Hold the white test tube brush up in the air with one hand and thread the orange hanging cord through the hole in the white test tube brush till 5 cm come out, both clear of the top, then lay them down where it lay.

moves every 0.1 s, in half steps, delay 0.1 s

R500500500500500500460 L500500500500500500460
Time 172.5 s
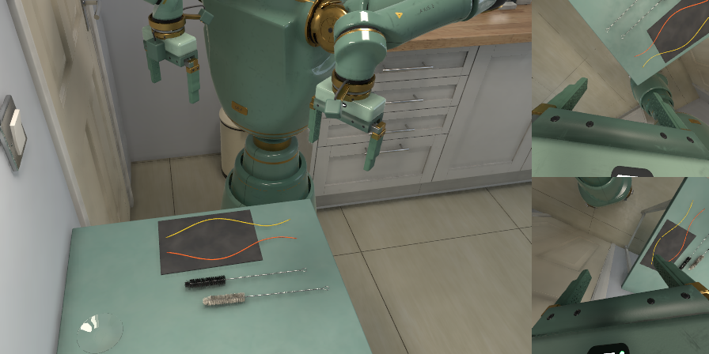C541 R457633474500600500576500435110e414573532 L540633425500600499424500565110e599569465

R502500494500506498460 L494500496500502500460
R504502484500514494460 L486502486500508500460
R506504470500524490460 L478506476500514500460
R508506460500532488468 L470508468500516500465
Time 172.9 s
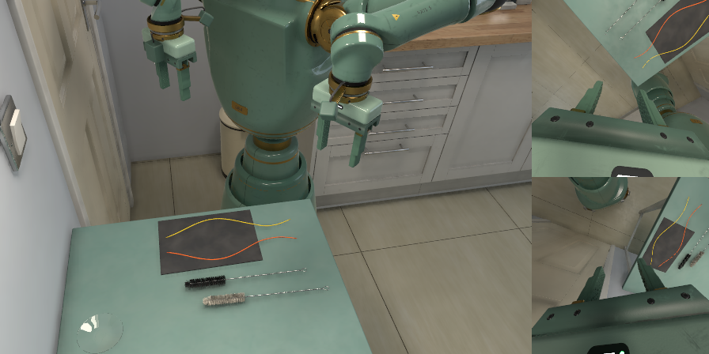C541 R457634470504600500569498428031e415575530 L537634423500600499428501569032e597570462

R508506462500532488500 L472508468500516500500
R506504470500526490500 L478506474500514502500
R504504476500520492500 L482504480498512502500
R504504478500520494500 L484502482498510500500
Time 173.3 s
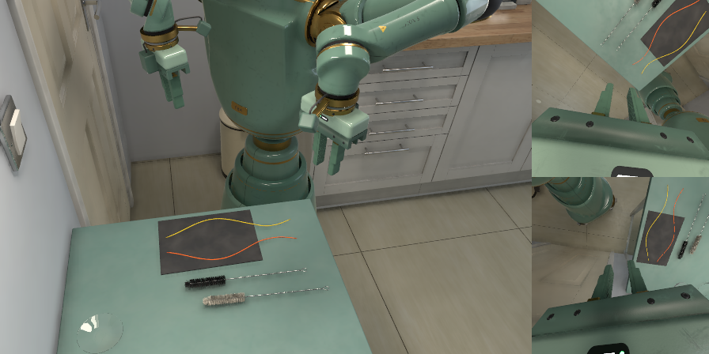C541 R458635463511599499553493416026e417579526 L531635417500600500435500576026e591570456

R506504472500524492500 L478504478500512500500
R506504462500530488500 L472506468500516500500
R508506456500536486500 L468508462500518500500
R510508456500538486500 L466508462498520502500
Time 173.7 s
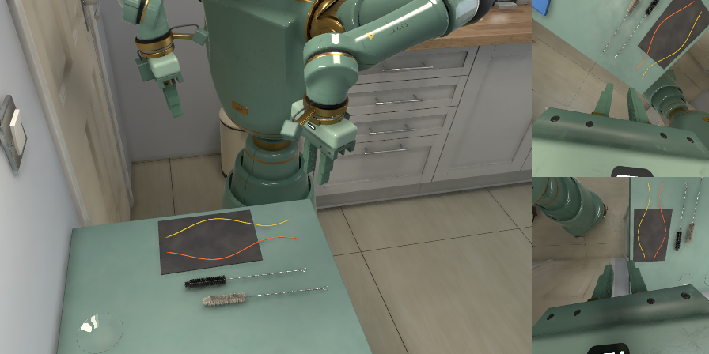C541 R460636455519598497533491406026e419583523 L526637410501600500444500583026e584570451

R510508456498538486500 L466508464498520502500
R510506456498536486500 L466508464498520500500
R506506460500532488500 L470506468500516500500
R504504470500526490500 L476504474500512502500
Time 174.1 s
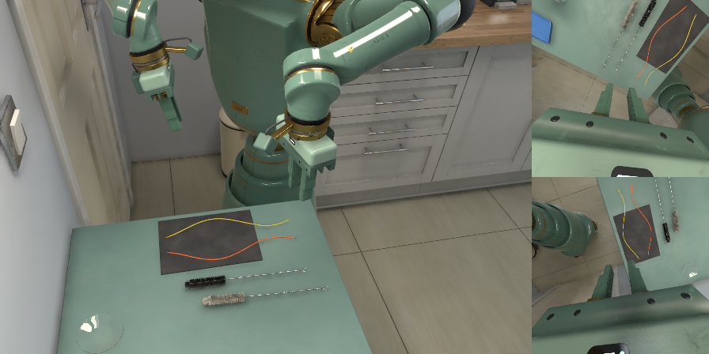C541 R461638447526596491509489401026e422587520 L519638404501600500455500589026e577570447

R506504476498520492500 L482504480498510502500
R506502478498518494500 L484502484498510500500
R506504472500524492500 L480504478500512500500
R506506462500532488500 L472506468500516500500
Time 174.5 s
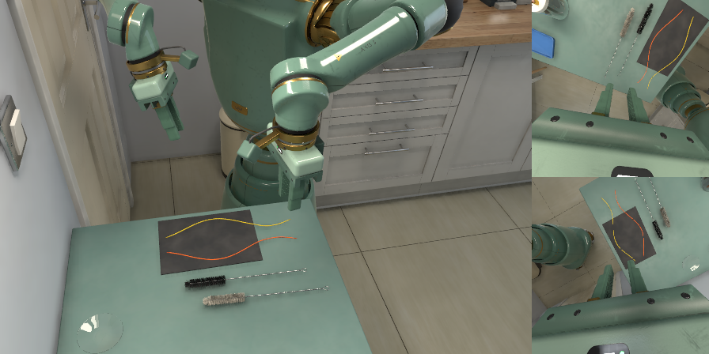C541 R462639440530594486490489401026e425591517 L514639398500600500464500593026e569572443

R508506456500536486500 L468508462500520500500
R508506456500536486500 L466508462498520502500e460524476
R510506462500532488500 L472506472498516502500e472526480
R508504470498526492500 L484504482498510500500e482520486
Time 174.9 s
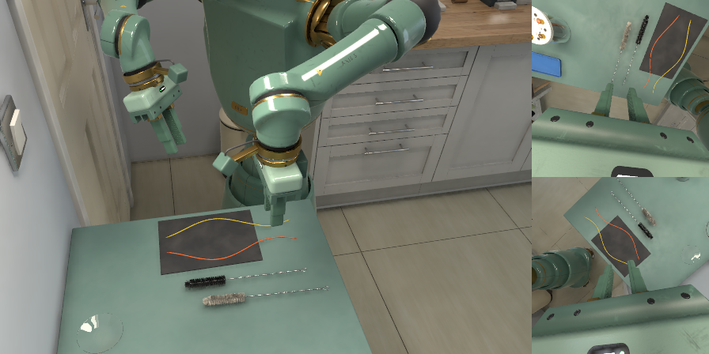C541 R464641431535591479464492407026e431595514 L507641391500600501477500597026e560576439

R504504474498522494500 L490500488498506500500e488512492
R504502478500520492500 L490500492500506500500
R504502476500520492500 L492502494
R506502476500520494500 L494500494500504502500
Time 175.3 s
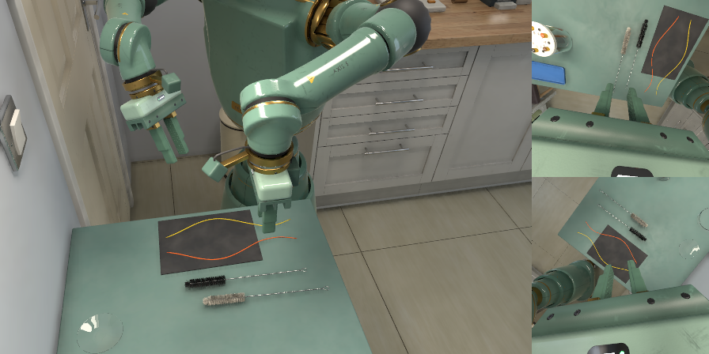C541 R465642426536589473450494414026e435597512 L505642389500600501481500598026e557578437

R504502480500516494500 L496500496
R504502488498510496500
hold
hold
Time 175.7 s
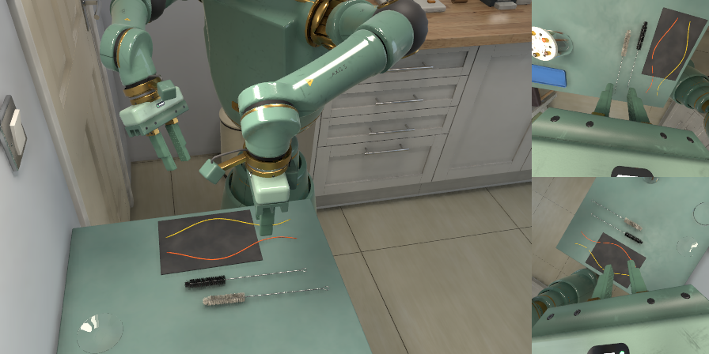C541 R465642423536588470443495418026e438599511 L504642388500600501482499598026e557578437

hold
hold
R500498500
hold
L500496502
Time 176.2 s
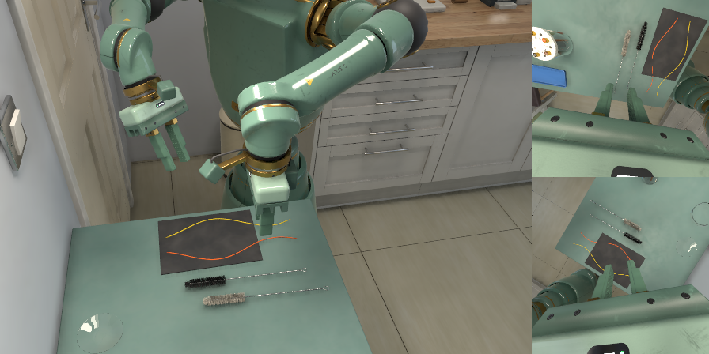C541 R465642422536588469443495418026e438599511 L504642388500600500482499598026e557578437

hold
hold
hold
R500502502 L500504502
R500512500e494512498 L500514500e498508500
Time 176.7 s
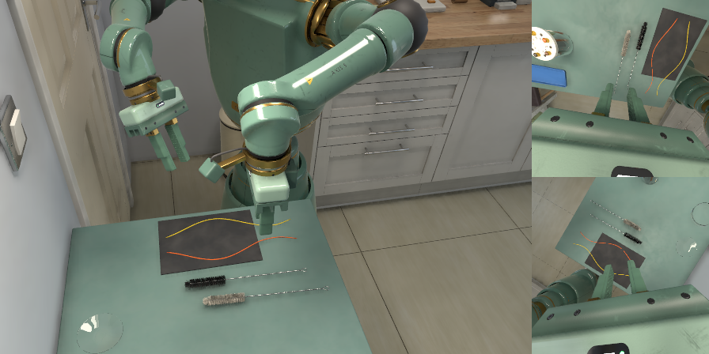C541 R465642422536588469443495418026e438599511 L504642388500600500482500598026e557578437

R500526500e488526496 L500526500500500498500e496518498
R500540498502502500500e480534494 L500538500e498526496
R498548500e474540494 L498546500e500532496
R498550500e472544494 L500550500e500538494
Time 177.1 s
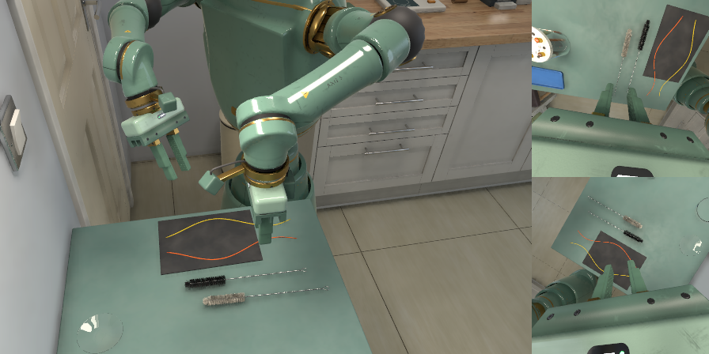C541 R465651422536588470442496419026e434606510 L504650388500600501482500598026e556583436

R500546500500498498500e472542494 L500546500e502538494
R500546502e472544494 L500546500e504540492
R500536502e474536494 L500538502e504534494
R500536500e476536494 L500534502e502534494
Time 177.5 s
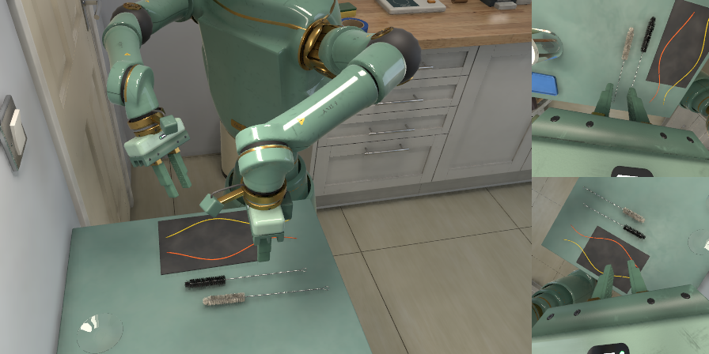C541 R465660422537588470443496418026e428615509 L504660388500600500482500598026e557591435

R500544502e476542492 L500542502e502540492
R500542500e476540492 L500544500e502538492
R500540500e476538492 L500540500e502536494
R500542502e476542492 L502542502e504540492
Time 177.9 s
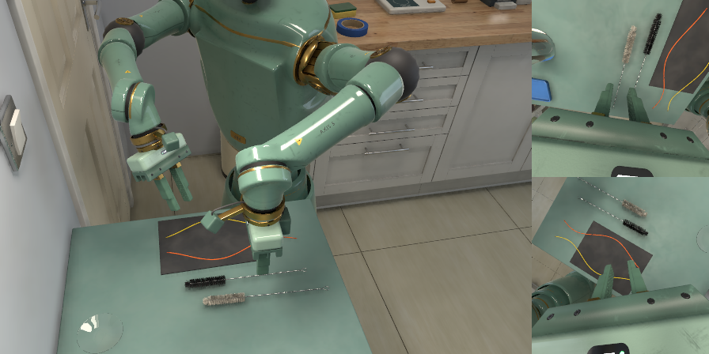C541 R465670422537588470442496418026e423623507 L504669388500600500482500598026e558599433

R500538502e478538492 L502538502e504538492
R502536502e480536492 L500536502e502534494
R502534502e480536492 L500534502e502534494
R500536502e478536492 L500536502e504536494
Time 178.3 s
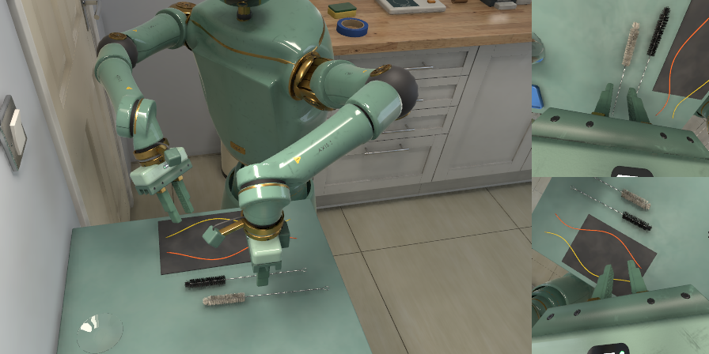C541 R465678422537588470443496418026e418631506 L504677388500600500482500598026e559607432

R500536502e478536492 L502536502e504536496
R502534502e478536490 L502534502e504534496
R502528502e480534490 L500526504e504532498
R502516502498500502500e486522494 L500516504e504522500
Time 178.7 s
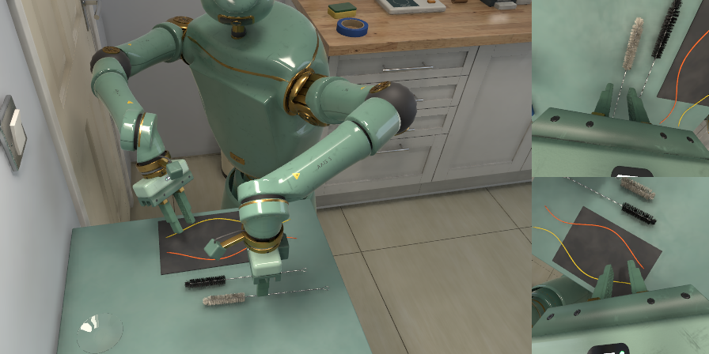C541 R465685422537588470442496418026e415637504 L504684388500600500482500598026e560613431

R502504504 L502504502e502506502
R502496504 Le500498502
L502498502500500500500
hold
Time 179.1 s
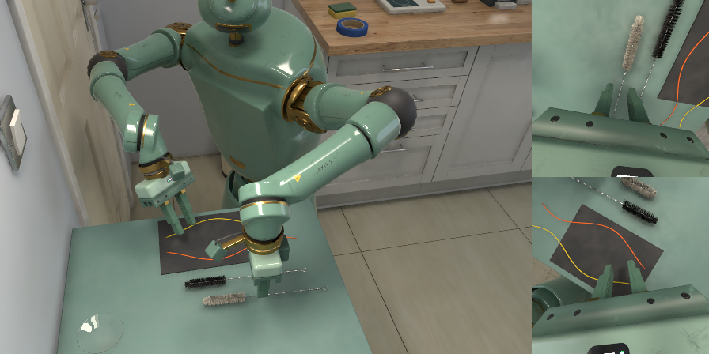C541 R465685423536588469443495418026e413639504 L505685388500600500482500598026e560615431

hold
R502506480502500502500 L500500502
R504514462504500504500
R506518454504498504500
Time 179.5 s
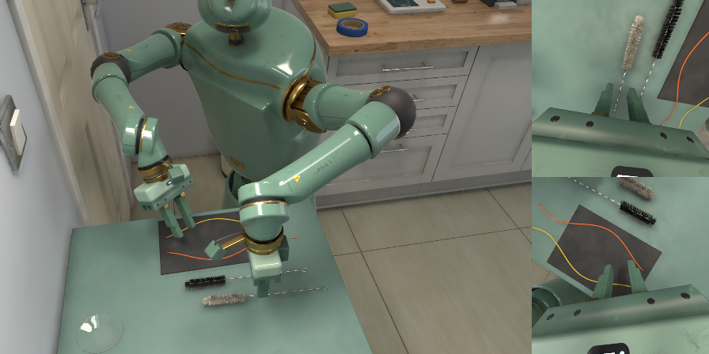C541 R465687418535589471443496418026e419641501 L504685388500600500482500598026e560615431

R504518460502498504500
R502522474
R500528488
R500528496
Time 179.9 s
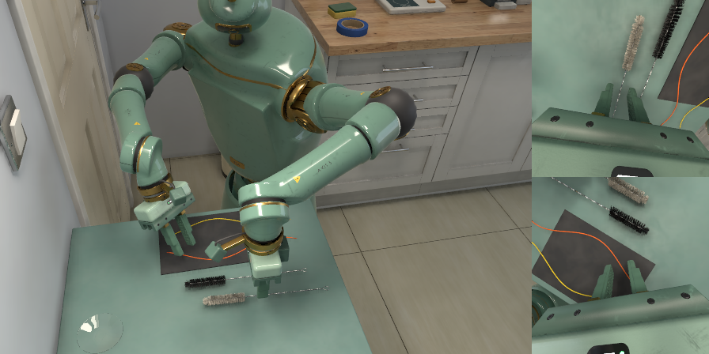C541 R466692412534590473444496418026e429645498 L504685388500600500482500598026e560615431

R500522500
R502512502
hold
hold
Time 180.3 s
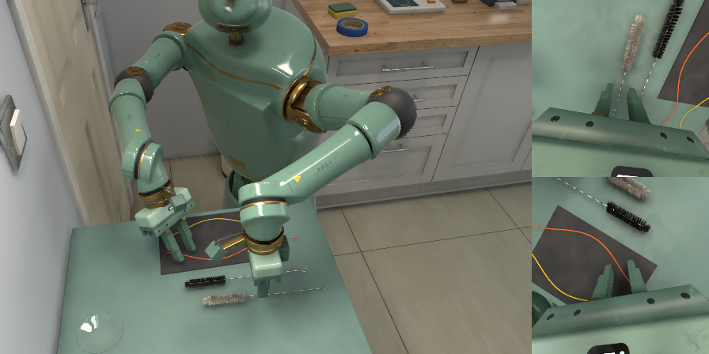C541 R466694412534590472443495418026e428646498 L505685388500600500482500598026e560615431

R500506500502500500474
hold
R498506498
hold
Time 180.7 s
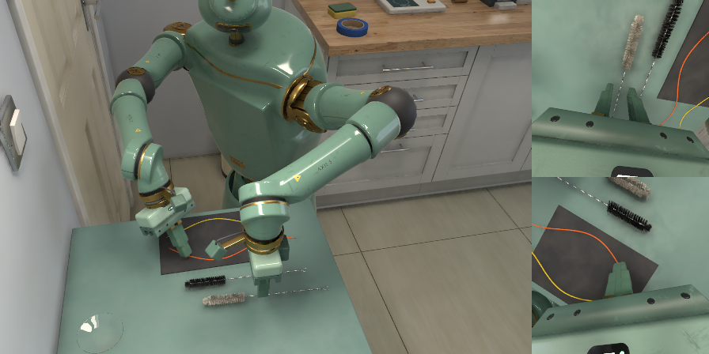C541 R466695413534590473443496418000e429646497 L505685388500600500482500598026e560615431

hold
hold
R502482502
R506460506498500502500
R512444512496500502500
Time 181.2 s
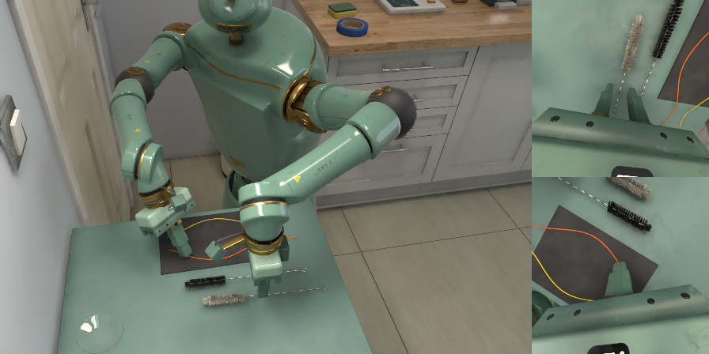C541 R466692413534590473443496418000e428644498 L504686388500600500482500598026e560615431

R518440518492500504500
R526440524486502508500
R532438528482502510500
R536436532480502512500
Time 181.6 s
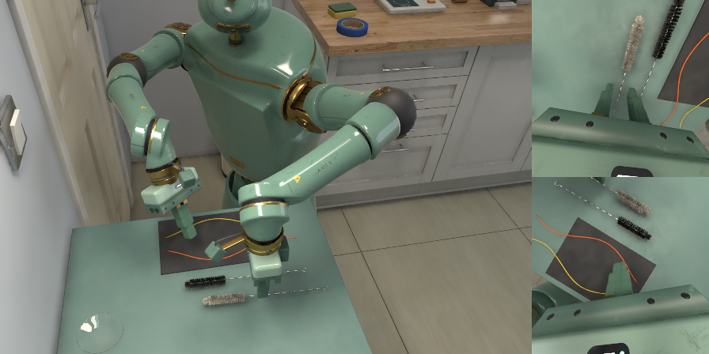C541 R470682416530589467443489418000e424637500 L504685388500600500482500598026e560615431

R538436534478500512500
R538438532478500512500
R538440532478502512500
R538440532478502512500
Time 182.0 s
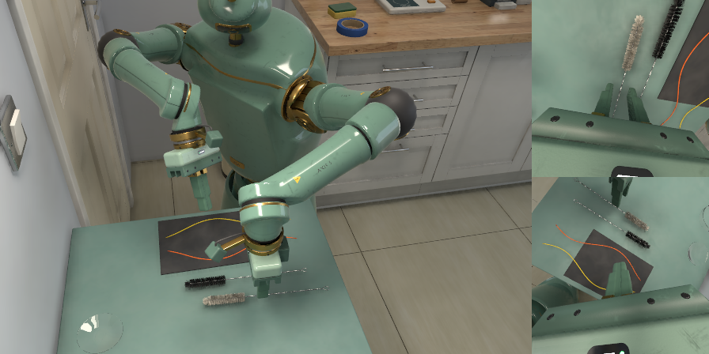C541 R477668422522585453444471422000e421625505 L504685388500600500482500598026e560615431

R538440532478500512500
R538440532478500512500
R538440532480502512500
R538440532480502510500
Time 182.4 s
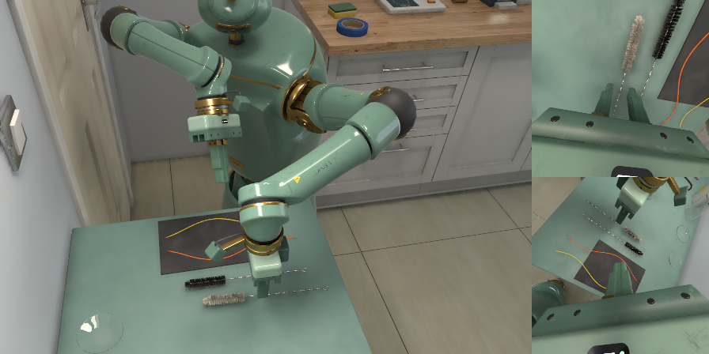C541 R487654429513577438447452430000e426610512 L504685388500600500482500598026e560615431

R536440530480502510500
R522444520486500508500
R510450508
R500460500500500500500
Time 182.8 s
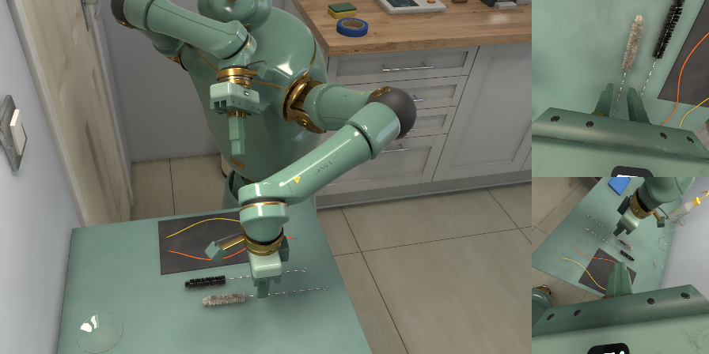C541 R492643434507570429450441436000e430604516 L505685388500600500482500598026e560615431

R500468500
R500476502
R500480502
R500484500
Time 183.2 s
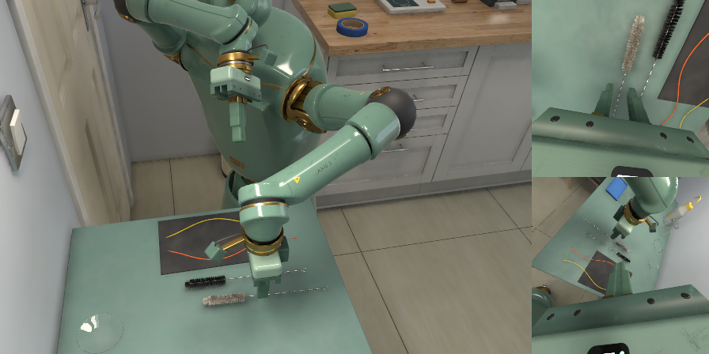C541 R492636434507570429450441436000e431602517 L504685388500600500482500598026e560615431

R500486500
R502488500
R502490502
R500490502
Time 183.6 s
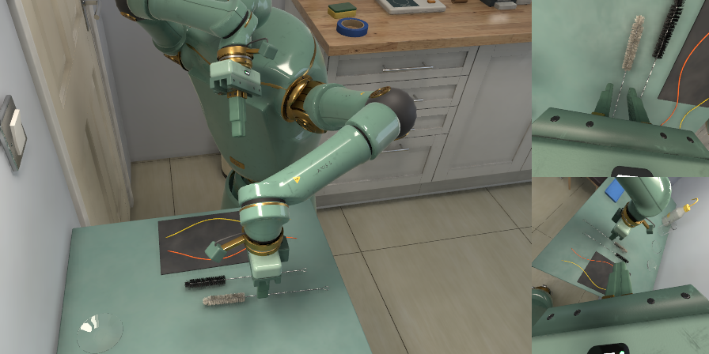C541 R492633434507570429450441436000e432601518 L504685388500600500482500598026e560615431

R500488502
R500488500
R500488502
R500484502
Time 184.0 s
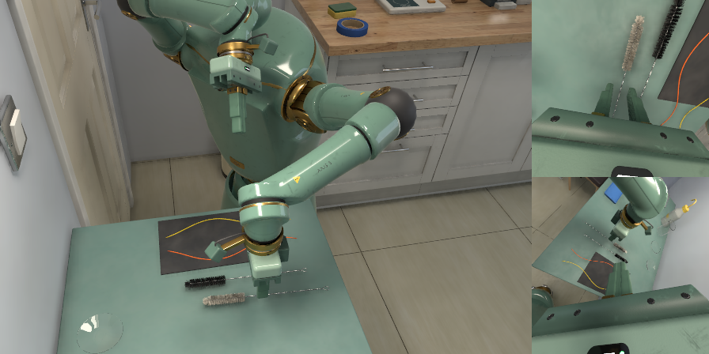C541 R492631434507570429450441436000e433600518 L504685388500600500482500598026e560615431

R500478502
R500468502
R500458502
R500446500
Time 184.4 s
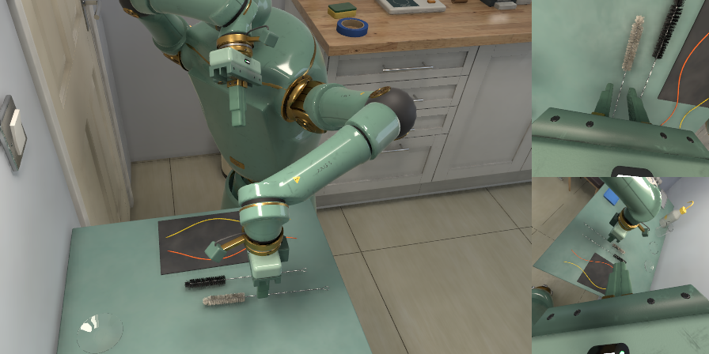C541 R492625434507570429450441436000e435599519 L504685388500600500482500598026e560615431

R502438502
R502434502
R502436502
R500442500
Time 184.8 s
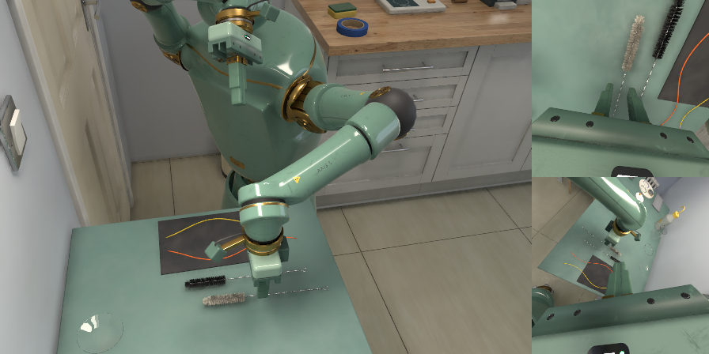C541 R492614434507570429450441436000e439596521 L504685388500600500482500598026e560615431

R500454500
R500472502
hold
hold
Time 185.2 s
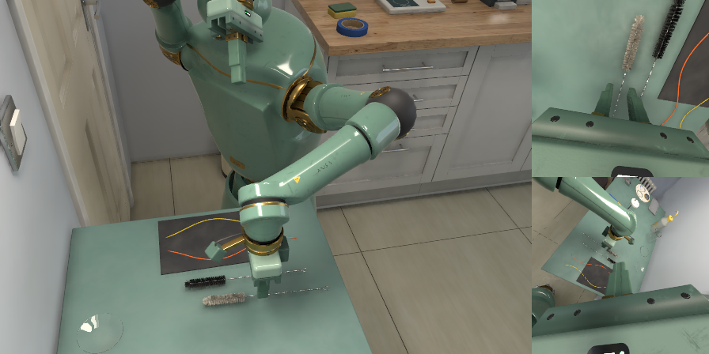C541 R492604434507570429450441436000e445595522 L505685388500600500482500598026e560615431

hold
L482494512500506502500
L462492526500512502500
L444490539498518500500
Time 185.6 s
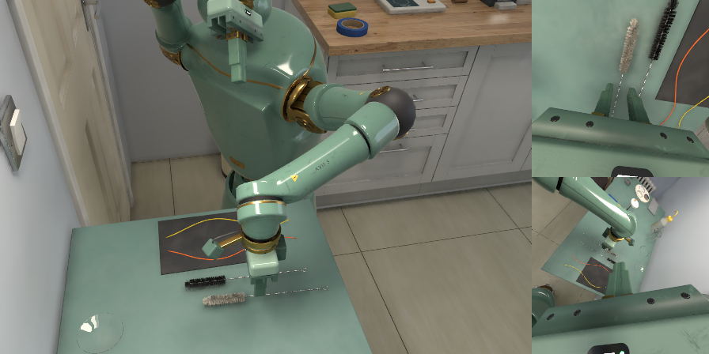C541 R492604434507570429450441437000e445595522 L501685391500600500486500599026e558614431

L433490547500524500500e468494494
L429492551500526500500e466504488
L429498549500524500500e466514482
L427506549500524502500e464522478
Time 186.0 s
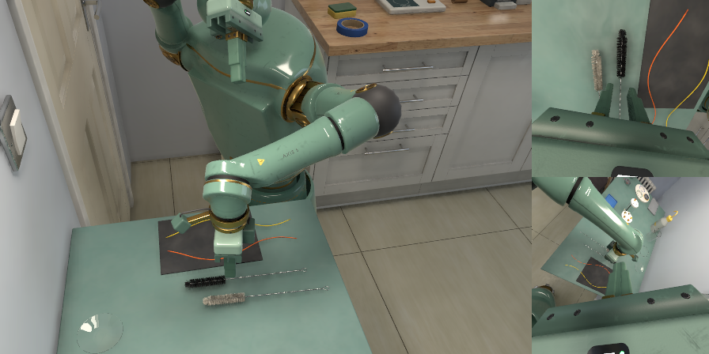C541 R492604434507570429450441437000e445595522 L488684399500600500502500600026e553614430

L431512549500524502500e460524478
L442512541500520502500e464522482
L454508532502516502500e472516488
L472506520502510502500e482512492
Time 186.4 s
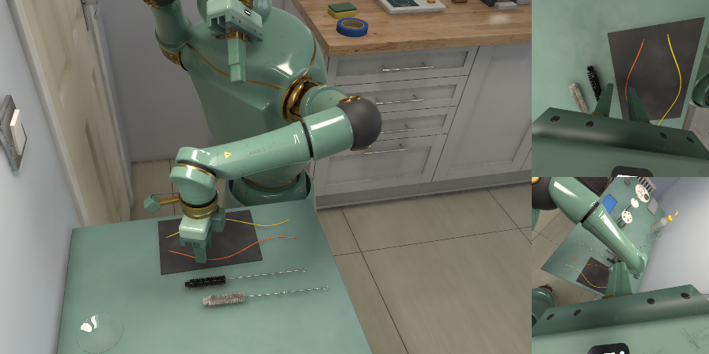C541 R492604434507570429450441437000e445595522 L474686409500600500519500598026e543618426

L484502510500506500500e490506496
L494500504
hold
hold
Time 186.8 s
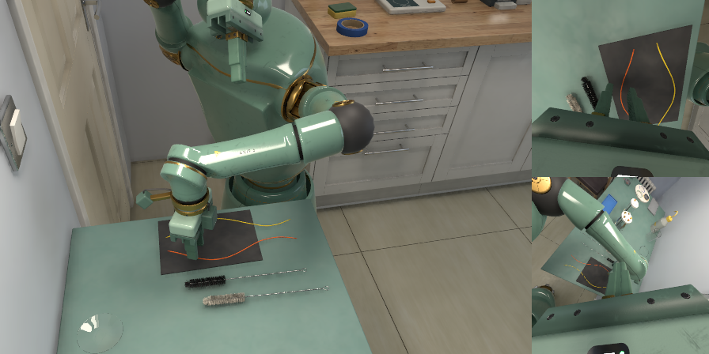C541 R492604434507570429450441437000e445595522 L472686411500600500521500598026e541619425

L500514504
L500530508500498502500
L500536510500496500500
L500534510
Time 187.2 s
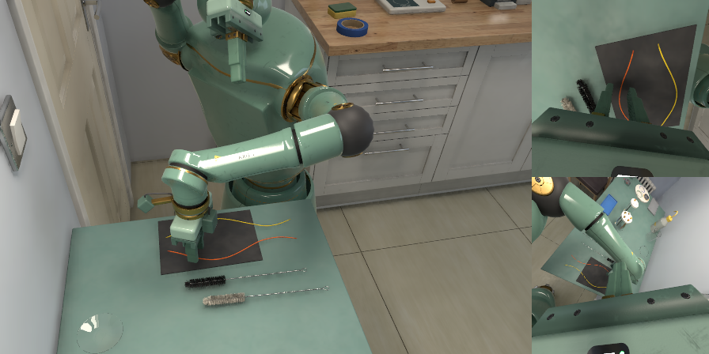C541 R492604434507570429450441437000e445595522 L471692412500600500520500598026e541621424

L500528506
L502522502
L502520502
hold
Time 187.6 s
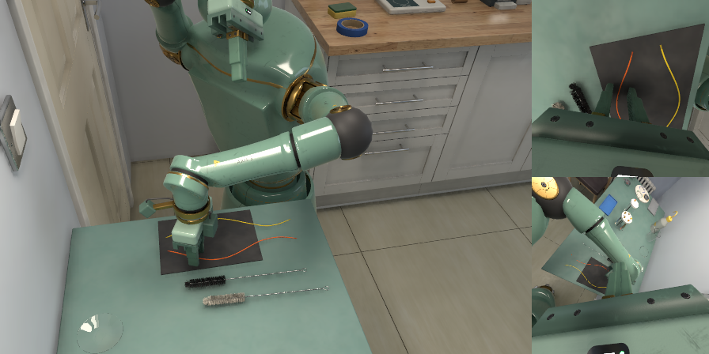C541 R493604434507570429450441437000e445595522 L471694412499600499520501598026e541622424

hold
R500500498
L502518502
L502510500
L502502502502500500474
L502500500
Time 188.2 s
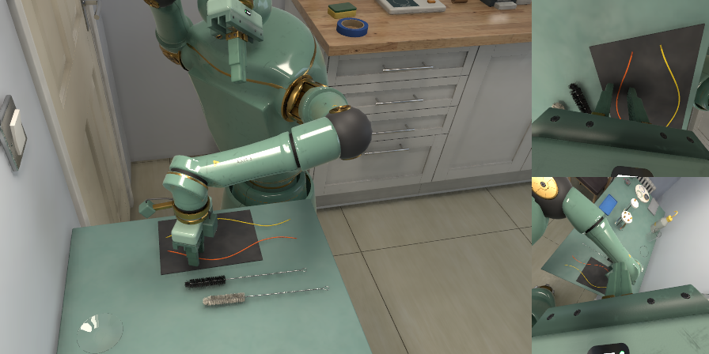C541 R492604434507570429450441437000e445595522 L471694412500600500520500598024e541621424

hold
L500500502
L500498502
L500484502
L502468502
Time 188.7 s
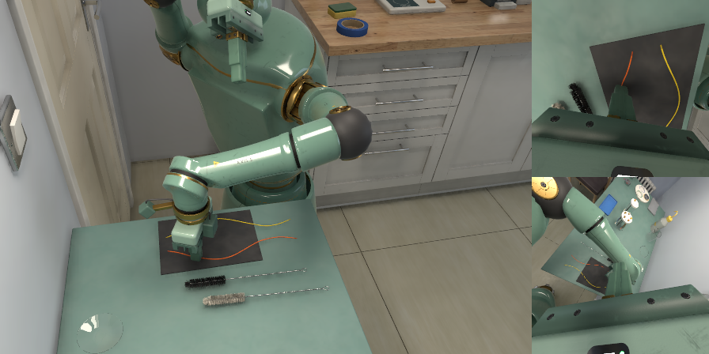C541 R492604434507570429450441437000e445595522 L471694412500600500520500598000e541621424

L506452502500502504500e516490506
R500500502500500498534 L512444500502506506500
R496512500504498494500 L526436500504512512500
R488526498510494488500 L536430502506516518500
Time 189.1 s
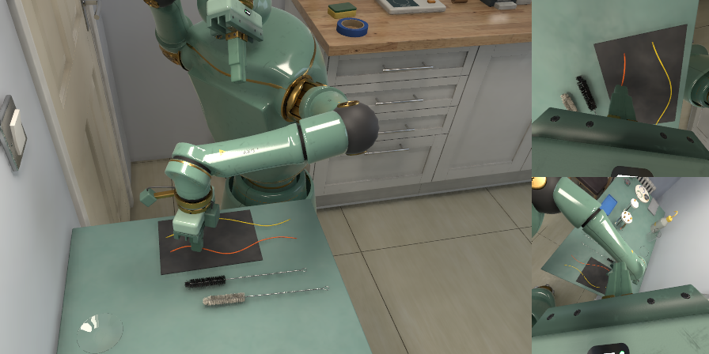C541 R492605434508570429450442436022e443595522 L473683412497600501523500597000e547619426

R482538496514492482500 L542428504506520520500
R478548496516490476500 L542432502506520520500
R476552496518488474500 L542432502508520520500
R476552496518488476500 L540436502508520518500
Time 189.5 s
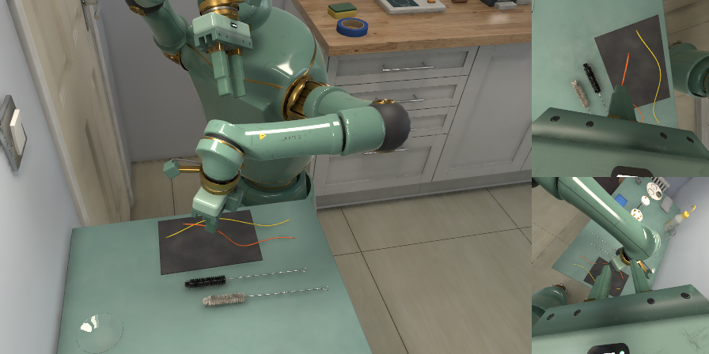C541 R489612433520574436447454429034e434599519 L481670412484599506534500594000e559620428

R478552496518490476500 L536446502506518514500e540518510
R478552496518490474500 L528458502504514512500
R476554496518488474500 L516472502504508508500
R476554496518488476500 L508484502502504504500
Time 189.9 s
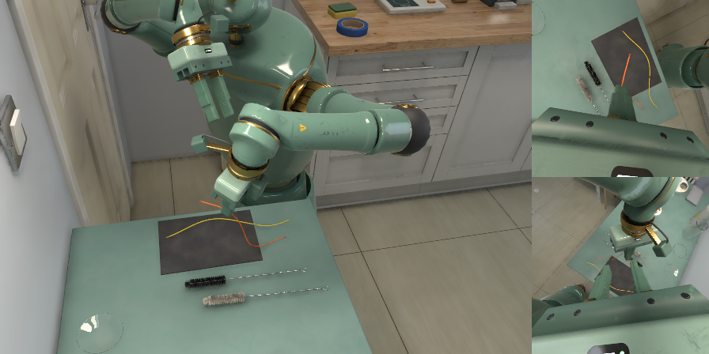C541 R484624432539576448446473420034e422609514 L489659413474596513546501589000e569624431

R476556492518488476500 L504492502
R480558486518490476500
R484558480514492480500
R488556474510494486500
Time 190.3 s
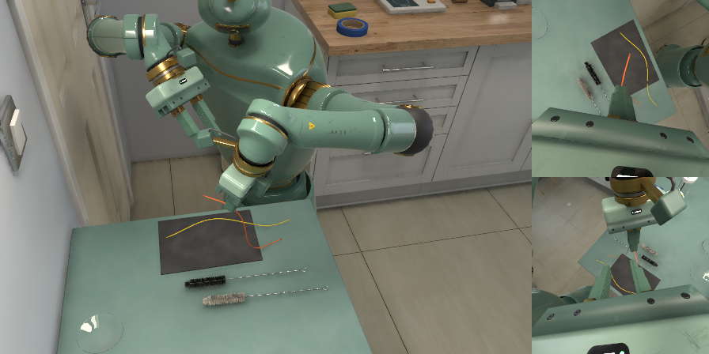C541 R479637430559572463450496413034e413625508 L490657413472595514548501588000e570624431

R492554468 L502500502
R496554462
R498546464
R498536470
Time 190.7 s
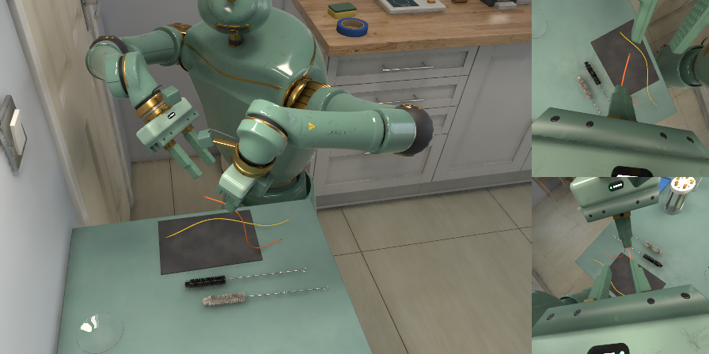C541 R477648423563571467452501412034e416631505 L490657413472595514547501588000e570624431

R498522482
R500512490 L500498502
hold
hold
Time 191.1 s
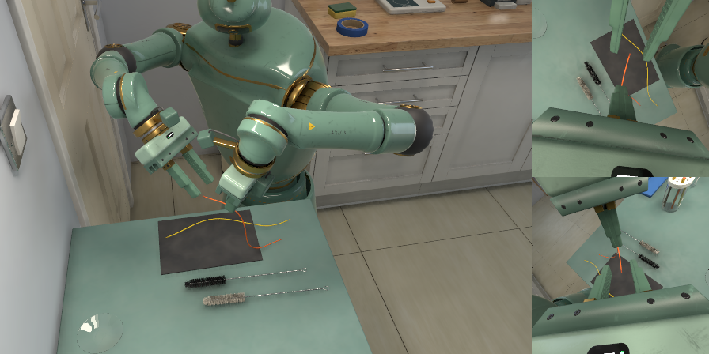C541 R477654419562571467452501412034e419634502 L490657413472595514548501588000e570624431

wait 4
R500498502
hold
hold
R506502500
R512508498
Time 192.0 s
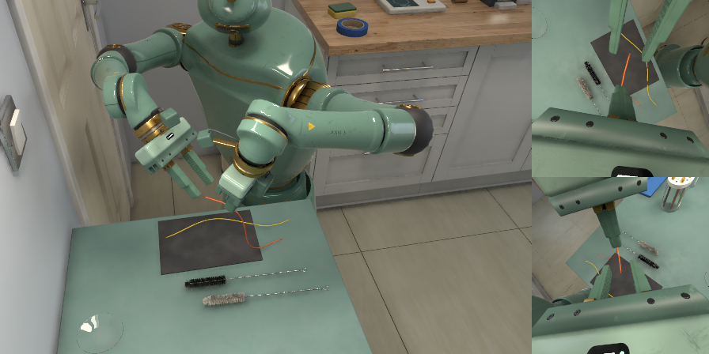C541 R477654418562571466452500412034e419634502 L490657413472595514547501588000e570624431

R518514494
R520516492
R522518492
R522518492
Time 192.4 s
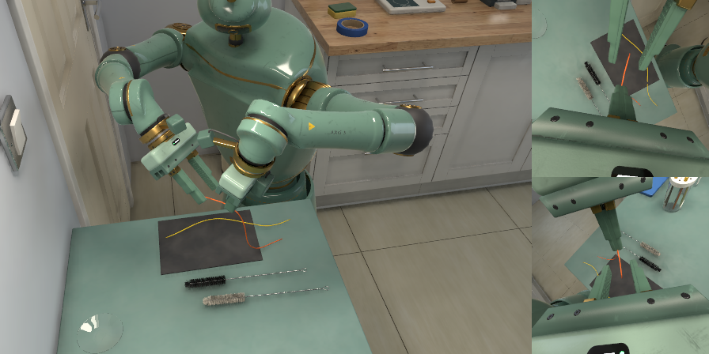C541 R481657417562571467452501412034e423636501 L490657413472595514547501588000e570624431

R518514492
R514510496
R506504498
hold
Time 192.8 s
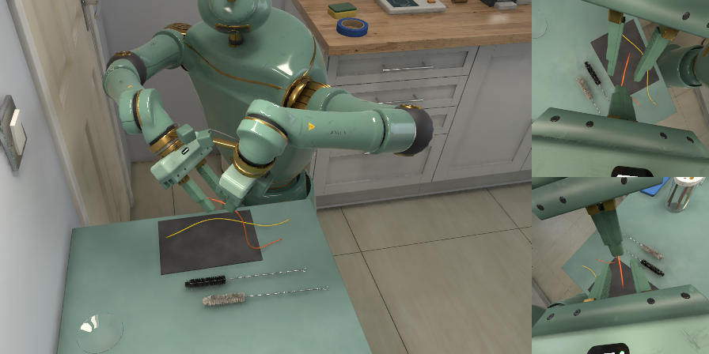C541 R484660415562571467452501412034e425637500 L490657413472595514547501588000e570624431

hold
R502500502500500500466
hold
hold
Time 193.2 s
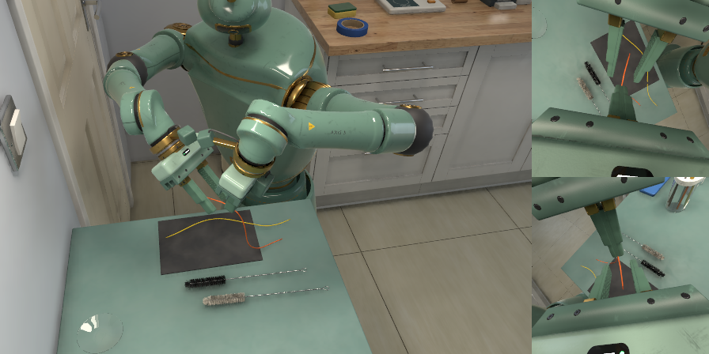C541 R484660415562571466452501412032e425637500 L490657413472595514547501588000e570624431

hold
hold
hold
L500498502500500500526
hold
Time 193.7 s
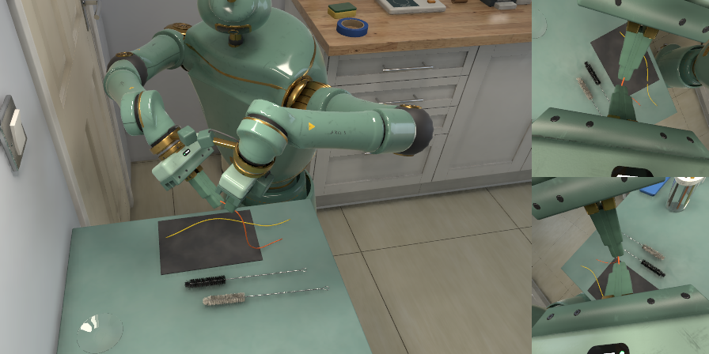C541 R484660415562571466452501412000e425638500 L490657413472595514547501588001e570624431

hold
hold
L510498494
L528498484
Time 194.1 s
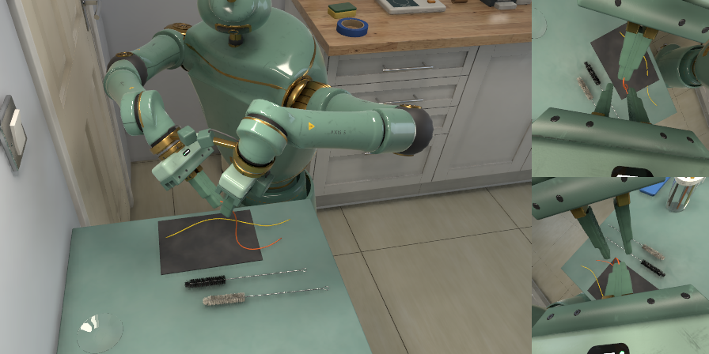C541 R484660415562571466452501412000e425638500 L490657413472595514548501588026e570624431

R504492508496504506500 L540498474
R508484520490508516500 L540502472500496498500
R510478532484512522500 L534512472500488494500
R510478536484514524500 L528524472498478488500
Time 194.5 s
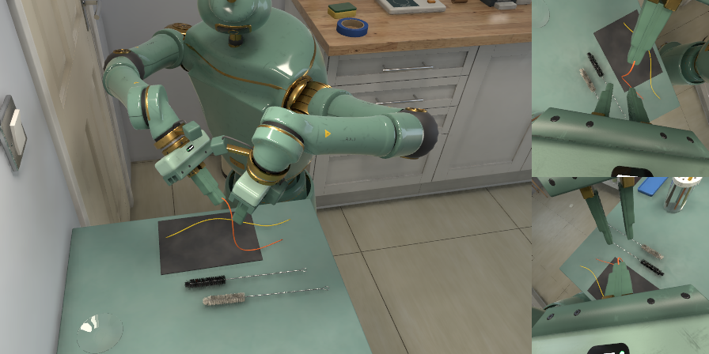C541 R485658418555573461449493414000e421633502 L497657407473595514546500589026e574626432

R512478534484514524500 L522536470498472486500
R512478532484512526500 L516544470498470486500
R512478534484512526500 L514548470498470484500
R512478534484514526500 L510548474496470484500e492508492
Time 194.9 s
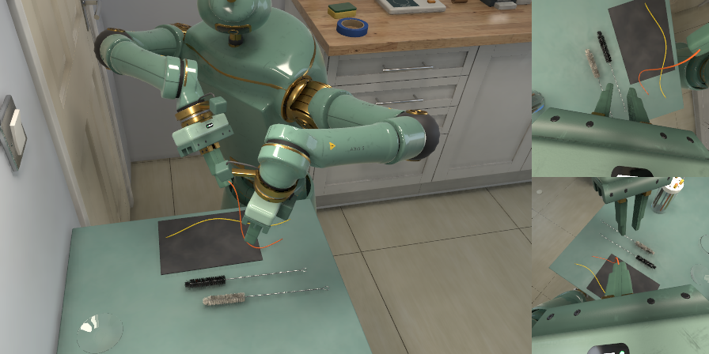C541 R487654425537576447444473422000e420621507 L501666400480598508527497596026e573627431

R512478534482514524500 L508546476496470484500
R512478534484514524500 L508544476498468486500
R512478534484514526500 L508544476498468486500
R512478534484514526500 L508544476496470486500
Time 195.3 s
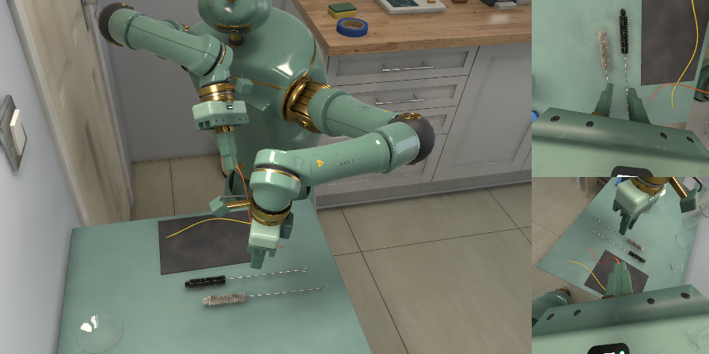C541 R490650431520574436443456431000e423612512 L503675395488599504506497600026e571628430

R510474528488510520500 L508540478496474486500
R504466514 L506530482498478488500
R500464504 L504520488498484492500
R500470500500500500500 L502512494498492496500
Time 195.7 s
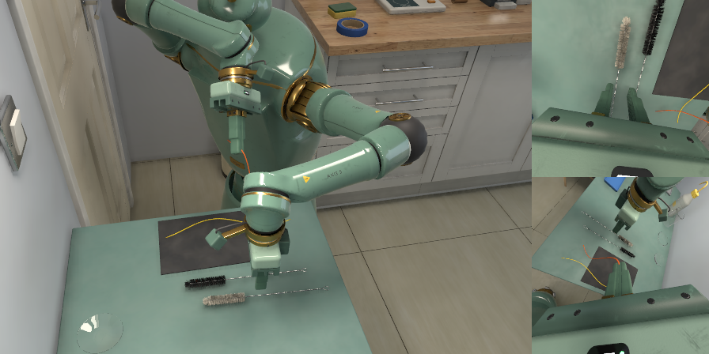C541 R491643436505571429445443439000e431602517 L504684390499600500485499599026e566627428

R502476502 L502506498498496500500
R502482502 L502500500500498500500
R500484500
R500486500
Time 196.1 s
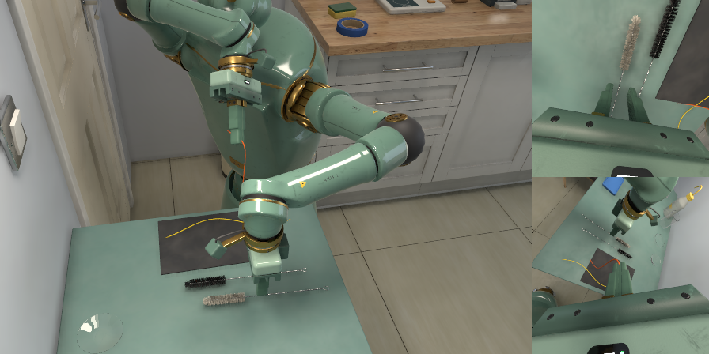C541 R492639436504571429445442439000e431601518 L504685389499600500482500598026e566627428

R502488502
R502488502
R500488502
R500490502
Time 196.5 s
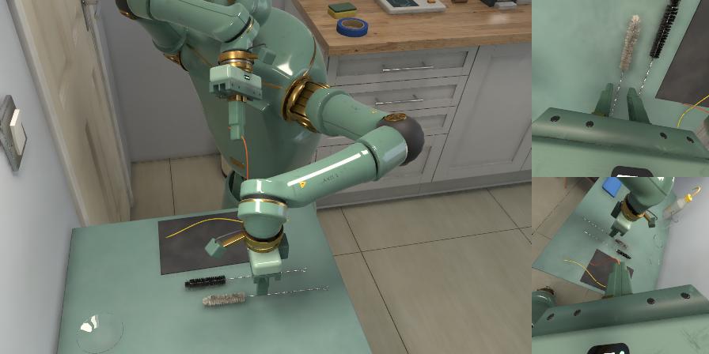C541 R492636436505571429445443439000e432600518 L504685389500600500482500598026e566627428

R500490500 L500500502
R500488500
R500486502
R500482502
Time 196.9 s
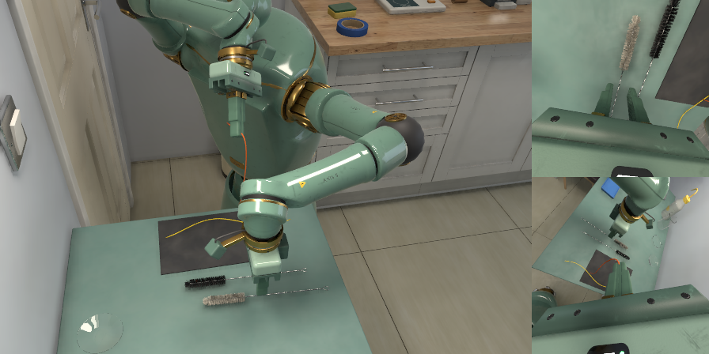C541 R491634435505571429445443439000e432600519 L504685389500600500482500598026e566627428

R500472502
R502462502
R502452502
R502442502
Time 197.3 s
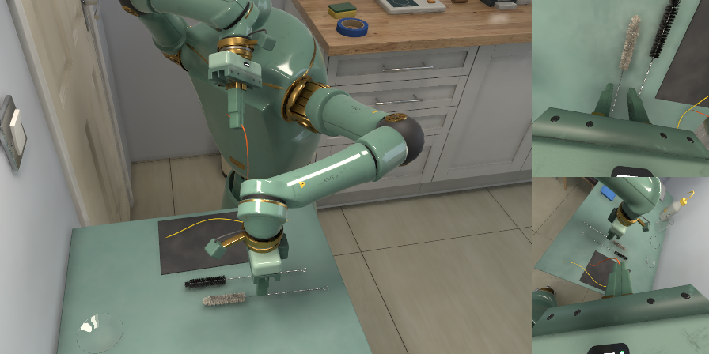C541 R492627436505571429445443439000e434598520 L504685389500600500482500598026e566627428

R500436502
R500434502
R500438500
R500446500
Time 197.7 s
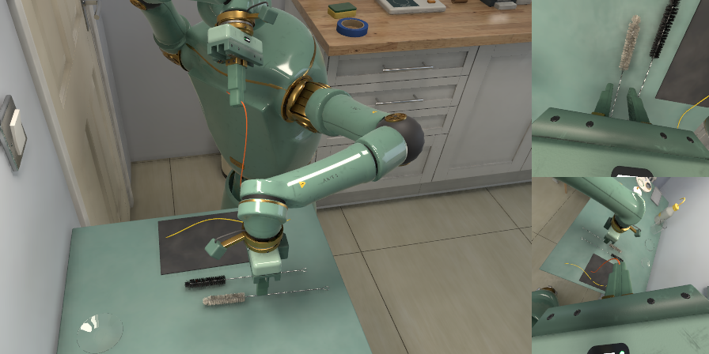C541 R491614436505571429445443439000e440595523 L504685389500600500482500598026e566627428

R502464502
R500482502
hold
hold
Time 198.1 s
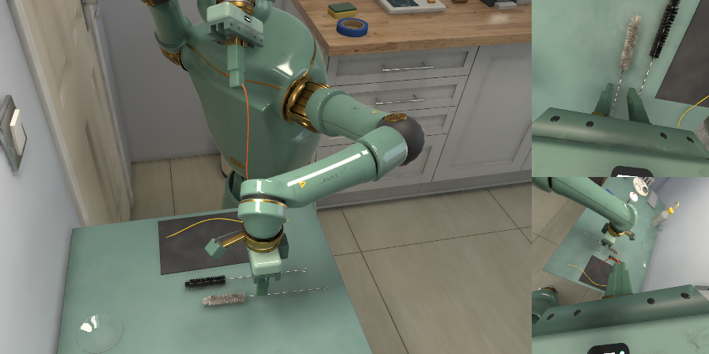C541 R491608436504571429445443439000e442594523 L504685389500600500482500598026e566627428

hold
hold
hold
hold
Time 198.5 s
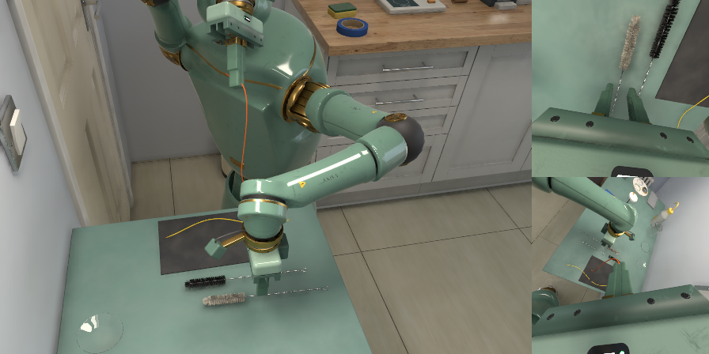C541 R491608436504571429445442439000e442594523 L504685389500600500482500598026e566627428

hold
hold
hold
hold
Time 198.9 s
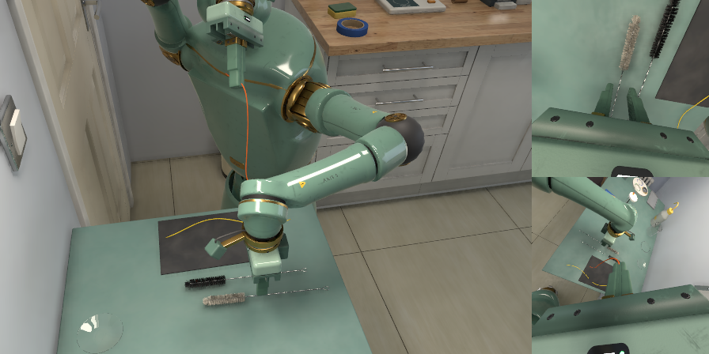C541 R491608436504571429445442439000e442594523 L504685389500600500482500598026e566627428

hold
hold
hold
hold
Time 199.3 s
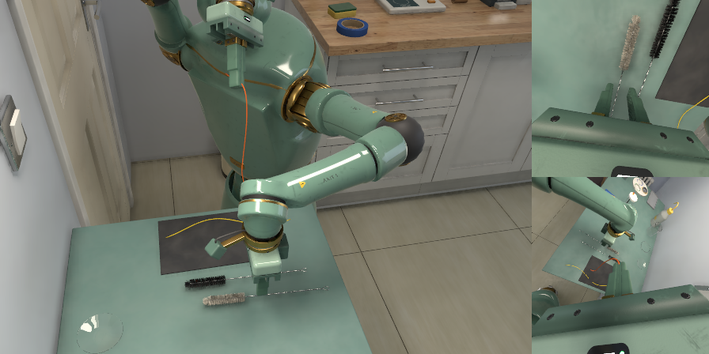C541 R491608436504571429445442439000e442594523 L504685389500600500482500598026e566627428

hold
hold
hold
hold
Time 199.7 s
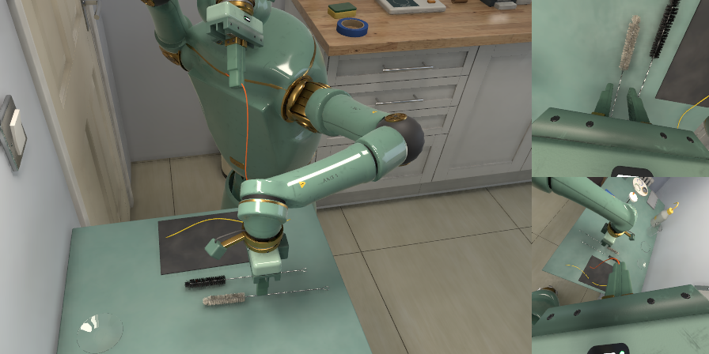C541 R491608436504571429445442439000e442594523 L504685389500600500482500598026e566627428

hold
hold
hold
hold
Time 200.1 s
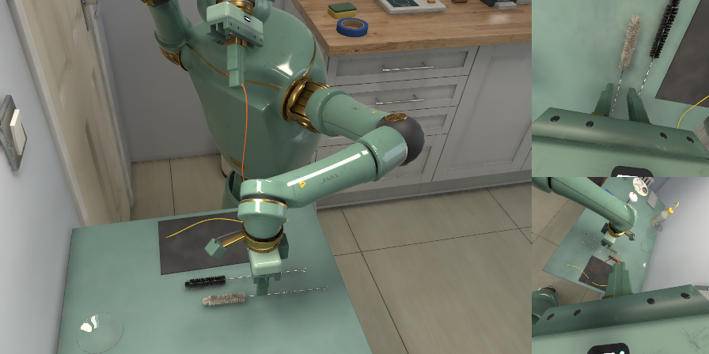C541 R491608436504571429445442439000e442594523 L504685389500600500482500598026e566627428

hold
hold
hold
hold
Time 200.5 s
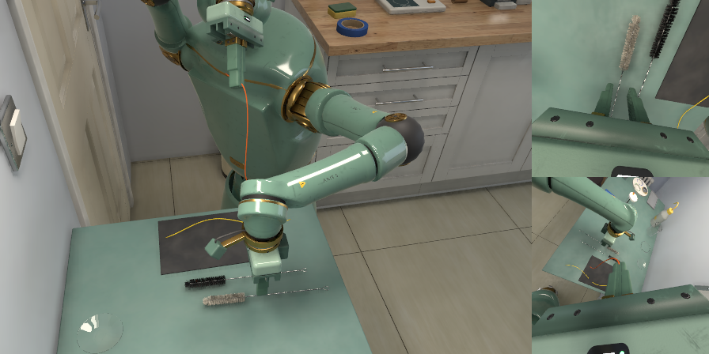C541 R491608436504571429445442439000e442594523 L504685389500600500482500598026e566627428

hold
hold
hold
hold
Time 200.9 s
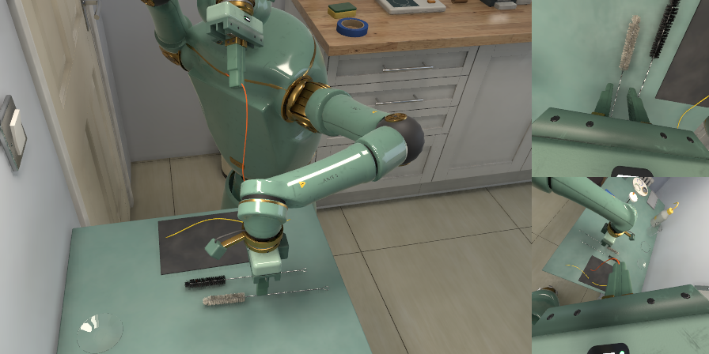C541 R491608436504571429445442439000e442594523 L504685389500600500482500598026e566627428

hold
hold
hold
L500514502
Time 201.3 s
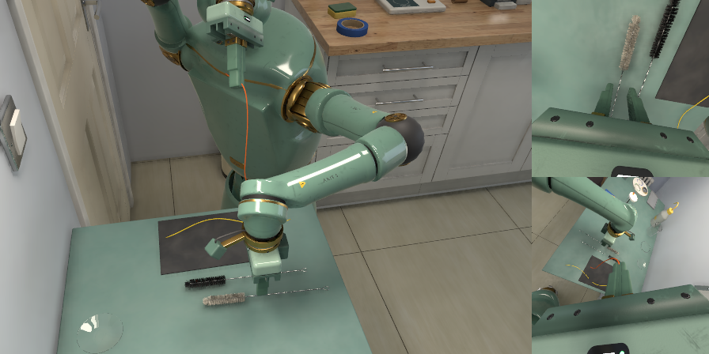C541 R491608436504571429445442439000e442594523 L504685389500600500482500598026e566627428

L500532502
L502542502
L500538502e506524494
L500530504e504522494
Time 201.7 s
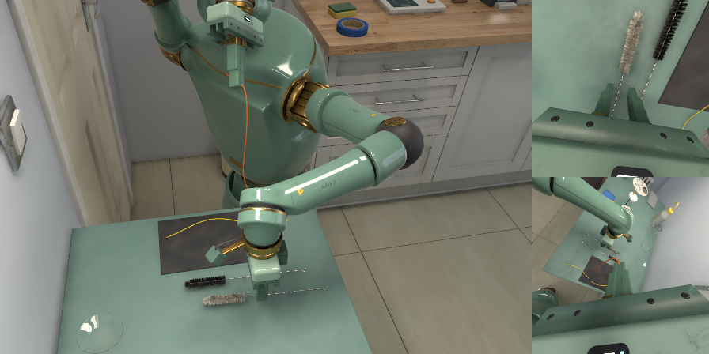C541 R491608435504571429445442439000e442594523 L504691389500600500482500598026e566629427

L500522502e504512498
L500512500e500506498
Le500500500
hold
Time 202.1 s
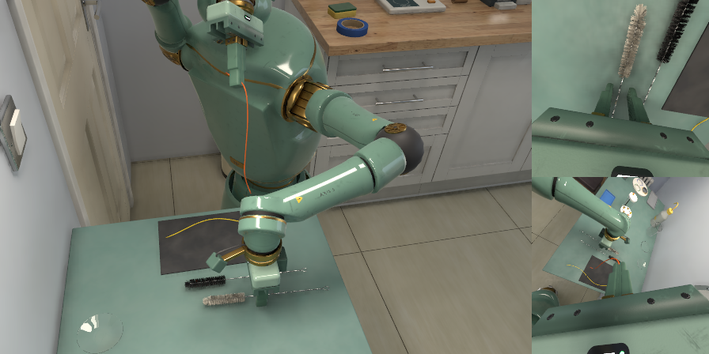C541 R492608436504570429445442439000e442594523 L504695390500600499482501598026e566631426

R500500498
L502510502
hold
hold
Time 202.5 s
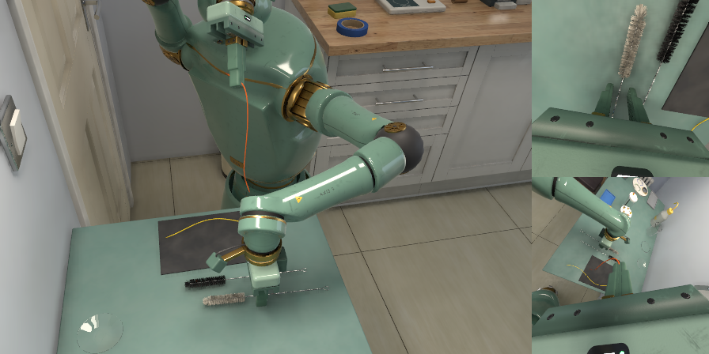C541 R491608436504570429445442439000e442594523 L504695390500600499482501598026e566631426

hold
L500510500
hold
hold
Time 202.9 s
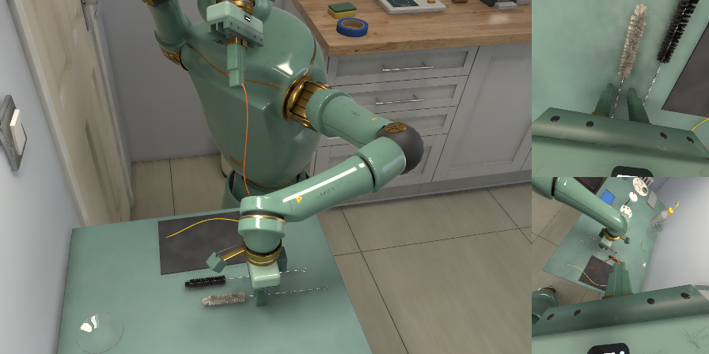C541 R492608436504570429445442439000e442594523 L504695390500600499482501598026e566631426

hold
hold
hold
hold
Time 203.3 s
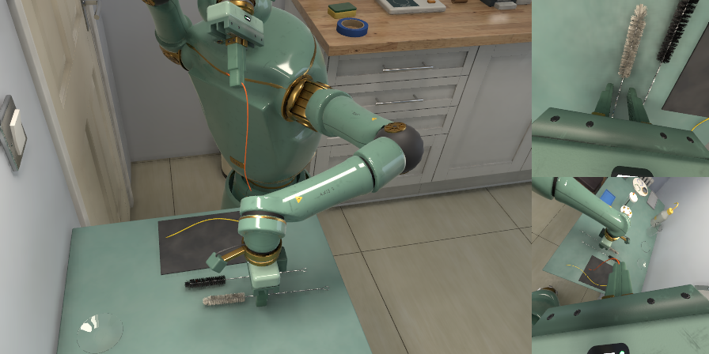C541 R492608436504570429445442439000e442594523 L504695390500600499482501598026e566631426

hold
hold
hold
hold
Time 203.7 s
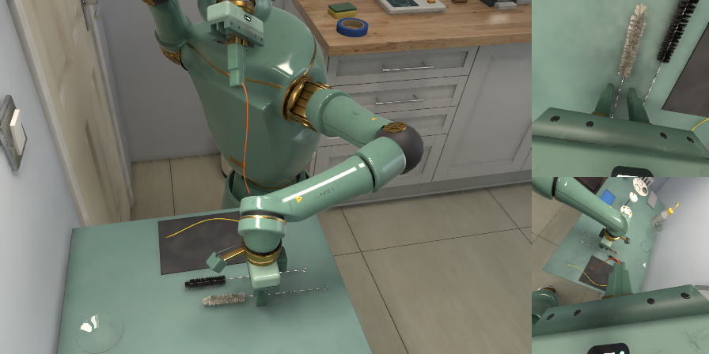C541 R492608436504570429445442439000e442594523 L504695390500600499482501598026e566631426

hold
hold
hold
hold
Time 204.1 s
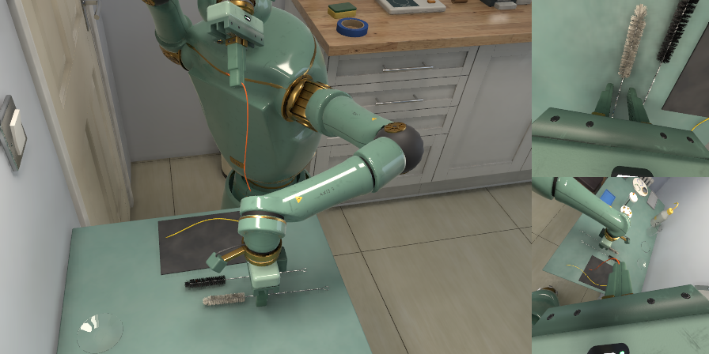C541 R492608436504570429445442439000e442594523 L504695390500600499482501598026e566631426

hold
L500506500
L500502500502498500474
hold
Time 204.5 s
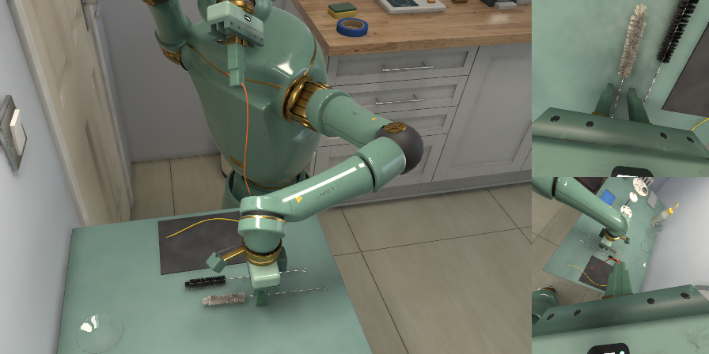C541 R492608436504570429445442439000e442594523 L504695390500600499482500598026e566631426

L500500500500500500500
hold
L500498504
L500480504
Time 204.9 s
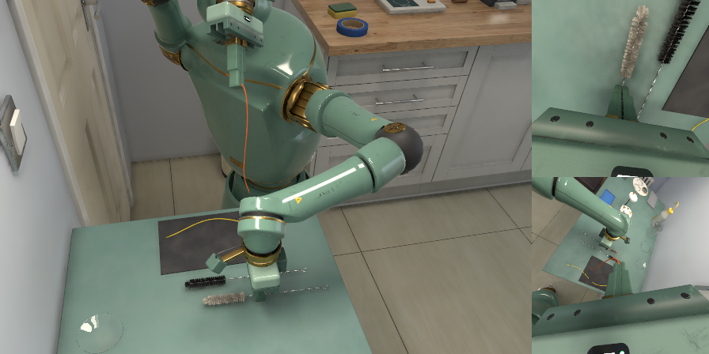C541 R491608435504571429445442439000e442594523 L504695389500600499481500598001e566631426

L498458504500498500500
L488450508500490500500
L474454516502480498500
L464456522504470496500
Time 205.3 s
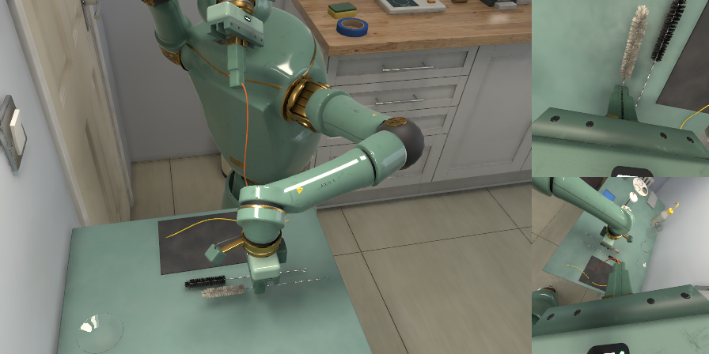C541 R492608436504570429445442439000e442594523 L502687391500600500476500597001e564626427

L458458526504466496500
L456464528504464494500e456462504
L454470529502464494500
L454480529504464496500
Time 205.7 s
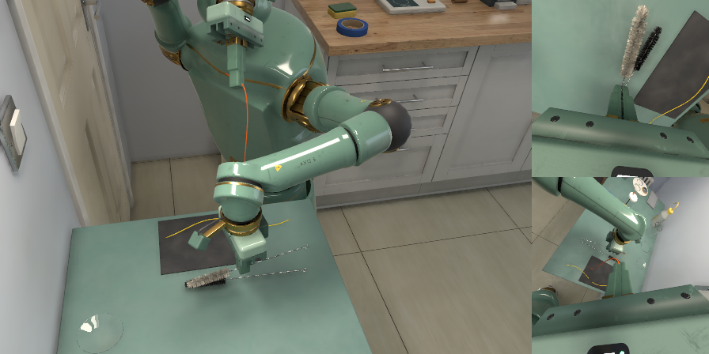C541 R492608436504571429445442439000e442594523 L494679396503600503453499588001e554617428

L456486528504464496500e458480502
L456490528504464496500e464492498
L456494528502464496500e464496496
L462496524502470496500e470502494
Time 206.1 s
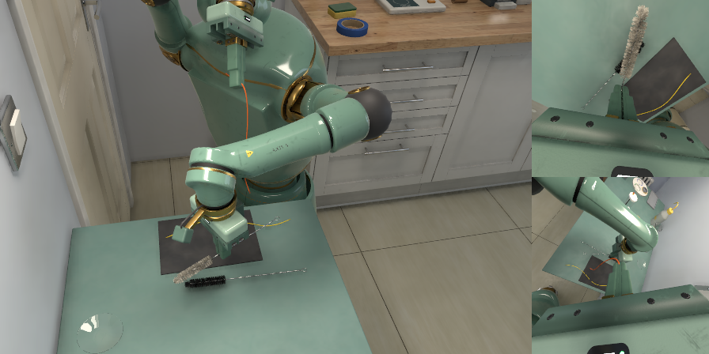C541 R491608435504571429445442439000e442594523 L484676402506600506431499572001e546614429

L472498520502476498500e478504494
L482498512502484500500e488508494
L488500508502490500500e492508494
Le496506496
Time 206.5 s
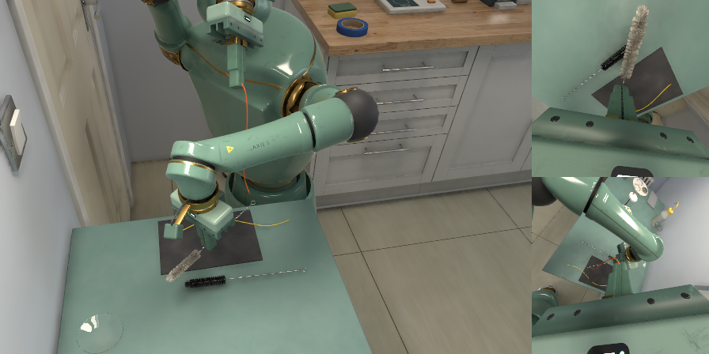C541 R491608436504571429445442439000e442594523 L479676406506599508420500560001e542615427

hold
hold
L500498502
hold
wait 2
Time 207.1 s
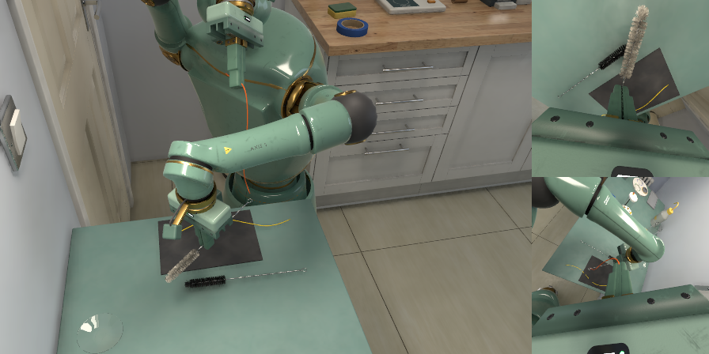C541 R491608435504571429445442439000e442594523 L478676406506599509420500560001e542615427

hold
L502490500
L502482500e500502498
L500478498e502504498
L500480498e500504498
L500484500e500504498
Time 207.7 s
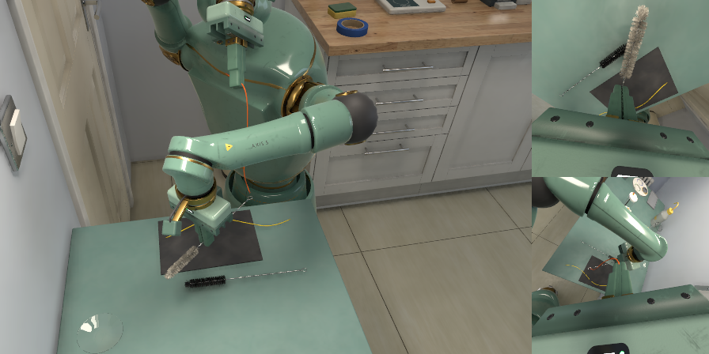C541 R492608436504570429445442439000e442594523 L478673406506599509420500560001e542615427

L500488504e500506496
L500490504e502504498
L502488504e500502498
L502484502
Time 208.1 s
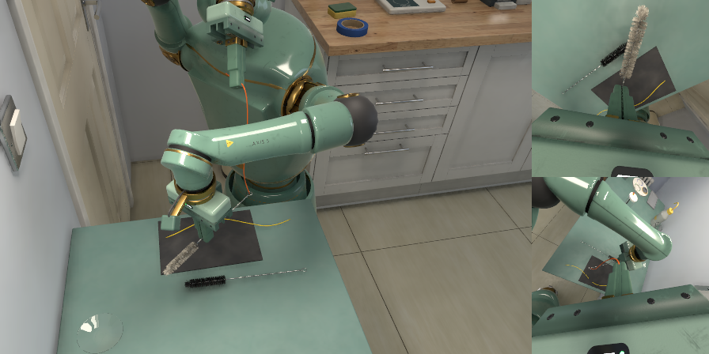C541 R492608436504571429445442439000e442594523 L478670406506599509420500560001e543616427

L500480502
L500486502
hold
hold
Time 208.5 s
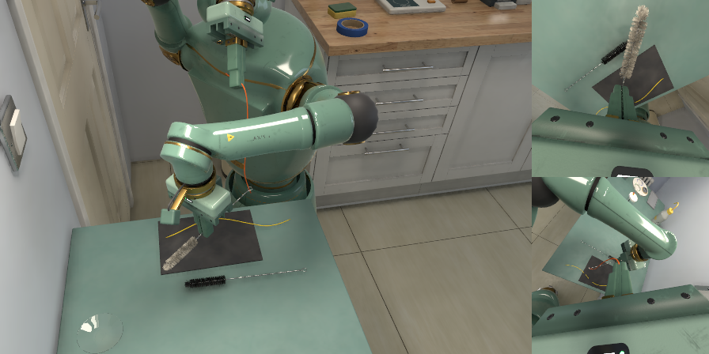C541 R491608436504571429445442439000e442594523 L478667406506599509420500560001e543615427

R502504502
R502510502
R502518502
R502522502
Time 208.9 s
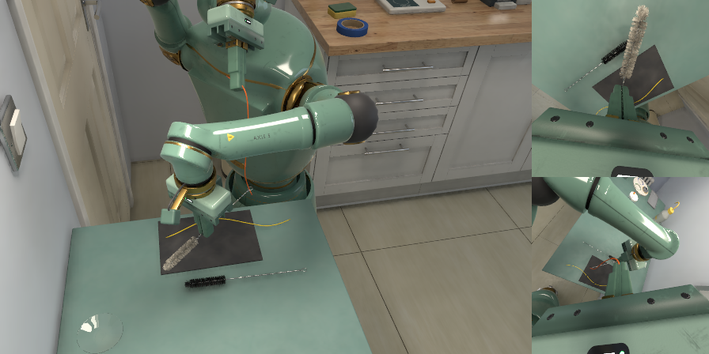C541 R492609436504570429445442439000e442594523 L478667406506599509420500560001e543615427

R502528502
R502532500
R502534502
R504534502
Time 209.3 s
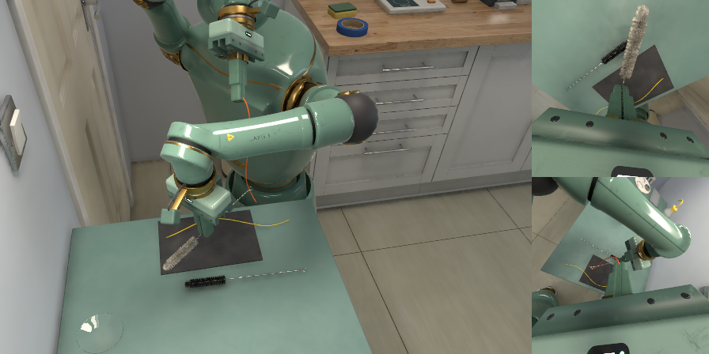C541 R492617436505570429445442439000e438596522 L478667406506599509420500560001e543615427

R504530502
R502524502
R502518502
R502514502
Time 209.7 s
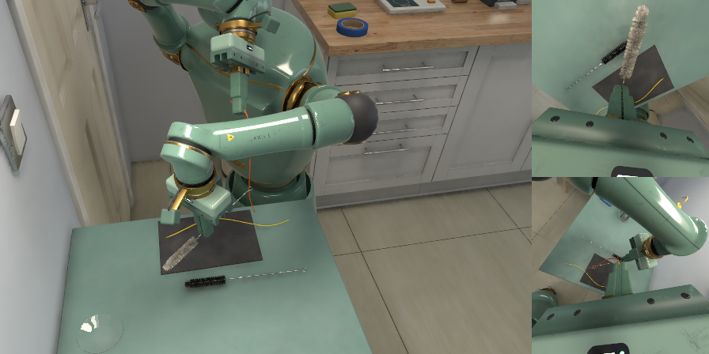C541 R493622436504570429445442439000e437597521 L478667406506599509420500560001e543615427

hold
R500502502
hold
hold
hold
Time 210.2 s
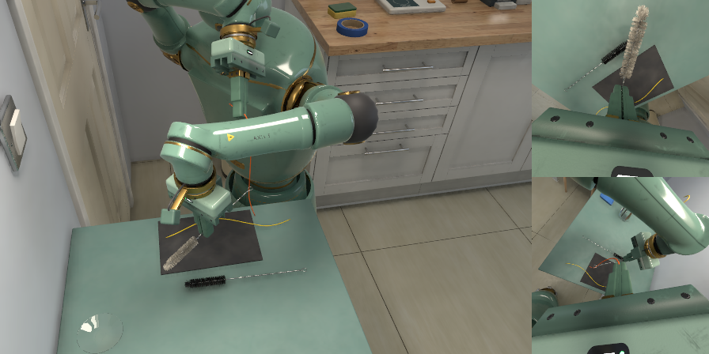C541 R493624436505571429445443439000e436597521 L478667406506599509420500560001e543615427

R510510494504498488500 L516502492498516500500
R518524488506494476500 L532506482498530502500
R524542486506494470500 L540508476498536502500
R524552488506492470500 L540508476498538502500e538530492
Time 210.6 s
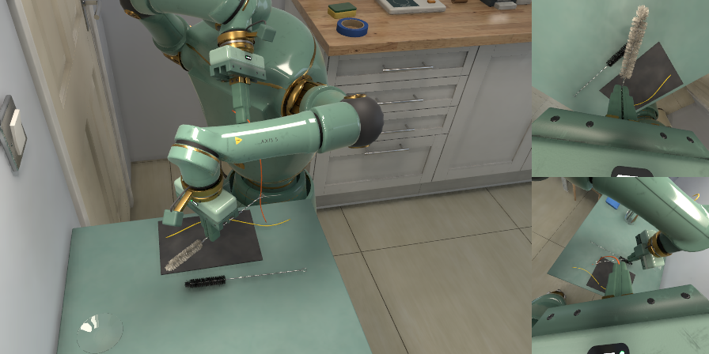C541 R496629433516571432440453436000e432602517 L484669403506600506431500573001e547618426

R524558490506492472500 L540506478496538504500
R524562488506492472500 L540508478498538504500
R528568486504490472500 L540508478498538502500
R530570484504490472500 L540508478498536502500
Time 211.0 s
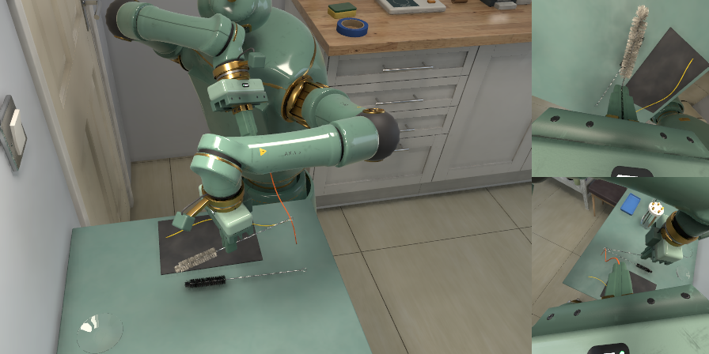C541 R501642431535568436436468430000e425614509 L492670397505600503455500589001e555624425

R534570480504490472500 L538508478498536502500
R540570476502488472500 L538506478498536504500
R542570472500488474500 L540506478498536504500
R542568470500490476500 L538508480498534504500e528528500
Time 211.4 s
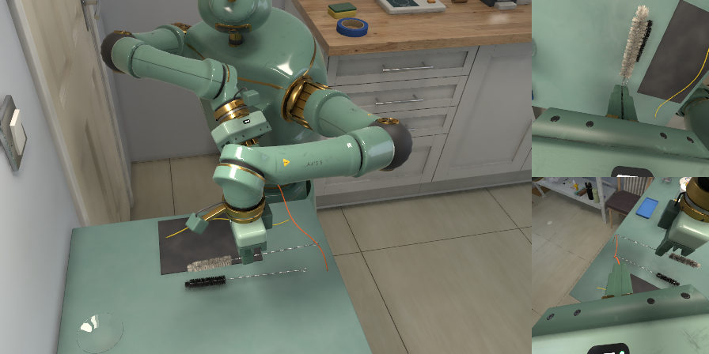C541 R509657425553561441437482425000e423631502 L500672392503600500480500598001e562629425

R530564482500492482500 L530518484500522502500e522532498
R516560498498494488500 L518530490
R502558512 L508540498500494500500
R498558520 L502544502498486500500
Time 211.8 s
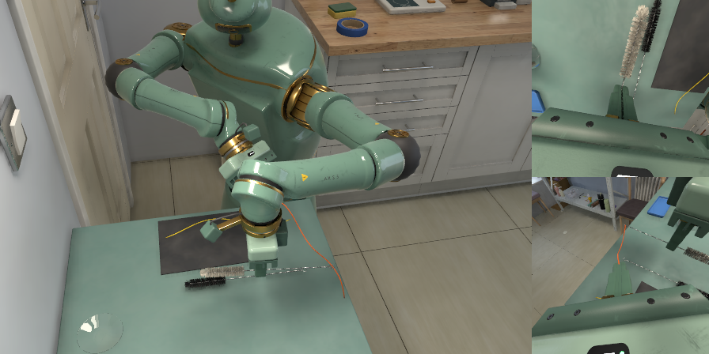C541 R513671424561555443438488422000e423643499 L504678390502600500488500599001e565635425

R496558520500500500500 L500546502498484500500
R496556520 L500546500500484500500
R496554520 L500544500500486500500
R496550518 L502540502500486500500
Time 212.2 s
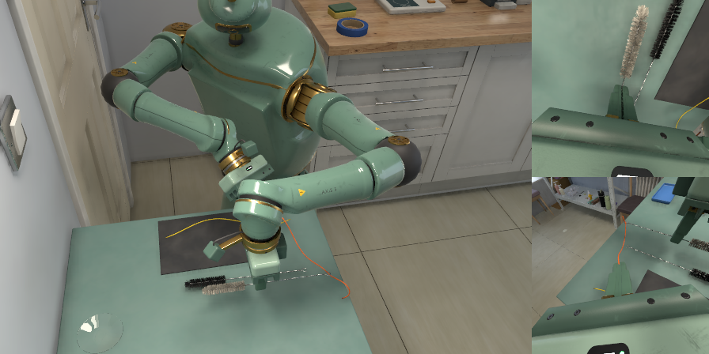C541 R513683428562555443438488422000e419650500 L504688389502600500477500597001e566638424

R496544516 L502534502500488500500
R496538514 L500528502500490500500
R498522508 L500516502
hold
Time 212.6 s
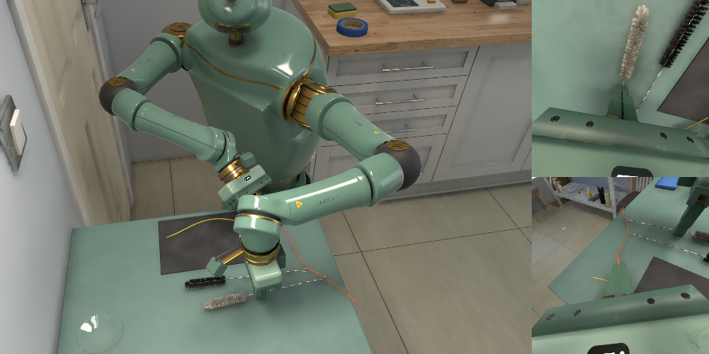C541 R512691430562555443438488422000e417655500 L504694390502600501470500595001e567640424

hold
hold
R500498500500500500514 L500500500500500500525
hold
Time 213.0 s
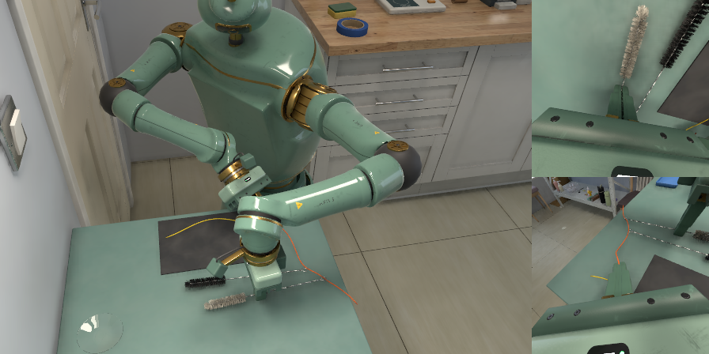C541 R512691430562555443438488422014e417655500 L504694390502600501470500595016e567640424

hold
hold
R500496502 L500496500
R496486506 L500484500
R492470510 L500468502e500494500
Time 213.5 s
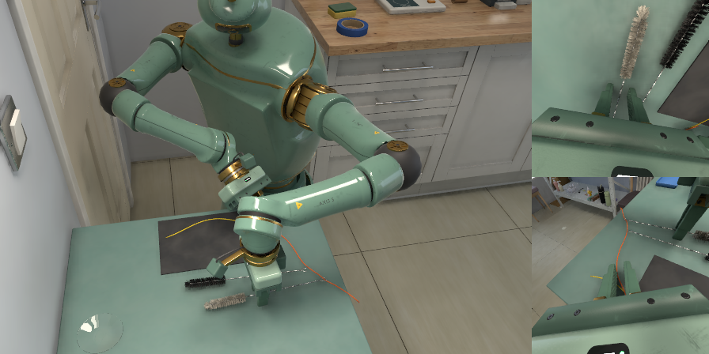C541 R512691430562555443439488422014e417655500 L504694390502600501470500595026e567640424

R490454512 L500454502e498492502
R490442510 L500444502
R492430508 L506434504
R498424508500500500526 L512424506
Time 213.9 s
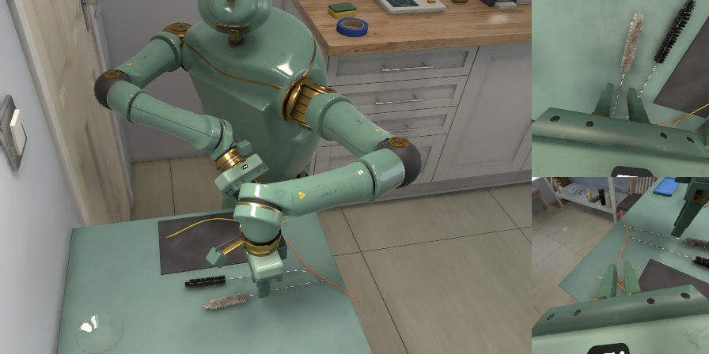C541 R510680432561555443438488422014e414647502 L504684390502600500470500595026e566636425

R500432506 L518424510
R500448502 L518430510
R500470500 L516442508
L514454506
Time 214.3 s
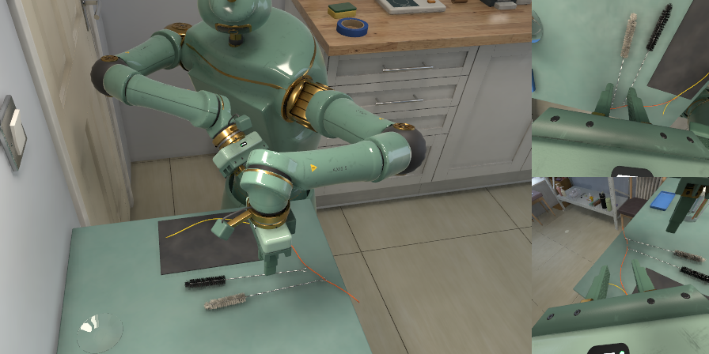C541 R509668433561555443438488422040e415641503 L508670391502600500470500595026e568631427

L508474504e502498502
R500500502 Le500506498
hold
hold
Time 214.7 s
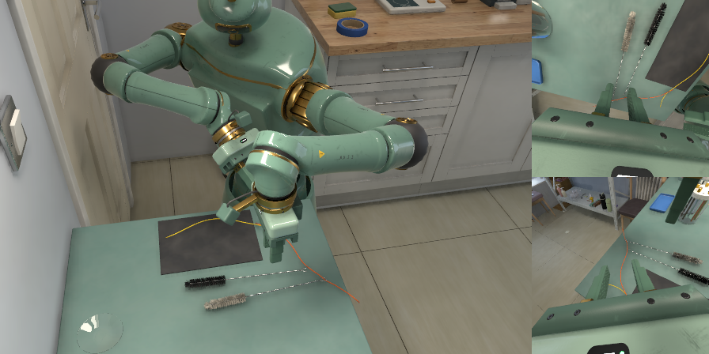C541 R509667433561555443438488422040e415640503 L509664392502600500470500595026e568629428

hold
hold
hold
hold
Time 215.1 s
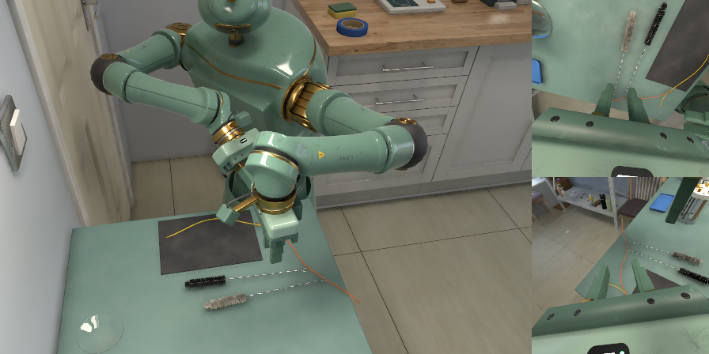C541 R509667433561555443438488422040e415640503 L509664392502600500470500595026e568629428

hold
hold
hold
hold
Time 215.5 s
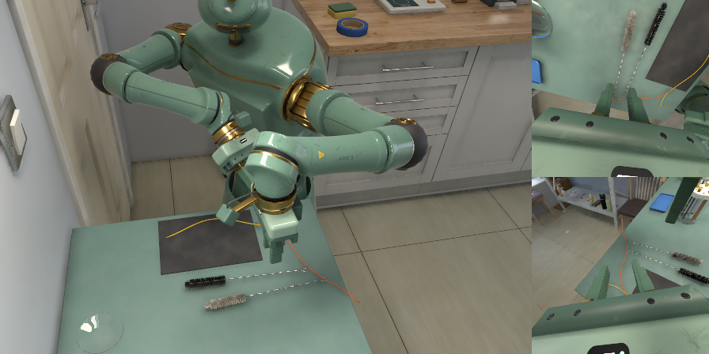C541 R509667433561555443438488422040e415640503 L509664392502600500470500595026e568629428

done
